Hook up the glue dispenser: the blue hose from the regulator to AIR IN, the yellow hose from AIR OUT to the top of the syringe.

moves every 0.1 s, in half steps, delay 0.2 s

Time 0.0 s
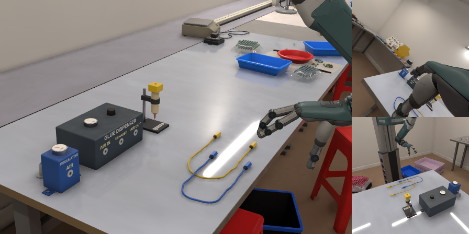C524 R561602444453588505414453520096t515488623i521606624m504606625e549506451

hold
B505500499
B519500496
B535500492
B545500489
B546499488
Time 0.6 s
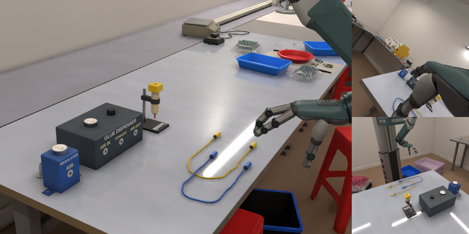C524 R555602447452588506415452521096t515488623i521606624m504606625e543506453

B537500490
B520500495
hold
hold
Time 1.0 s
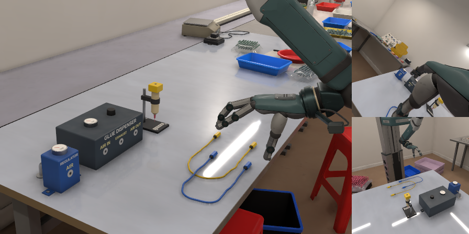C524 R539603453453588507415453523096t515488623i521606624m504606625e529506460

hold
hold
hold
hold
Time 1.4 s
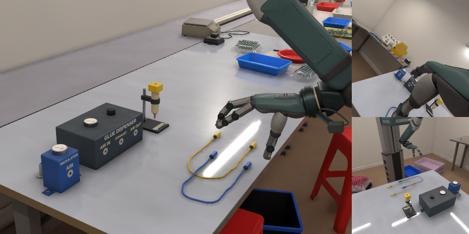C524 R540602453453588507415453523096t515488623i521606624m504606625e529506460

hold
hold
hold
hold
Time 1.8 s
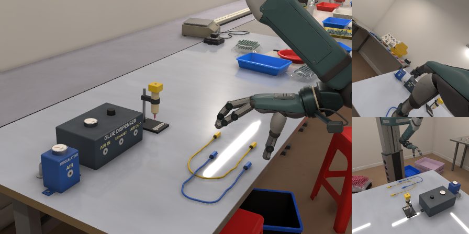C524 R540602453453588507415453523096t515488623i521606624m504606625e529506460

Ri499500500m500490500
Ri497500500m500466493
Ri495500500m501445471
Ri495500500m502451457
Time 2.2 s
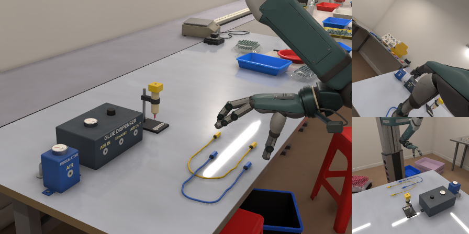C524 R540602453453588507415453523096t515488623i520606624m504593625e529506459

Rm502473461
hold
hold
Rm500500495
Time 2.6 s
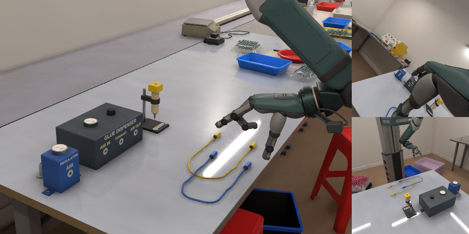C524 R540602453453588507415453523072t515488623i515605624m506544579e529506459

Rm500500496
hold
hold
hold
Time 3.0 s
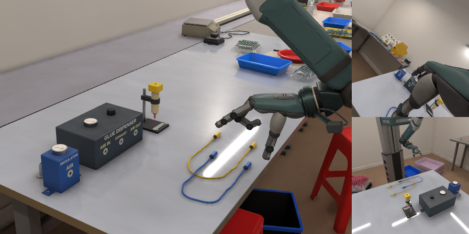C524 R540602453453588507415453523072t515488623i515605624m506544574e529506459

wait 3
R498502500t500501501i500498501
R495510505491506495500t500512501i500483499
R488520510481512493500
R478530516470520489500t500512501i500487495
R473540521463526484500t500508499i501487483
R468546528456534481500t500504498i501489485
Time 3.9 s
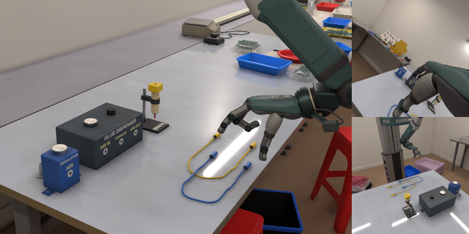C524 R539605454456590501415458532053t515498626i515589623m506544574e529504462

R465546533452540480500t500506493i501490489
R465544535452544480500t501511485i501491497
R468540536454544480500t500511484i500495500
R468534540456546479500t500510488i500495500
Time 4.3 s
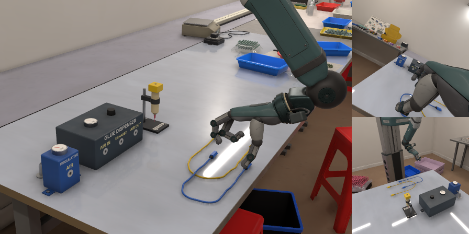C524 R532615458466592481424484563037t516507621i516575608m506544574e530496468

R469530542458550479500t500509494i500497500
R471524546458552481500t501510498
R473518545462552480500t500506498i501492497m500500499
R478510547464554478500t500499500i500499500m500500501
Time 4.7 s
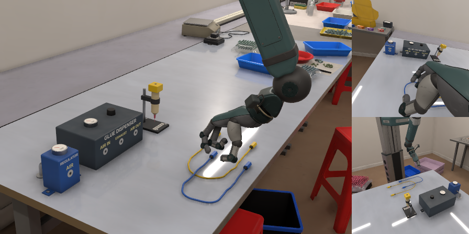C524 R525622465468587463450517585021t516521607i517569608m506544574e531489473

R480504550466554478500t501501500m500500501
R483498552468556479500t501505499i501496499m500500499
R485494553470558479500t502516495i503485493m500500497
R489488553471558477500t500501500i499502500m500500499
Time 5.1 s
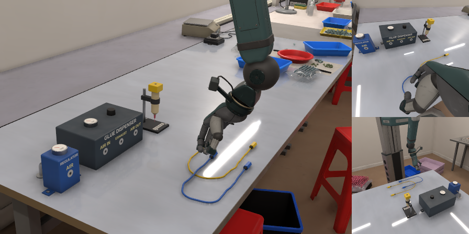C524 R520624474464581454489545589016t517524606i517566607m506544575e534481479

R491482552473558476500m500500501
R495474552475558476500i498510504m500500502
R499470553477560476500
R501462553479560473500
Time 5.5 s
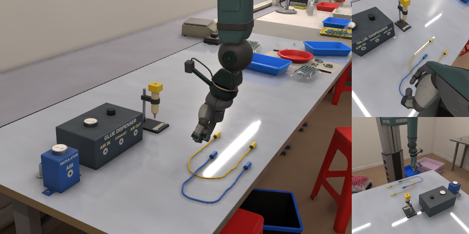C524 R517621485457578455533560573011t517529605i518566607m506544573e537474484

R505456550481560473500
R508448547485558470500
R512442547487560470500
R514434544488560468500
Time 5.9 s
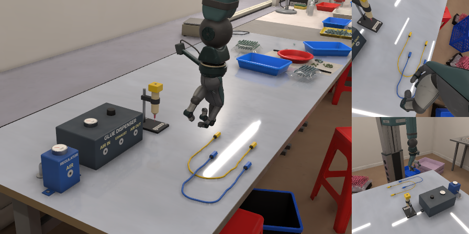C524 R518613496454581464570558542014t517527606i517567608m506544574e542466488

R517426542490558467500
R521418541492558465500
R525412538491556463500
R527408538493556461500
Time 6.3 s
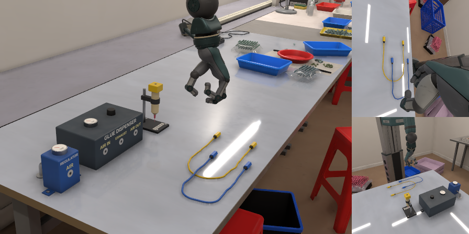C524 R521598506460589476591542503014t517527606i517567608m506544574e547458491

R527408536495554460500
R526416534498548464500
R521428529498540468500
R516446522499530474500
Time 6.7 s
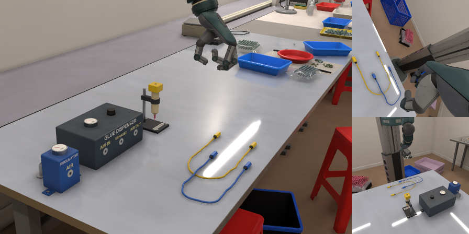C524 R528580514478596485592516465014t517527606i517567608m506544574e552452494

R511462514498520480500
R505482507498510490500
R500496502499504496500
hold
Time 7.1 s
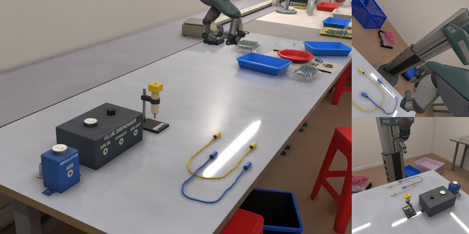C524 R532569518492599488585500447014t517527606i517567608m506544574e554452495

R500500498
hold
R500500500
R500504500
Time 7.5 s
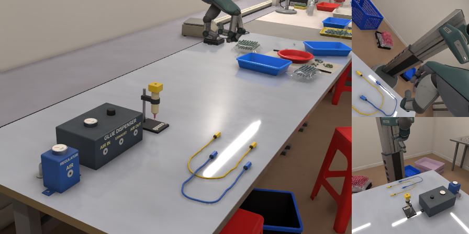C524 R532569518492599488584500446014t517527606i517567608m506544574e554452495

R500512500e500512500
R500522500e500522500
R500530500e500532500
R500536500e500536500
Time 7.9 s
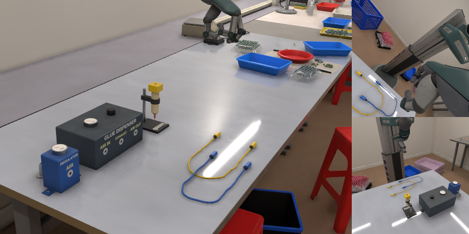C524 R532571519492599488584500446014t517527606i517567608m506544574e554455495

R500546500e498544500
R500550500e498548500
R500550500e498548500
R500546500e500544500
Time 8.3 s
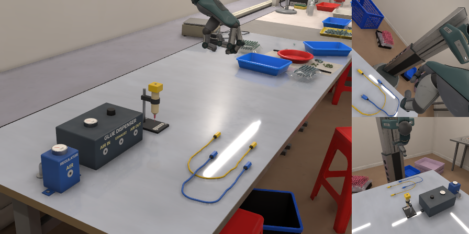C524 R532579519492599488584500446014t517527606i517567608m506544574e554463496

R500542500e500542500
R500542498e500542500
R500542498e500542500
R500540500e500540500
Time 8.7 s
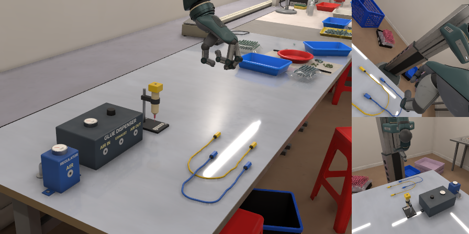C524 R532589519492599488584500446014t517527606i517567608m506544574e553473496

R500538500e500540500
R500542500e500542500
R500542500e500542500
R500542500e500542500
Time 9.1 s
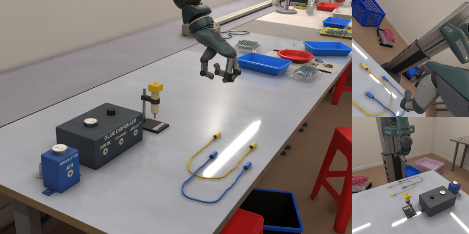C524 R532597518492599488584500446014t517527606i517567608m506544574e553481496

R500540500e500540500
R500540500e500540500
R500538500e500540500
R500542500e500542500
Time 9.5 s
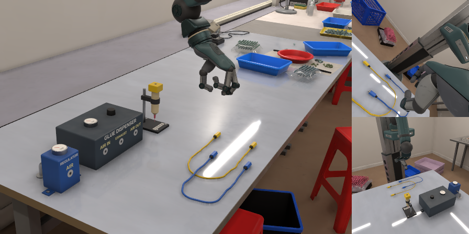C524 R532606518492599488584500446014t517527606i517567608m506544574e553490496

R500542500e500542500
R500540500e500542500
R500542500e500542500
R500540500e500540500
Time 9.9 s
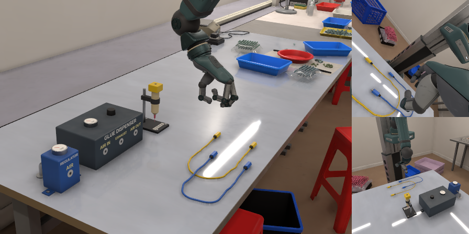C524 R532615519492599488584500446014t517527606i517567608m506544574e553498496

R500540500e500540500
R500540500e500540500
R500540500e500540500
R500538500e500538500
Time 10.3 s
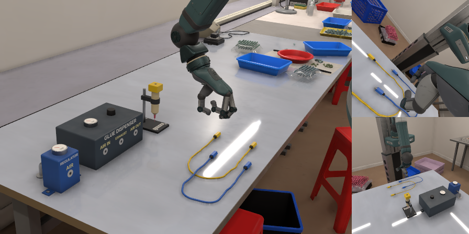C524 R532623519492599488584500446014t517527606i517567608m506544574e553507496

R500538500e500538500
R500538498e500538500
R500538498e500538498
R500538500e502540500
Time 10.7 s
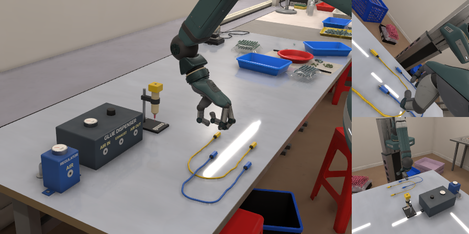C524 R532631519492599488584500446014t517527606i517567608m506544574e553515496

R500536500e502538498
R500530500e504532497
R500520500e502522498
R500510500
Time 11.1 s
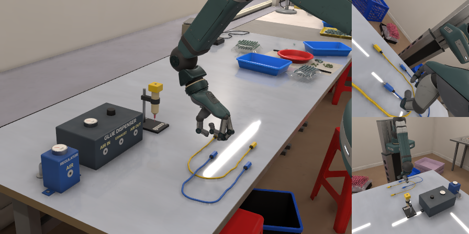C524 R532639518492599488584500446014t517527606i517567608m506544574e554523495

hold
hold
R500518502
R500534502
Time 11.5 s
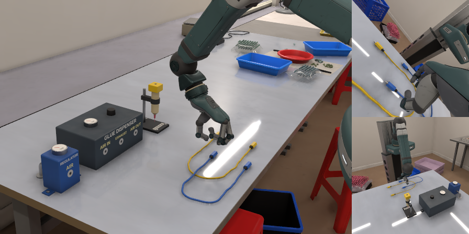C524 R532641518492599488584500446014t517527606i517567608m506544574e554524495

R502546502
R500544502
R500538500
R500532500
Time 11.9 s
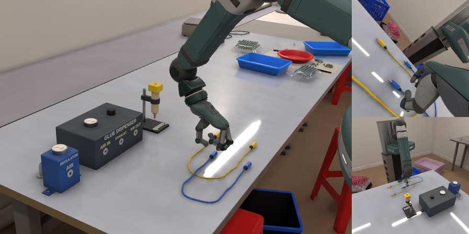C524 R532648519492599487584500446014t517527606i517567608m506544574e552530497

R500522500
R500514500
R500506500
hold
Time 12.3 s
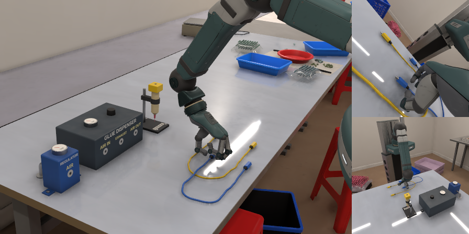C524 R532654519492599487584500446014t517527606i517567608m506544574e551534498

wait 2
R500502500
R500506498500498502500
R500508498
R500508500
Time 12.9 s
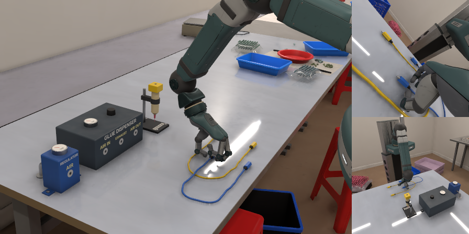C524 R532654519492599488584500446014t517527606i517567608m506544574e551534498

R500508502
R500510502
R500500500
Ri500501502
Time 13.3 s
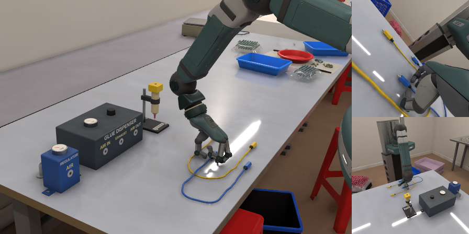C524 R532655519492599487585500447014t517527606i517567606m506544574e551535498

hold
hold
hold
Ri499501501
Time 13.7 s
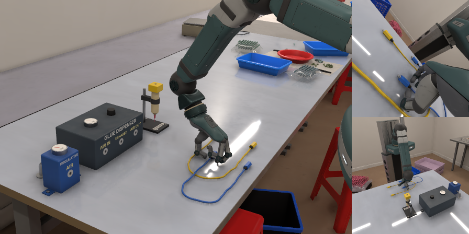C524 R532655519492599488585501447014t517527606i517567607m506544574e551534498

Rt501504500i500496501
R500500502
Rt500504500i500495500
R500500500i501495500
Rt500502500i501495500
Rt500502500i501495500
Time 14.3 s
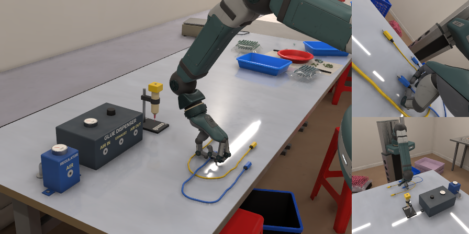C524 R532655519491599487585501447007t518531606i518562608m506544574e551534498

Rt500503500i500495500
Rt500503500i500495500
Rt500503500i500495500
Rt500503500i501495500
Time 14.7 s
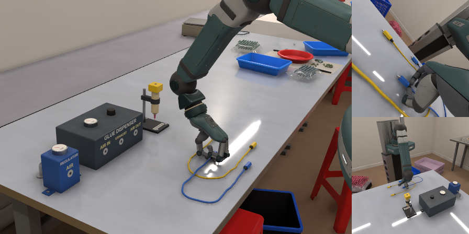C524 R532655519491599488585501447001t517534606i519556608m506544574e551534498

Rt501502499i501496498
Rt502515491i503485490m500500498
Rt504525482i506477480m500500497
Rt504529478i506474476m500500497
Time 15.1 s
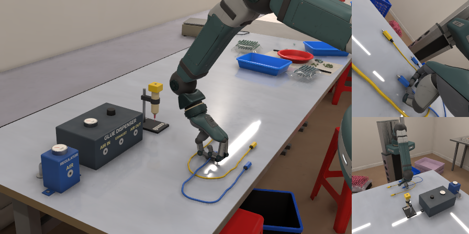C524 R532655519491599488585501447000t518536606i519553608m506543574e551534498

Ri506475477m500500497
Rm500500497
Rm500500497
R500498500t505527479i507474477m500500497
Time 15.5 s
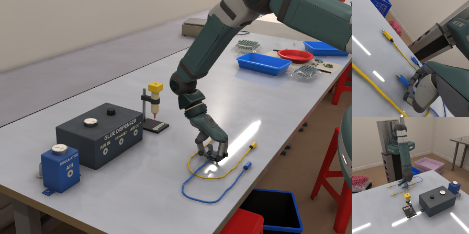C524 R532655519491599488585501447000t518538605i519552607m506544570e551534498

R495482497
R490460492500496500500t505528478i507474476m500500497
R484434476500492500500
R477418463500488500500i507473475m500500497
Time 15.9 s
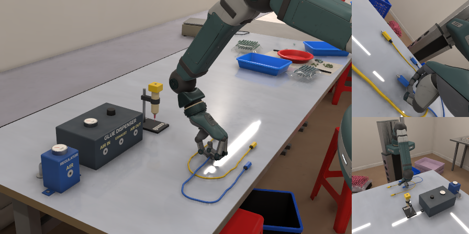C524 R531651518491599488585501448000t518539605i519552608m507544567e551531497

R470414442498480502500
R464422421499472504500
R458438400497464507500m500501499
R454456390495456509500
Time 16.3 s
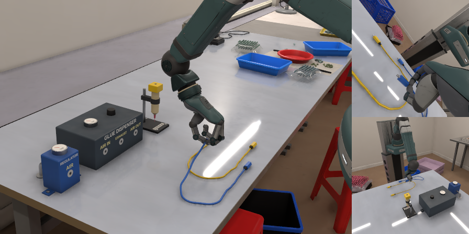C524 R525634506491599486591503460000t518539606i519552608m507544564e551516485

R445478394493448516500
R434494404490442522500
R427506421487438529500
R426514436485438531500
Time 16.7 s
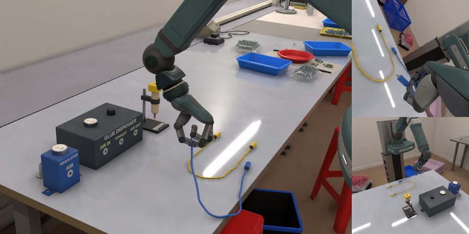C524 R513628483487597478599512494000t518539606i519552608m507545563e547509469

R424520448485438531500
R421524455485438531500
R420526459487438531500
R420528461489438530500
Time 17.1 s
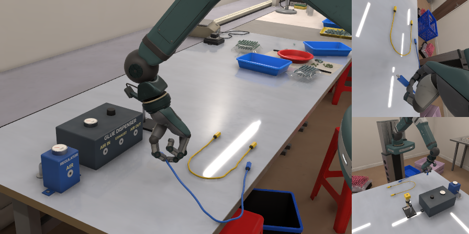C524 R496632470481590461588534535000t518539606i519552608m507545563e543510460

R423530465491440530500
R425534468493446528500
R440540480496460521500
R458546491498476513500
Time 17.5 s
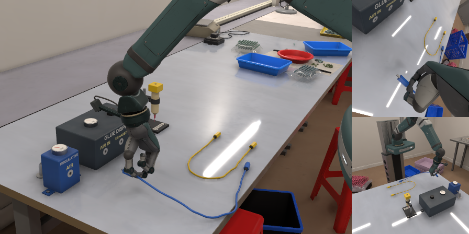C524 R480638461483583447557552563000t518539606i519552608m507545563e538516456

R476540502
R487528506501498504500
hold
hold
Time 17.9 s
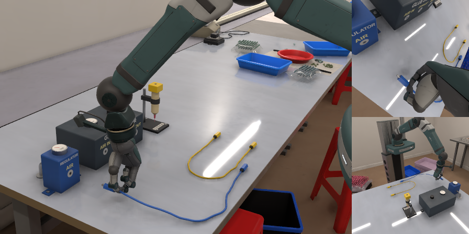C524 R474646459485582444547555569000t518539606i519552608m507545563e534524456

hold
R500500500
R498500500
R483500509500502498500
R467500520
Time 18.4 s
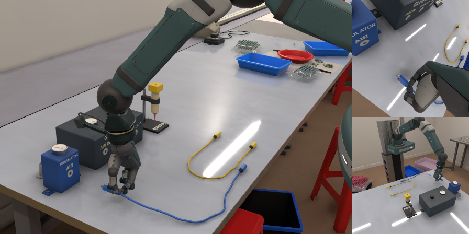C524 R474646460484582445547556569000t518539606i519553608m507545563e534524456

R452500529500502498500
R446498530500502498500
R450498527500502498500
R457500524
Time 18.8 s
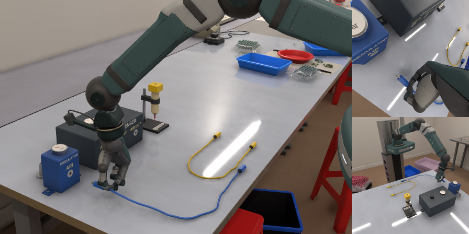C524 R465646465485582444549555568000t518539606i519553608m507545563e531532458

R471500517500502500500
R484500511
R493500505
hold
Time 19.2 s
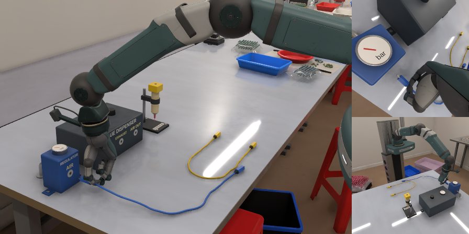C524 R458646468485582444550555567000t518539606i519553608m507545563e529540460

hold
hold
R490498504
R483498509
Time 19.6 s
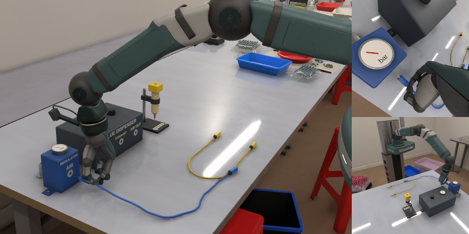C524 R458646469485582444550555567000t518539606i519553608m507545563e529540460

R483498509500500498500
R487498508
R489500506
R491500506
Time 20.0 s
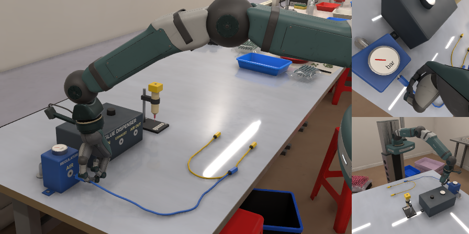C524 R455645470485582444550555567000t518539606i519553608m507545563e528545461

R490500504
R491498506
R491500506
R491500506500502500500
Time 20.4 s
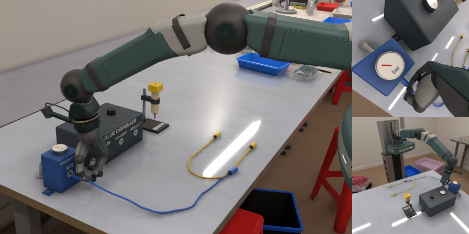C524 R453645471485582444550555567000t517539606i519553608m507545563e528548461

R489498504
R489496504500504500500
hold
R493500505
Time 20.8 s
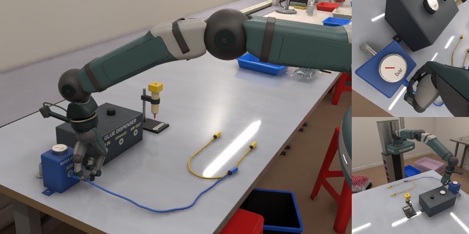C524 R452645471485582445551554566000t517539606i519553608m507545563e528551461

hold
hold
hold
R487496506500502502500
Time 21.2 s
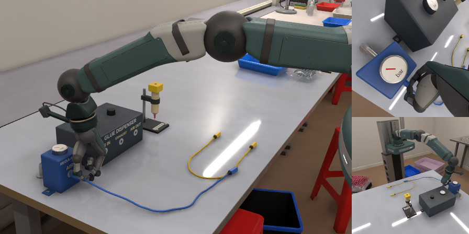C524 R452645472485582445552554566000t517539606i519553608m507545563e528551461

R483496509500504502500
R481496509500504500500
R478494512500504500500
R476494512t507528476i508472473
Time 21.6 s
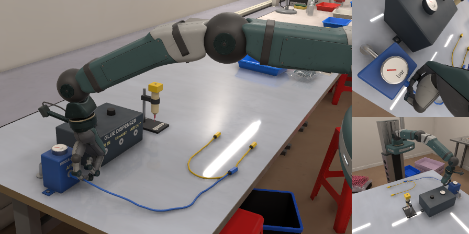C524 R451645472484582445553554565000t516539606i519553609m507545563e527553461

R477494510
hold
hold
hold
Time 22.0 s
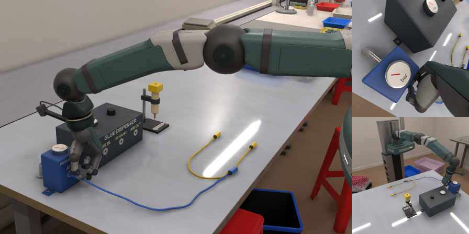C524 R450645473483582446555553564000t513541605i519555609m507545563e527558461

hold
R489494504
R496496501
R500496500
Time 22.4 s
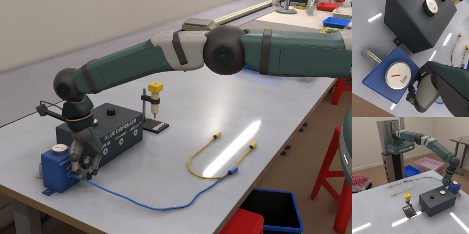C524 R450645473483582446555553564000t513542605i519555609m507545563e527557461

R504498497
R504498497
hold
hold
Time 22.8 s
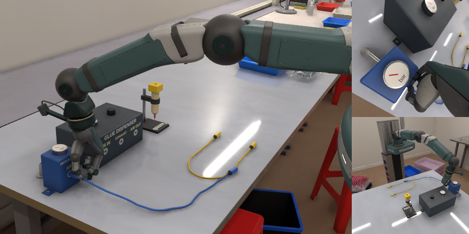C524 R450645473482582446554554564000t515541606i519554609m507545563e527553461

Rt508526478i508471475
R500498500t506519485i505479482m500500502
Rt503500497i501497495m500499507
R500496500t502488500i498513499
R507484507500502500500t502484502i498516499
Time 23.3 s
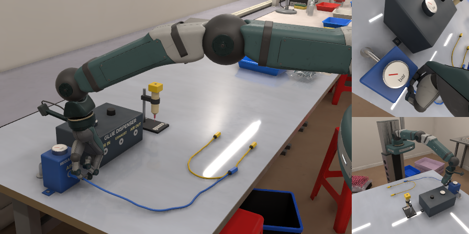C524 R450645473483582446554554565000t515540605i519554608m507544566e527553461

R517470513500504500500t501484503i498516500m500500502
R524456518500504500500t500493501i499506501m500500505
R529448517500504500500i500500501
R539440513500506500500t500501499
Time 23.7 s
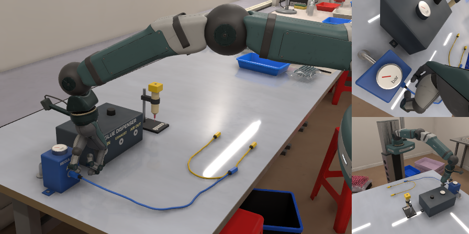C524 R453640475482582446555554564018t517524607i517571607m507543571e529545462

R554440509501512496500
R581456508502528487500
R607478509504546479500t500501500
R624494511508558474500
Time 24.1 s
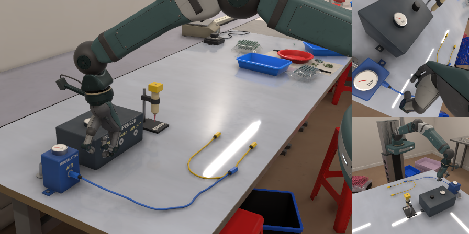C524 R464629477478583449563552558017t517525606i517569608m507544575e535526464

R628504510509562470500
R628508510511564468500
R625510508513564467500
R623510507514562467500
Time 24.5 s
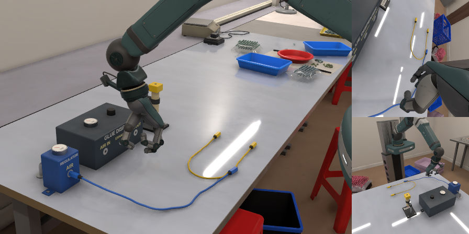C524 R490629481476590465590534527016t517526606i517569608m507544575e542513466

R621510507516562465500
R617510508516560465500
R607514508516554467500
R584530503514544473500
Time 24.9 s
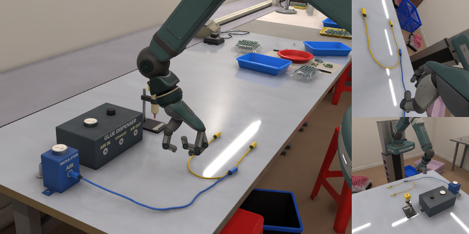C524 R516631484486598484598512487016t517526606i517569608m507544575e547508469

R558544504509530480500
R531546503
R513534502501504496500
R502518500
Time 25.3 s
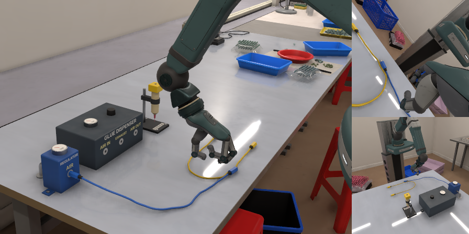C524 R530638485497600492594500465016t517526606i517569608m507544575e547512474

R498508498500500500500
hold
R500500500
R500502500
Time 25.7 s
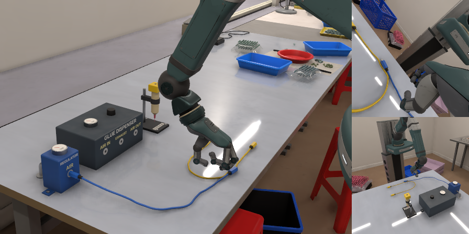C524 R530641485498600492594500465016t517526606i517569608m507544575e546514474

R506518499496498499500
R512536500491494497500
R514546502489494498500
R515548503492494499500
R513542504494498501500
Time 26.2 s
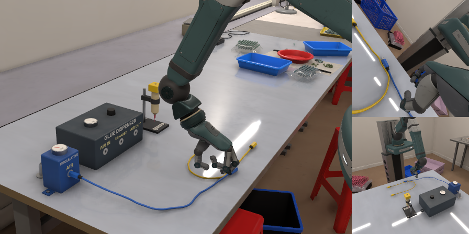C524 R532646485499599488594497467016t517526606i517569608m507544575e543519477

R510534508498502500500
R514520520500508500500
R521510529500512500500
R524502534500514500500
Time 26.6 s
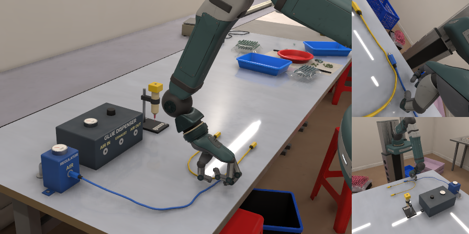C524 R534654486499599485595496468016t517526606i517569608m507544575e542525480

R524500534500514500500
R524500534500514500500
R524500532500514500500
R519500525500510500500
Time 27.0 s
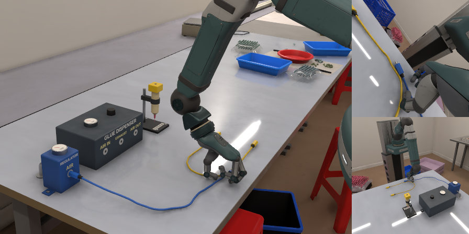C524 R539655493498599485591496459016t517526606i517569608m507544575e547525487

R511500516500506500500
R505500507
R500500502502502500500
hold
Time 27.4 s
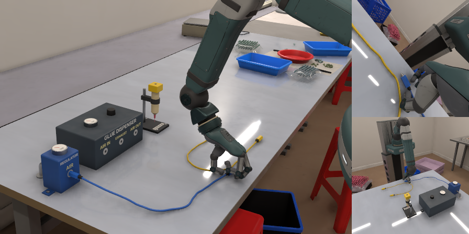C524 R543655498497599485588496453016t517526606i517569608m507544575e549525491

R500500498500500500500
hold
R500500500
hold
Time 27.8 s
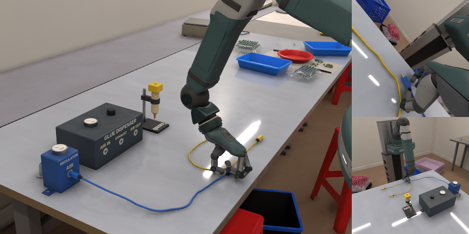C524 R543655498496599486588496453016t517526606i517569608m507544575e549525491

Rt500502500i500497500
R496500499t501504500i501495500
R491500497500498500500i501495500
R491500497t501503500i501495500
Rt500502500i500495500
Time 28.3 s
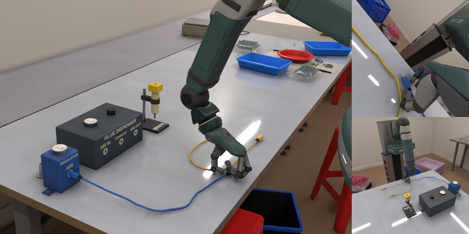C524 R542655498497599486588496453012t517528606i518565608m507544575e549525490

Rt500502500i500495500
Rt500502500i501495500
Rt500503500i501495500
Rt500504500i501495500
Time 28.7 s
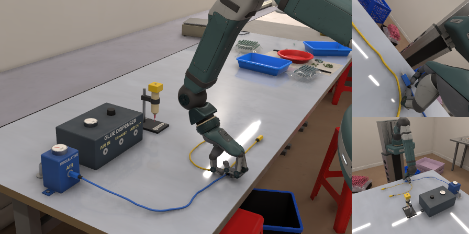C524 R541655498497599486588496453006t518531607i518560608m507544575e549525490

Rt500502500i500499500
Rt501506497i501494496m500500499
Rt501512493i502488492m500500497
Rt501512493i502488492
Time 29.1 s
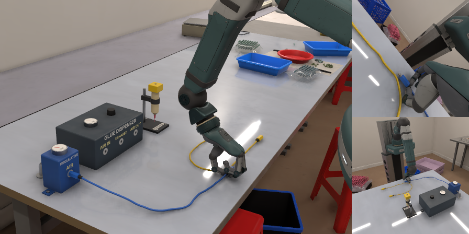C524 R541655498497599486588496453000t518534607i519555608m507544575e549525490

Rt501513493i502488493m500500497
Ri502488493m500500497
Rm500500497
Ri502487492m500500497
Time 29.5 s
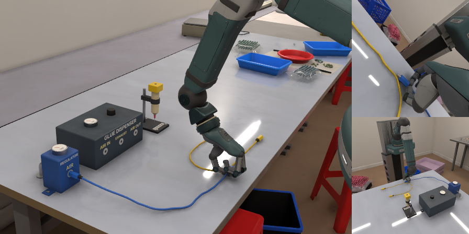C524 R541655498497599486588496453000t518537605i520553607m507544571e549525490

Rt502513493i503487492m500500497
hold
Rt502515491i503485490m500500497
R500484500t502516491m500500497
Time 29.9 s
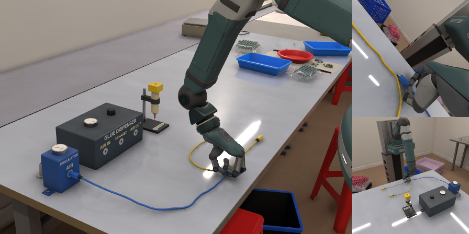C524 R541655498497599486588496453000t518537605i519552607m507544567e549525490

R500462500500498502500i503484489m500500497
R498440500499494506500t503517490i504483489m500501498
R494428499497490509500t503518489i504483488
R479430496495478517500i504483487
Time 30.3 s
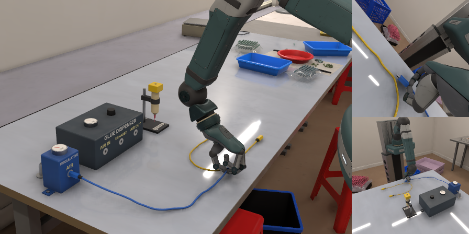C524 R541650498496599486589497454000t518537606i519552608m507544564e551519488

R460440493490464526500t502520488i504482486
R443464490489450532500t503521487i505481485
R433490487488444535500t503523485i505479483
R427506487490440534500
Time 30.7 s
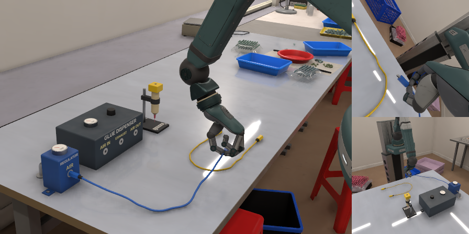C524 R535636497485597479596509472000t518537606i519552608m507545563e555508482

R425508489490440534500t504523484i506478482
R425508489492438534500t504526481i506476479
R427508489494438534500t505528477i507474475
R425508487495438531500t505529477
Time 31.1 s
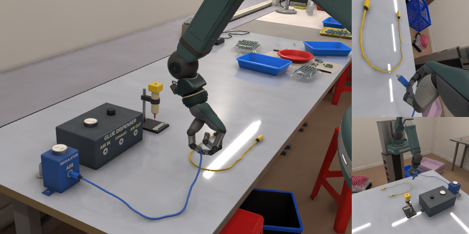C524 R519637493475589463594532512000t517538606i519552608m507545563e551509477

R425508489497436529500i507473474
R425508489497438529500
R429512490501442526500
R440524494502456520500
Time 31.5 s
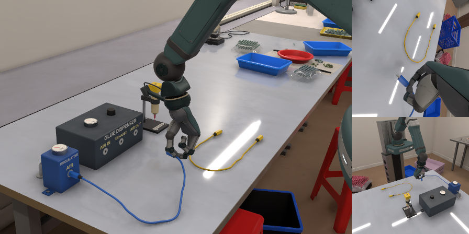C524 R503638490476582448570552549000t517538606i519553608m507545563e547511474

R454536502500472512500
R472538505501486506500
R487528504501494504500
R496514503
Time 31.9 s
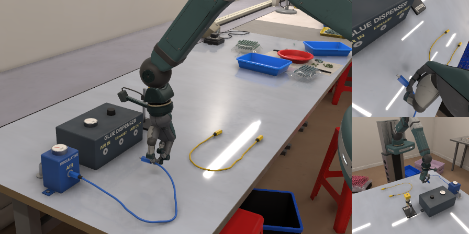C524 R492644488483579442547559566000t517539606i519553608m507545563e543518474

hold
hold
hold
R482498511
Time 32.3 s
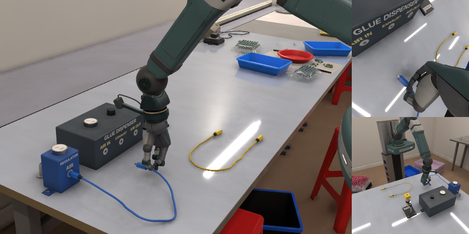C524 R491646489482579442545559567000t517539606i519553608m507545563e542519474

R461496523
R447496532
R441496533500500502500
R446498530
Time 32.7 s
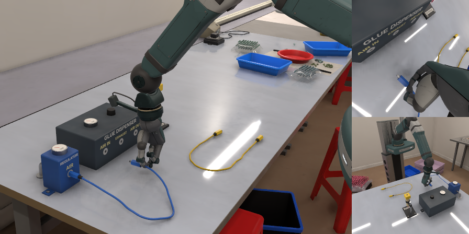C524 R484646493482579442546559567000t517539606i519553608m507545563e540524475

R456498526
R469498518500502502500
R482500511
hold
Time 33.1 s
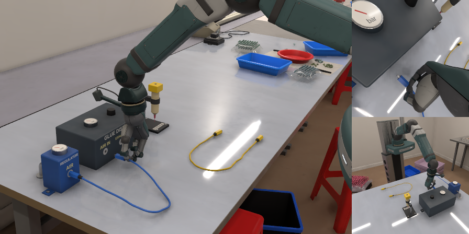C524 R475645498482579442545559567000t517539606i519553608m507545563e538532477

hold
R500500500
hold
R498500500
R494500503
R489500506
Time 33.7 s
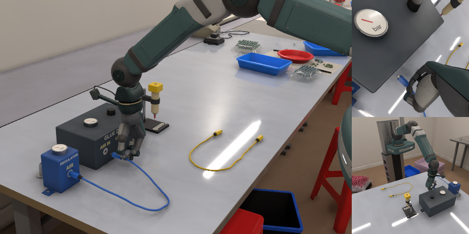C524 R474646499481580442545559567000t517539606i519553608m507545563e537533477

R489500506500498502500
R490500504
R492500503
R493500505
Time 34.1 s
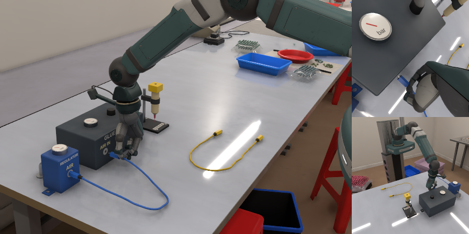C524 R472646500481579442545559567000t517539606i519553608m507545563e537534477

R493500505
R491500506
R490500504
R490498504500502500500
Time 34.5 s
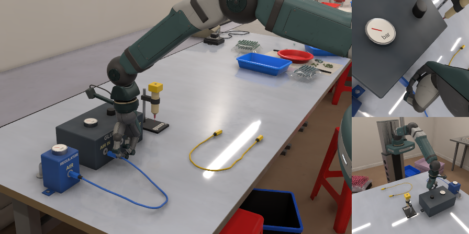C524 R470646501481579442544559567000t517539606i519553608m507545563e536536478

R487496506
R487498506500504500500
hold
R490498504
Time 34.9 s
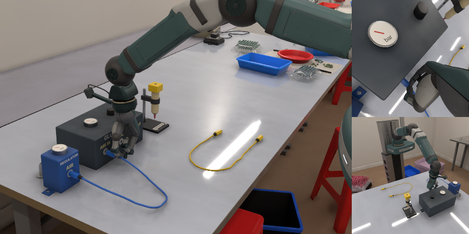C524 R469645501481580443545559567000t517539606i519553609m507545563e536538478

hold
hold
R487498506500502502500
R483496507
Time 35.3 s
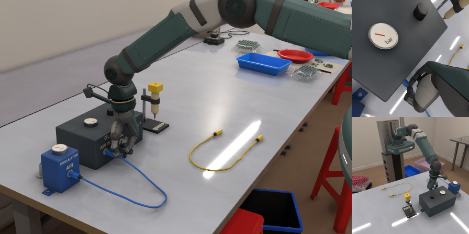C524 R469645501480580443546559566000t516539606i519553609m507545563e536538478

R479496510500504500500
R477494510t507529476i508472472
R476494512
R477494510
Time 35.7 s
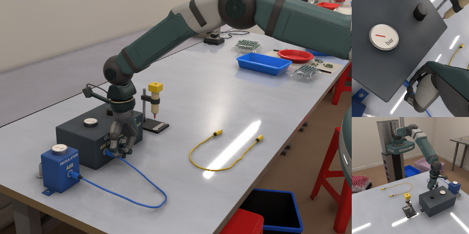C524 R467645502479580444548559565000t516539606i519553609m507545563e535540478

R477496510
R477496510
hold
hold
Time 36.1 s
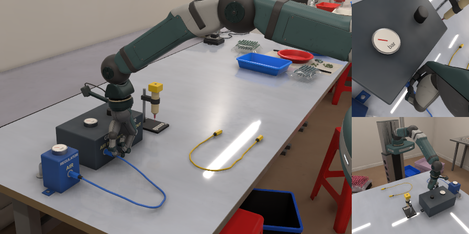C524 R467645502479580444549559565000t515541606i518555610m507545563e535541478

R487498506
R492498503
R500500500
R504502497
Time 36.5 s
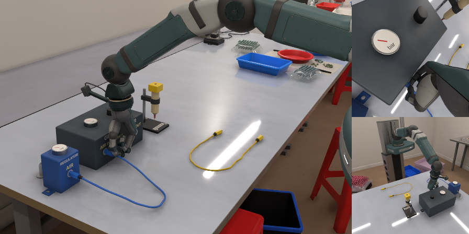C524 R467645502479580444549559565000t515541606i518555609m507545563e535540478

R504502497
R502502498500500500500
hold
hold
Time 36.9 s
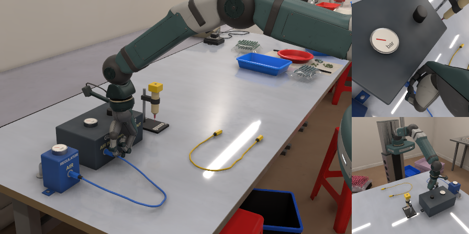C524 R467645502478580444548559565000t515541606i519554609m507545563e536538478

R500500500i508471473
Rt506520485i505478481m500500502
R498500500t503502496i501497494m500499507
R500498502t502487501i499512498m499500508
R507486507t502485502i498515499
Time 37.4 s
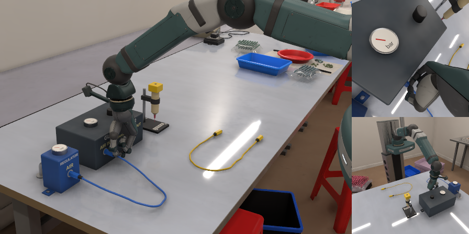C524 R468645502478580444548559565000t515540606i519554609m507544566e536539478

R515472514500502500500t502483503i498516501m500501503
R523460516500506500500t500493500i499506501m500500502
R527454517500506500500t500499499m500499503
R537446516500506500500i500498500
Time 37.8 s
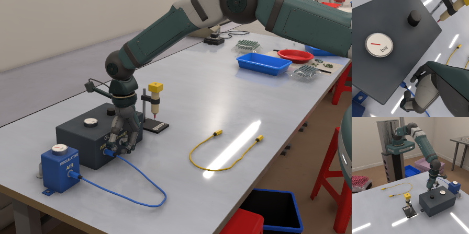C524 R470640504477580444549559564019t517523608i517570608m506545572e538533479

R546442516500510498500
R562452528499528492500
R575470544497544484500
R579488557496556478500
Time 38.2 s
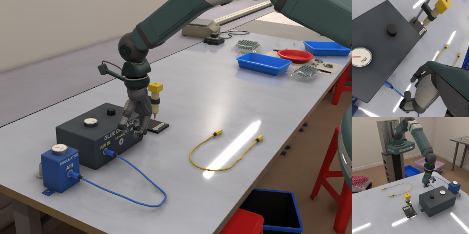C524 R480630508473580447557558558016t517525607i517569608m506544574e544521480

R578500561496562476500
R576506560498564476500
R575506558498562476500
R575506558499562474500
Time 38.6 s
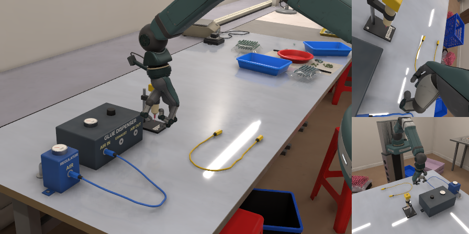C524 R496629521465584459584548526016t517525607i517569608m506544574e550520488

R576506560499562472500
R571506559499562472500
R571506559499560472500
R571506559501560469500
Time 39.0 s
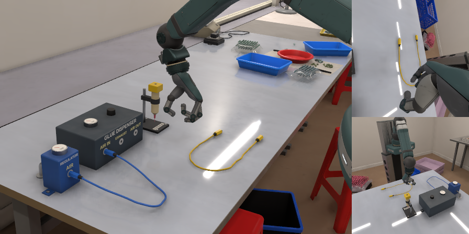C524 R512630535466591474594531485016t517525607i517569608m506544574e555524497

R572508560500560467500
R569510559500556467500
R562514554501552469500
R548528542500540476500
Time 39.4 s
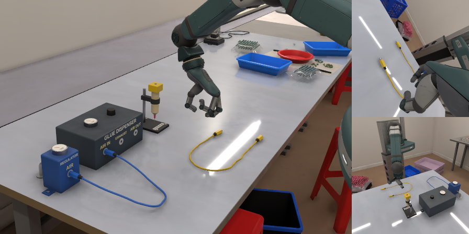C524 R528632548479597486584510446016t517525607i517569608m506544574e560534506

R533542529501528482500
R517542515500514490500
R505532505
R498518498
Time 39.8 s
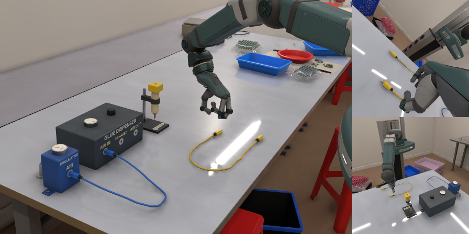C524 R536639555490599489570500429016t517525607i517569608m506544574e563547512

hold
hold
R500498500
hold
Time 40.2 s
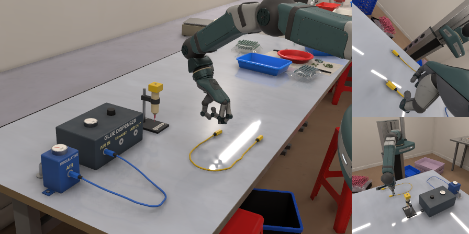C524 R536641555490599489571500429016t517525607i517569608m506544574e563549512

hold
R502518502500500500500
R505536503
R505548503500502500500
R505544503
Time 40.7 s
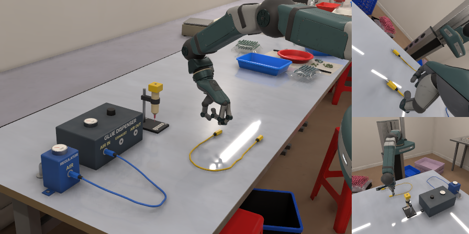C524 R537645556490599489570500429016t517525607i517569608m506544574e563552513

R502538502
R502532500
R500522500
R500514500
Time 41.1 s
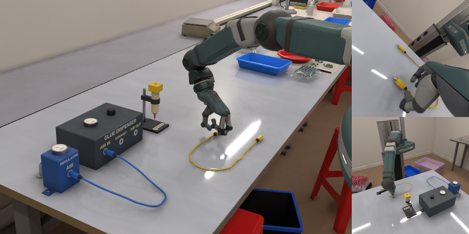C524 R537653556490599489570500428016t517525607i517569608m506544574e563560513

R498506500
R500504500
hold
hold
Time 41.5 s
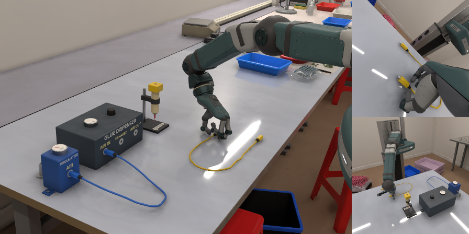C524 R537655556490599490570500428016t517525607i517569608m506544574e563562513

Rt500504500i500495500
hold
Ri500495500
Rt501502500i501495500
Rt501502500i501495500
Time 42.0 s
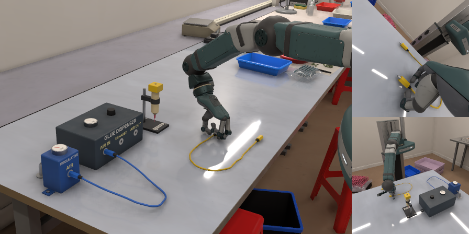C524 R537655556490599490570500428011t517528607i517565608m506544574e564562513

Rt500502500i501495500
Rt500503500i501495500
Rt499504500i500495500
Rt500504500i500495500
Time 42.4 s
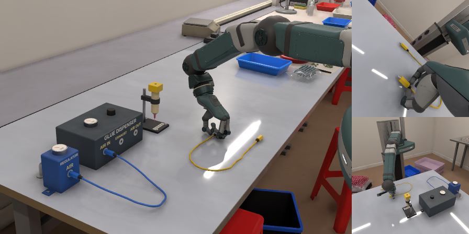C524 R537655556490599490570500428006t518531607i519559608m506544574e564562513

Rt500504500i500495500
Rt500503499i500495499
Rt501504497i501495497
Rt502516490i504484489m500500498
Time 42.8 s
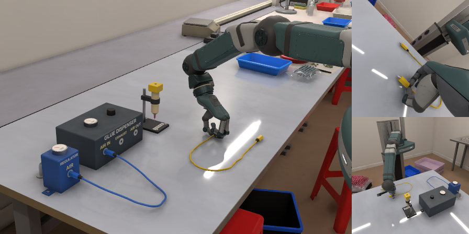C524 R537655556490599490570500428000t517535607i519554609m506543574e564562513

Rt504526481i506476479m500500497
Rt505528479i507474477m500500497
Rm500500497
Rm500500497
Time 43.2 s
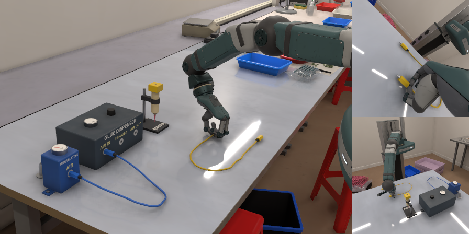C524 R537655556490599490570500428000t518537605i519552607m506543572e564562513

Rt505528479i507474477m500500497
Ri507474476m500500497
R500496500
R500478500500498502500i507474476m500500497
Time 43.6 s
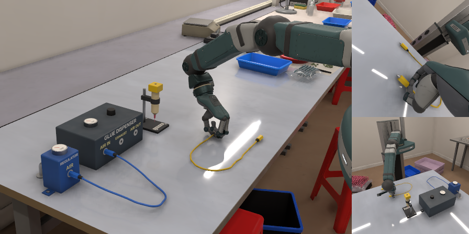C524 R537655556490599490570500428000t518538605i519552608m506544568e563562513

R500456500501496504500
R500434498499492508500
R497424492498484513500t505528478i507473475m500501498
R488430480498470521500
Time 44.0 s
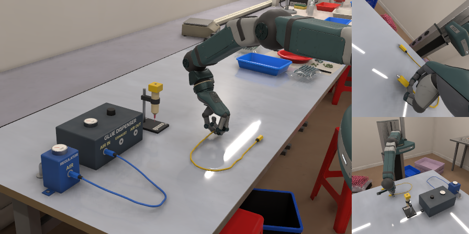C524 R537649556488599490571501430000t518538606i519552608m506544565e564552513

R480446465497458529500
R472472454498446535500
R467494451498442535500
R465504451498438535500
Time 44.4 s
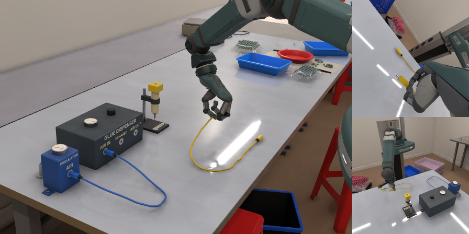C524 R534636551474595484585514448000t518538606i519552608m506545563e564532508

R465506451498438533500
R465506451499436531500
R465506453499436531500
R465506453501434528500
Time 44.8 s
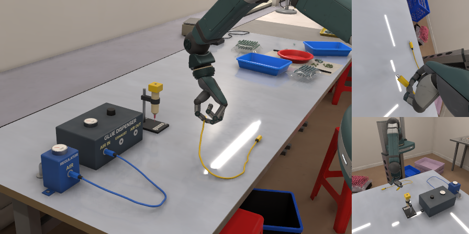C524 R526636540463587468593536489000t518538606i519552608m506545563e562522501

R465506453501434526500
R463506452502434524500
R463506454502436524500
R466508457504438522500
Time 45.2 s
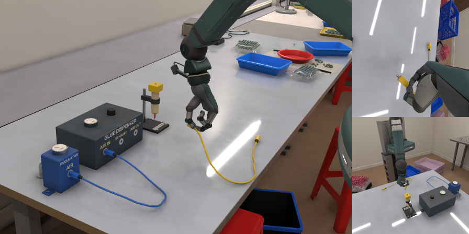C524 R518638529465580451579553530000t518538606i519552608m506545563e559517495

R465512464503442518500
R469526475502456514500
R475538486501472508500
R483534497501486504500
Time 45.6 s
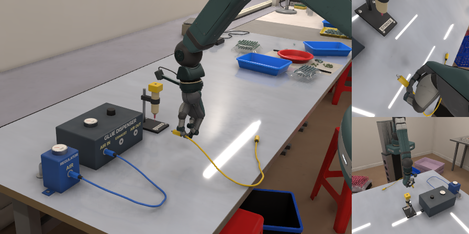C524 R511640520478577440551562560000t518538606i519552608m506545563e555517491

R492524501
R498512502
R500504502
hold
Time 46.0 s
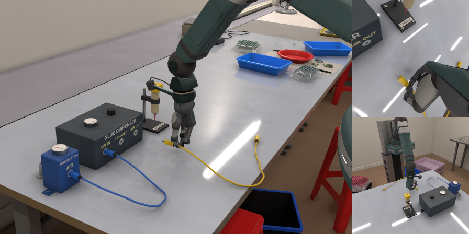C524 R508646519482577438543562565000t518539606i519552608m506545563e553521492

hold
R482498511500502500500
R461498523500502498500
R448498529497504496500
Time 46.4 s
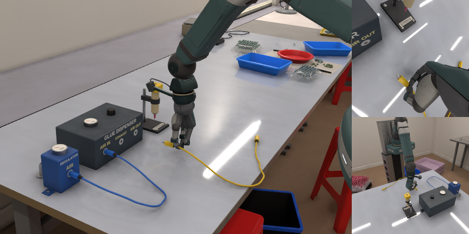C524 R507646520481577439544562565000t518539606i519552608m506545563e552522492

R445500532497504496500
R450498529
R459500523500500498500
R473500517
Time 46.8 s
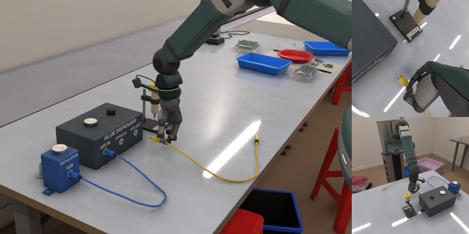C524 R496646526482576438547562563000t518539606i519552608m506545563e548532494

R484500511
R493500505
hold
hold
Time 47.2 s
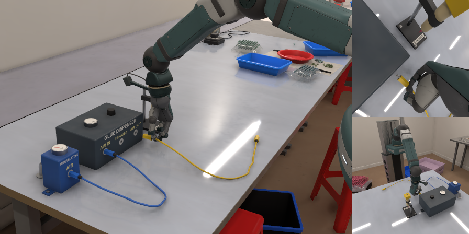C524 R492646528483576438547562563000t518539606i519552608m506545563e547537494

R500498500
hold
hold
R492500503
R487500506500500498500
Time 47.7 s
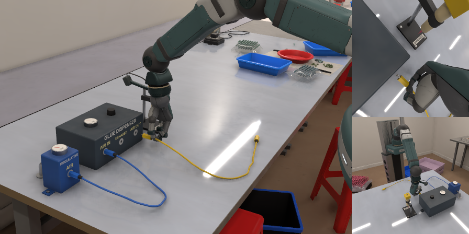C524 R492646528482576438547562563000t518539606i519552608m506545563e547537494

R487500506
R491502506498500498500
R491500506
R493500505
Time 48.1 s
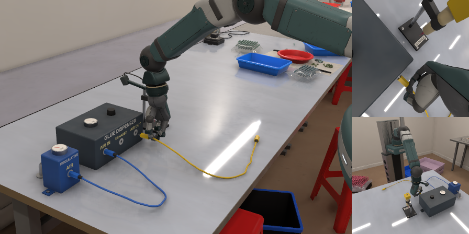C524 R490646529483576437547562563000t518539606i519552608m506545563e546540495

R491500506
R493500505
R492500503
R491498506
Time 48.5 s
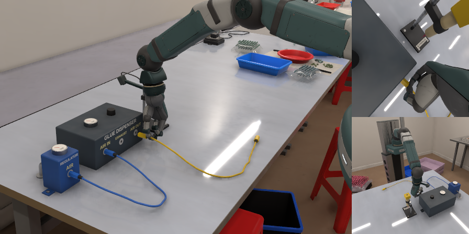C524 R488646531483576437547562562000t518539606i519552608m506545563e546543495

R487498506500502500500
R485498507502504500500t506528477i508472473
hold
R487496506
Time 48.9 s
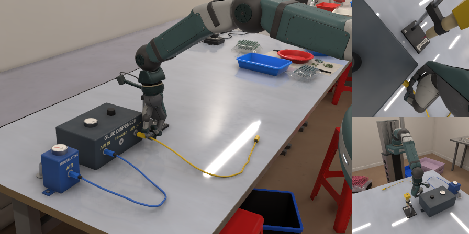C524 R487646531483576437549562562000t516539606i519553609m506545563e545545495

hold
hold
R497500505
R505502503
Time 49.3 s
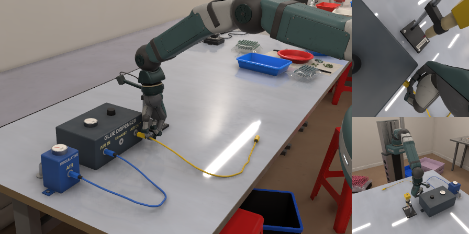C524 R487646531483576438549562561000t516539606i519553609m506545563e545545495

R504504499
R499506496
R497502494
R497496494
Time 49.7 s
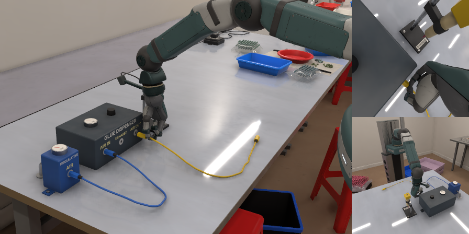C524 R488646531482576438549562562000t516539606i519553609m506545563e545543495

R497492496
R500490498
R503492504
R503496506
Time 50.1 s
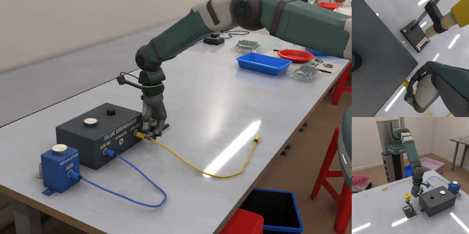C524 R487645530482576438549562562000t516539606i519553609m506545563e545542495

R503502508500500500500
R503506506
R498506502
R492502499
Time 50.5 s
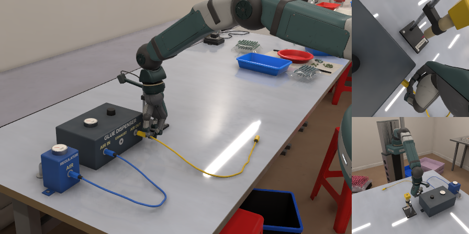C524 R488645531482576438549562562000t516539606i519553609m506545563e546543495

R490500500
R488498502
hold
hold
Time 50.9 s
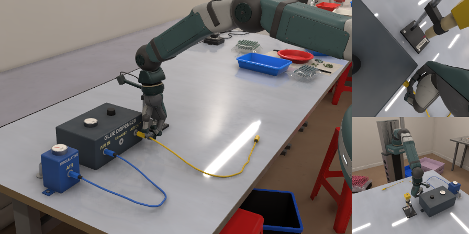C524 R487646531483576438549562562000t516539606i519553609m506545563e545544495

hold
R489496506
R485496507
R483496507500502500500
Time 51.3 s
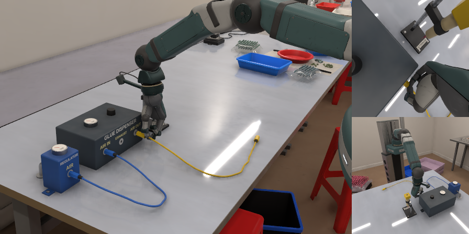C524 R487646531482576438549562562000t516539606i519553609m506545563e545545495

R481496507
R479494510502502502500
R477494510
R477492510
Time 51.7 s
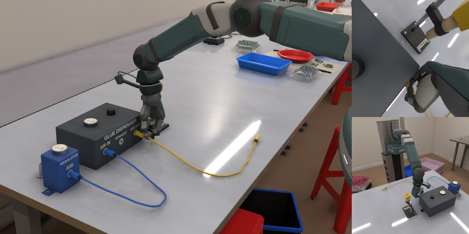C524 R486646532482576438550561561000t515539606i519553609m506545563e545547495

R477494508
hold
R479496508
hold
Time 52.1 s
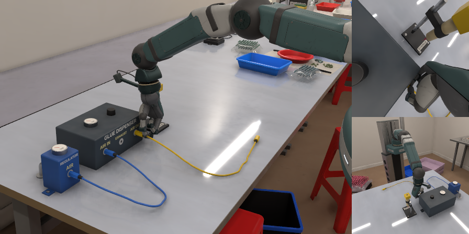C524 R485645532481576438551561561000t513540606i519554609m506545563e545548495

hold
R489498504
R494498501
R500500498500498500500
R504502497
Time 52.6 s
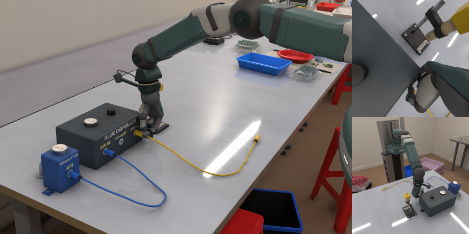C524 R485645532481577439551561561000t514540606i519554609m506545563e545547495

hold
hold
hold
R503502495
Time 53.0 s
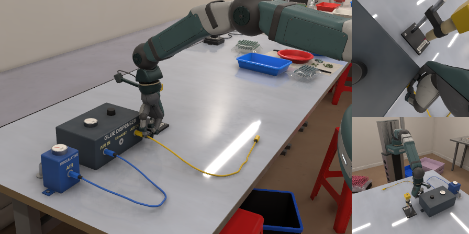C524 R485645532481577438550561561000t515540606i519553609m506545563e545546495

hold
hold
hold
R502500498t506525480i507474476
R500500498t504512492i503488489m500501503
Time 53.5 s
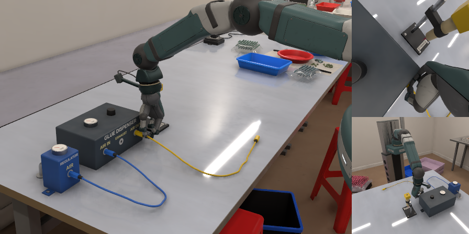C524 R485645532481577438550561561000t516540606i519553609m506545563e545545495

Rt502493499i499509497m500499509
R500498500t501485501i498517499m500500507
R508486509500502500500t501484501i497518500m500500504
R515474518500504500500t500488502i498511501m500500502
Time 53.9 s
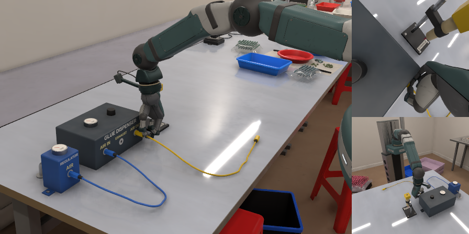C524 R485645532482576438550561561003t517534605i518561606m506544570e545546495

R522462521500506500500t500496500i499503500m500499504
R528454519500506500500i500499500
R537446516500508500500
R549442512500514498500
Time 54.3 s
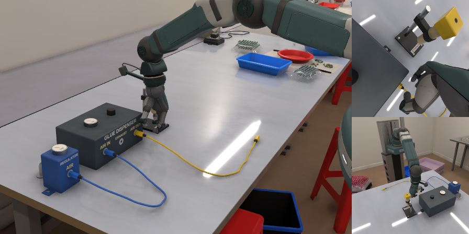C524 R489638536479577439553561559019t517523606i517571608m506543574e548539496

R567454511499530492500
R587472511495546485500
R597490511494558479500
R597500509496562476500
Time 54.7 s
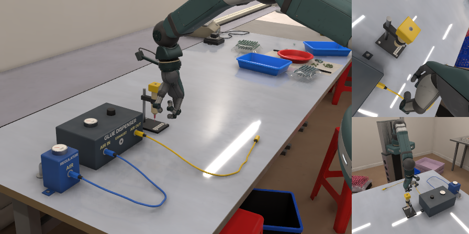C524 R503629539471577444566559546018t517523606i517570607m506543575e555526498

R595504508495564474500
R594506506495562474500
R594504506497562472500
R592506506497562472500
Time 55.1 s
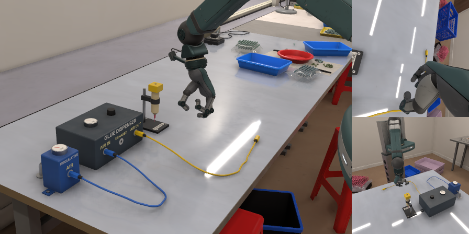C524 R523629541462582457588546509018t517523606i517570607m506543575e563520501

R590504506497562470500
R589504507497560470500
R587504507496560468500
R587506507496558468500
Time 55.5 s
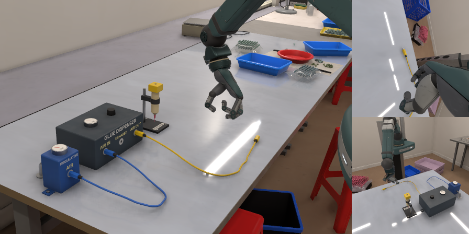C524 R543631544464589472591527468018t517523606i517570607m506543575e571518506

R582508506496556468500
R576510507496552468500
R560526506495542474500
R541542503497528482500
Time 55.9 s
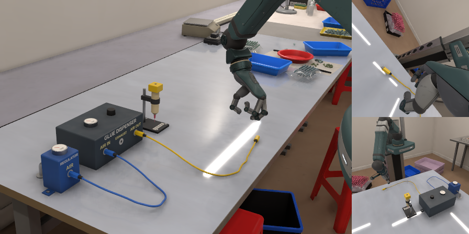C524 R561632546475595483574507433018t517523606i517570607m506543575e579520511

R518542501498514490500
R504532499
R498518500
R498506500
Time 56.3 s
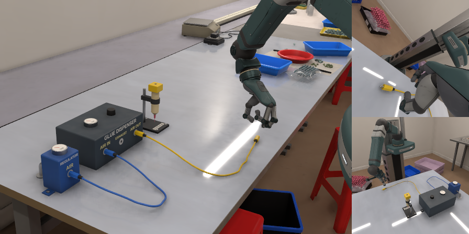C524 R568640546482597484565500424018t517523606i517570607m506543575e580527515

hold
hold
R502518500
R502536502500502500500
R505546503
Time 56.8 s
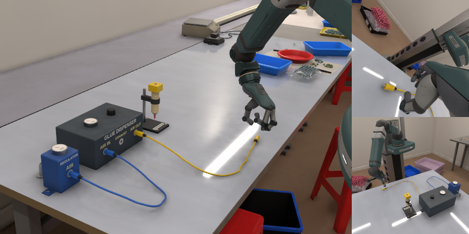C524 R567641547481597484565500424018t517523606i517570607m506543575e580528515

R503544504
R502538502
R500530500
R500522500
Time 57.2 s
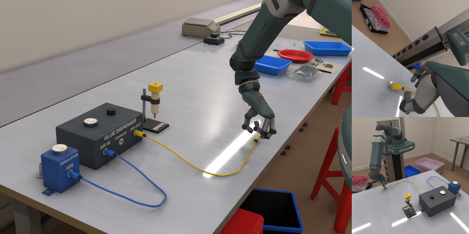C524 R568650547481597484564500423018t517523606i517570607m506543575e580536518

R500514500
R500508500
hold
hold
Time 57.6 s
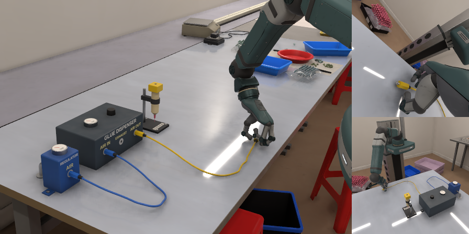C524 R568654547481597484564500423018t517523606i517570607m506543575e579538518

hold
Rt501505500i501495500
hold
Ri501495500
Ri500495500
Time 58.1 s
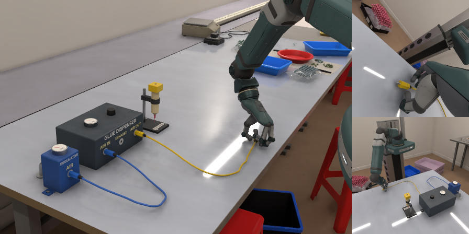C524 R568655547481597484564500423013t517527606i518567608m506543575e579538518

Rt500501500i500495500
Rt500502500i500495500
Rt500503500i501495500
Rt500504500i501495500
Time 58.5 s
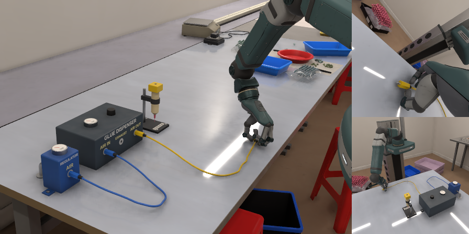C524 R568655547481597484564500423008t518529606i518561608m506543575e579538518

Rt500504500i501495500
Rt500504500i500495500
Rt501505497i501495497m500500499
Rt502517490i503484489m500500497
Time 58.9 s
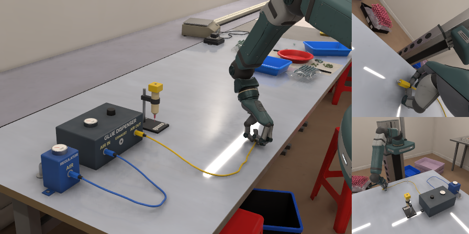C524 R568655547481597484564500423002t517533607i519556608m506543575e579538518

Rt504525482i506477481
Rt503523485i504479484m500500497
Rm500500497
Rt503523485i505478483m500500497
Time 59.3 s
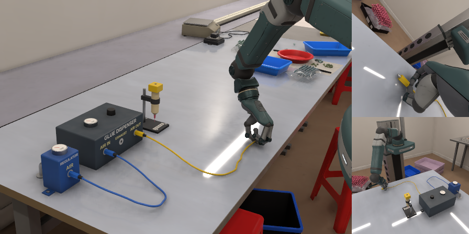C524 R568655547481597484564500423000t518538604i519552606m507543571e579538518

Rt504524483i506477481m500500497
Rt504525482i506476480m500500497
Rt504526481i506475479m500500497
Rt504526480m500500497
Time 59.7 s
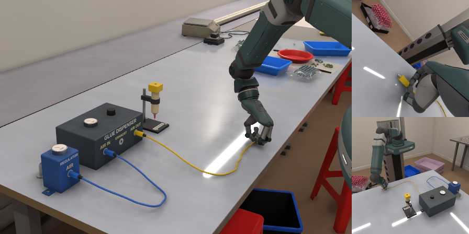C524 R568654547481597484564500423000t518538605i519552607m507543568e579538518

Rt505528478i507474476m500500497
hold
hold
Ri507473476m500501499
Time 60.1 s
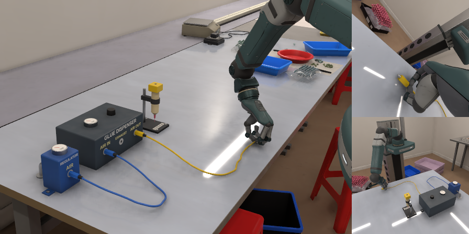C524 R568654547481597484564500423000t518538606i519552608m507544564e579538518

hold
hold
hold
hold
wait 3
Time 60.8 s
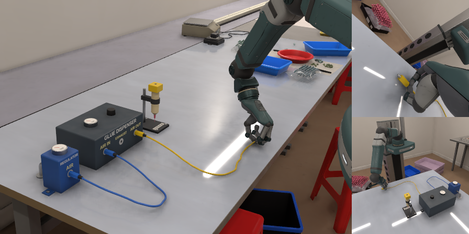C524 R568654547481597484564500423000t518538606i519552608m507544563e579538518

hold
hold
hold
hold
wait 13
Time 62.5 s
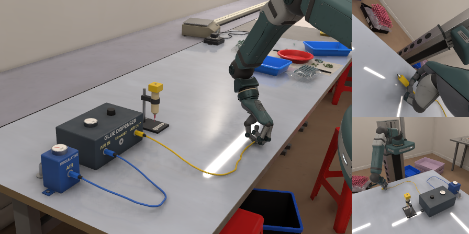C524 R568654547481597484564500423000t518539606i519552608m507544563e579538518

hold
R502480500503496506500
R502456500504492510500
R504436499504490511500
R502430500504488511500t505528476i507473474
R500426500506486513500
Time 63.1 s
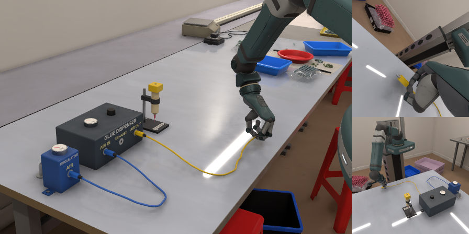C524 R568647547477596486567505426000t517539606i519552608m507544563e581530516

R498424500507482517500
R492426503510470525500
R483432507515460530500
R473450509518450533500
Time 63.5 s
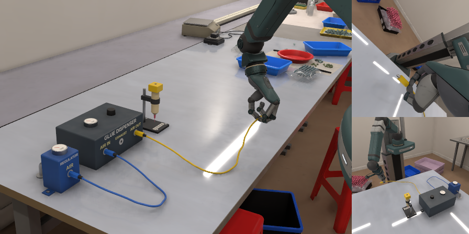C524 R567631548466593487576519437000t517539606i519553608m507544563e584514509

R468468512520444535500
R466480512522440533500
R466480514526440530500
R464480514525440526500
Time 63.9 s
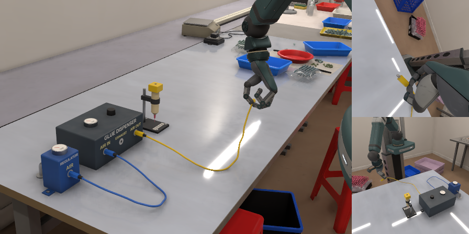C524 R560623550450585484585545474000t517539606i519553608m507544563e586504502

R464480514526438522500
R462480515528438519500
R464480513529436517500
R464480513531436513500
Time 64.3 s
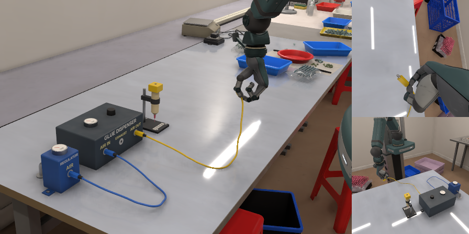C524 R552619552445580476578559521000t517539606i519553608m507544563e586498497

R462480513532438511500
R460480513532438509500
R459478511534438506500
R459478511535438502500
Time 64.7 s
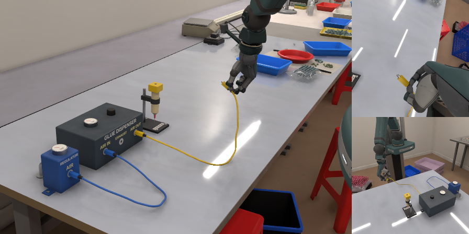C524 R545615555451582470553555565000t517539606i519553608m507544563e586495492

R459478509536438500500
R459478509538440499500
R459478507540442497500
R459478507542442495500
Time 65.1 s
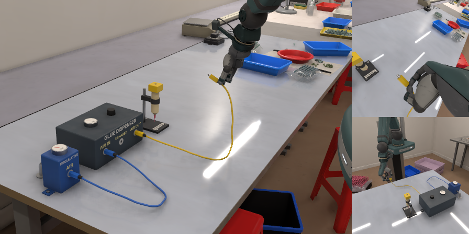C524 R537610557464589473517535592000t517539606i519553608m507544563e585493489

R459478507541444493500
R458480505543446490500
R458480505545446488500
R458480505547448488500
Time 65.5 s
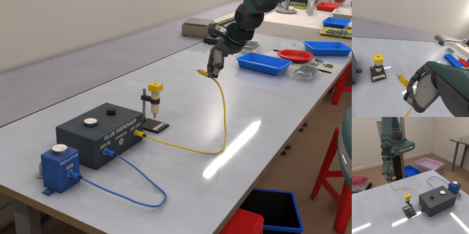C524 R529606560477597490478505597000t517539606i519553608m507544563e583491486

R458480503548452485500
R460480503550454485500
R460480503554456482500
R460484503556458482500
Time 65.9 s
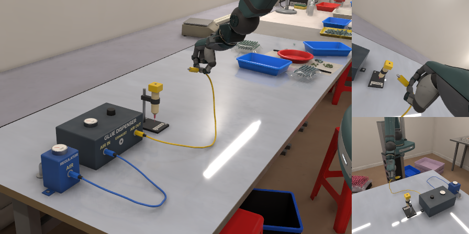C524 R521602562487598517445478580000t517539606i519553608m507544563e581491484

R460484503556460482500
R460484503557464480500
R460484503559466479500
R462486505561470479500
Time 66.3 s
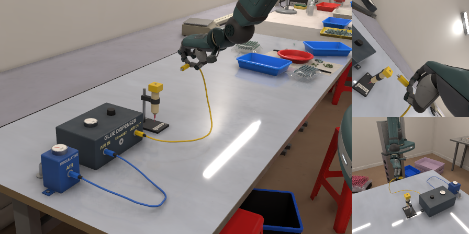C524 R513598564490585551421461548000t517539606i519553608m507544563e577493484

R460488505561474479500
R461488507563478479500
R461488507565480478500
R461488507568484480500
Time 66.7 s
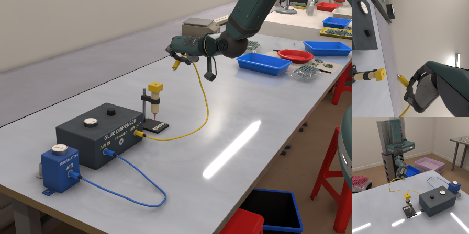C524 R505594567488557581409461514000t517539606i519553608m507544563e571498487

R461488507568488480500
R459488509570494480500
R459492511570498480500
R463504511564502483500
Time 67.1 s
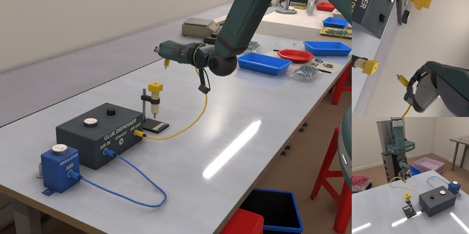C524 R497590569486515598404475490000t517539606i519553608m507544563e563508491

R467520508554504486500
R477538506537504491500
R488552502519502495500
R496546499
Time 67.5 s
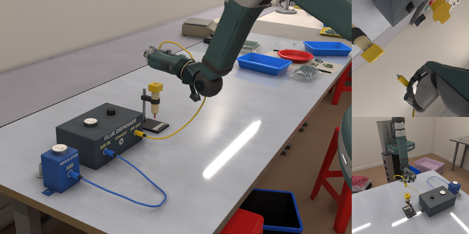C524 R490592571487478597402490485000t517539606i519553608m507544563e555523496

R498530498
R500514500
hold
R500500500500500500500
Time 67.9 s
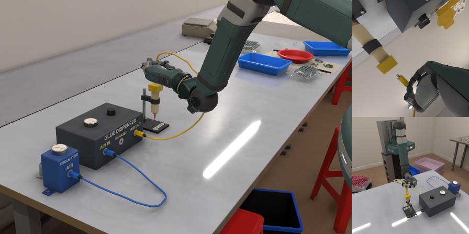C524 R490599571487475596402491485000t517539606i519553608m507544563e553530498

hold
hold
hold
hold
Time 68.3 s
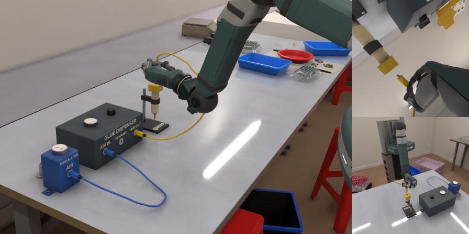C524 R490599571487475596402491485000t517539606i519553608m507544563e553530498

hold
hold
hold
hold
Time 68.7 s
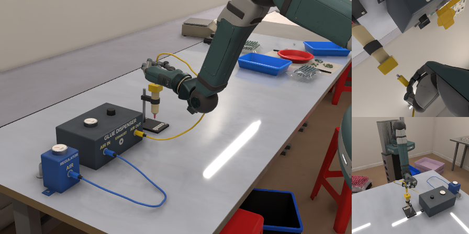C524 R490599571487475596402491485000t517539606i519553608m507544563e553530498

hold
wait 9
R500508500498500502500
R500516500496498503500
R500518500
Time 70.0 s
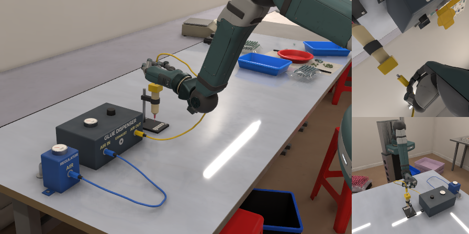C524 R490599571487475596402491485000t517539606i519553608m507544563e553530498

R500512500498500502500
R500510500
R500510500498500500500
R500510500
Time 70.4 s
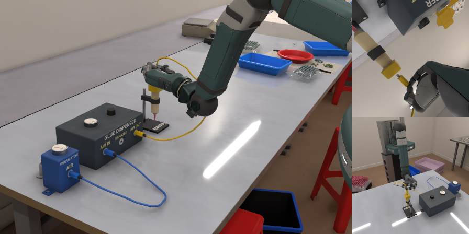C524 R490602571487477596402489484000t517539606i519553608m507544563e552533499

R500510500
R500510500
R500510500
R502514500498500502500
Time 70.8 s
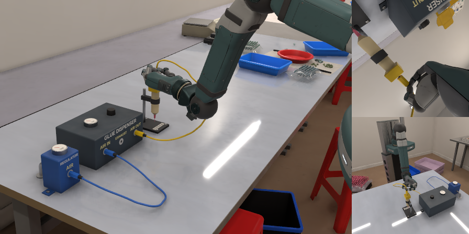C524 R490604572487477597402489484000t517539606i519553608m507544563e552534499

R502516500496500503500
hold
hold
hold
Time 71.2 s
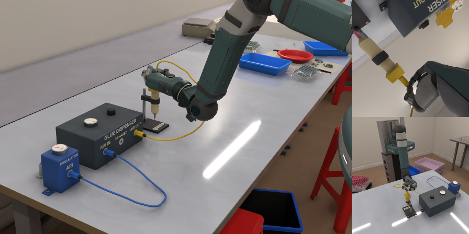C524 R490605572487478597402487484000t517539606i519553608m507544563e552535499

R500512498500500498500
hold
R500514498498500500500
R500520500
R500524500496500501500
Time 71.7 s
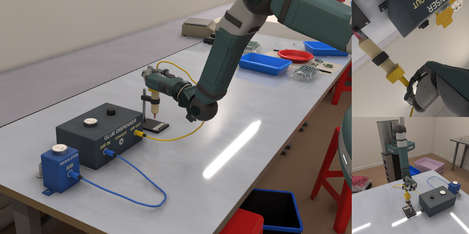C524 R490605571487478597402487484000t517539606i519553608m507544563e552535499

R502528500496500501500
R502530500
R502534498498500498500t507529476i508471473
R502528498
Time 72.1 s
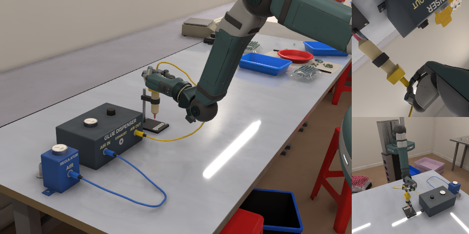C524 R490606572487480597402485484000t516539606i519553609m507544563e552537500

hold
R500528500t507528475i508470471
hold
hold
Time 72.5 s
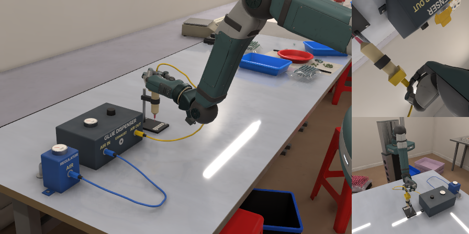C524 R490607571487479597403484484000t516541607i519554610m507544563e551538500

hold
hold
hold
R500518500
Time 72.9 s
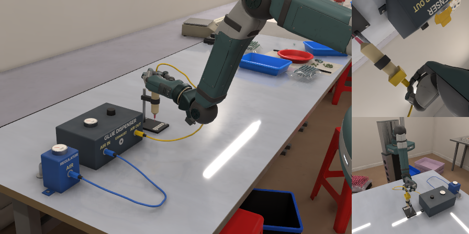C524 R490607571487479597403484484000t515541607i518555610m507544563e551538500

R500510500
R500504500
R498498500
R498496500
hold
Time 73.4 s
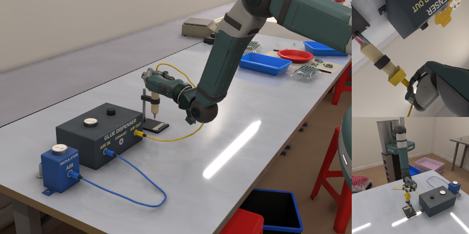C524 R490607571487481597402485484000t515541607i519554610m507544563e552536499

hold
hold
R500498500500500500500
hold
hold
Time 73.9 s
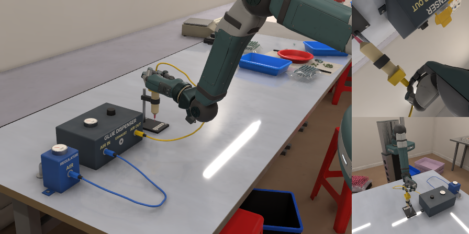C524 R490606572487481597402485484000t516541607i519554609m507544563e552536499

R500500500i508471472
R500502500t505520484i505478481m500500502
Rt501499497i501500495m500500506
R500502498t499481500i497521498m500499509
R503498483500498500500t499476501i497525498m500499509
R504490467500496500500t500477501i497523500
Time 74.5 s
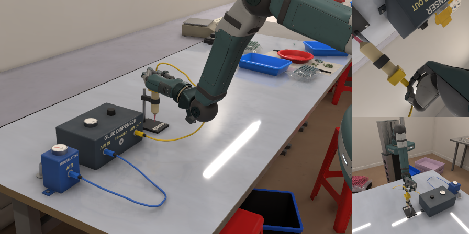C524 R490606572487480597402485484000t516539606i519555607m507544567e552536499

R506482454500496500500t500489500i499509500
R509476450500494500500t501497500i500501501
R515466445500494500500
R520458442i500499500
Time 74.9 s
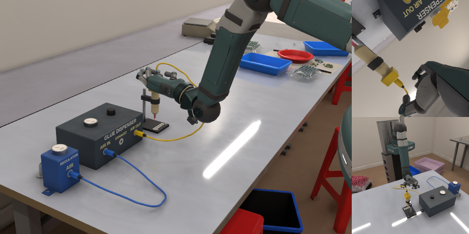C524 R491604564484481597403485481031t515516607i516579607m507543574e551530496

R532456441500496500500
R544456441
R551460446
R552464450502500502500
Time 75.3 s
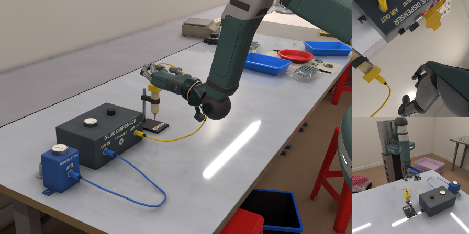C524 R496596552481481596404485478030t516516607i516578607m507543574e553519491

R542472460
R532478472
R518488487500500500500
hold
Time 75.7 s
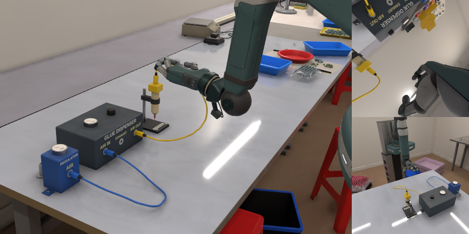C524 R505589542480480596404485477030t516516607i516578607m507543574e557511488

hold
hold
hold
hold
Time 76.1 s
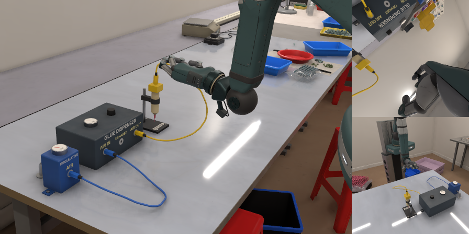C524 R507588541480481596404485477030t516516607i516578607m507543574e557510487

hold
hold
hold
hold
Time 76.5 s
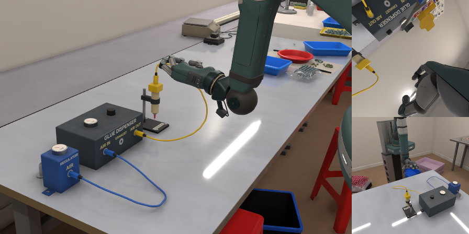C524 R507588541480481596404485477030t516516607i516578607m507543574e557510487

hold
hold
hold
hold
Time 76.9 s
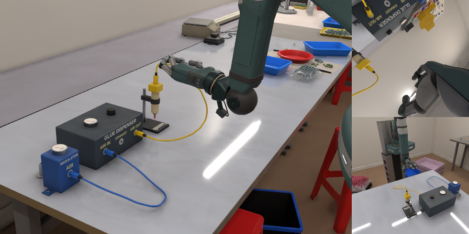C524 R507588541480481596404485477030t516516607i516578607m507543574e557510487

done
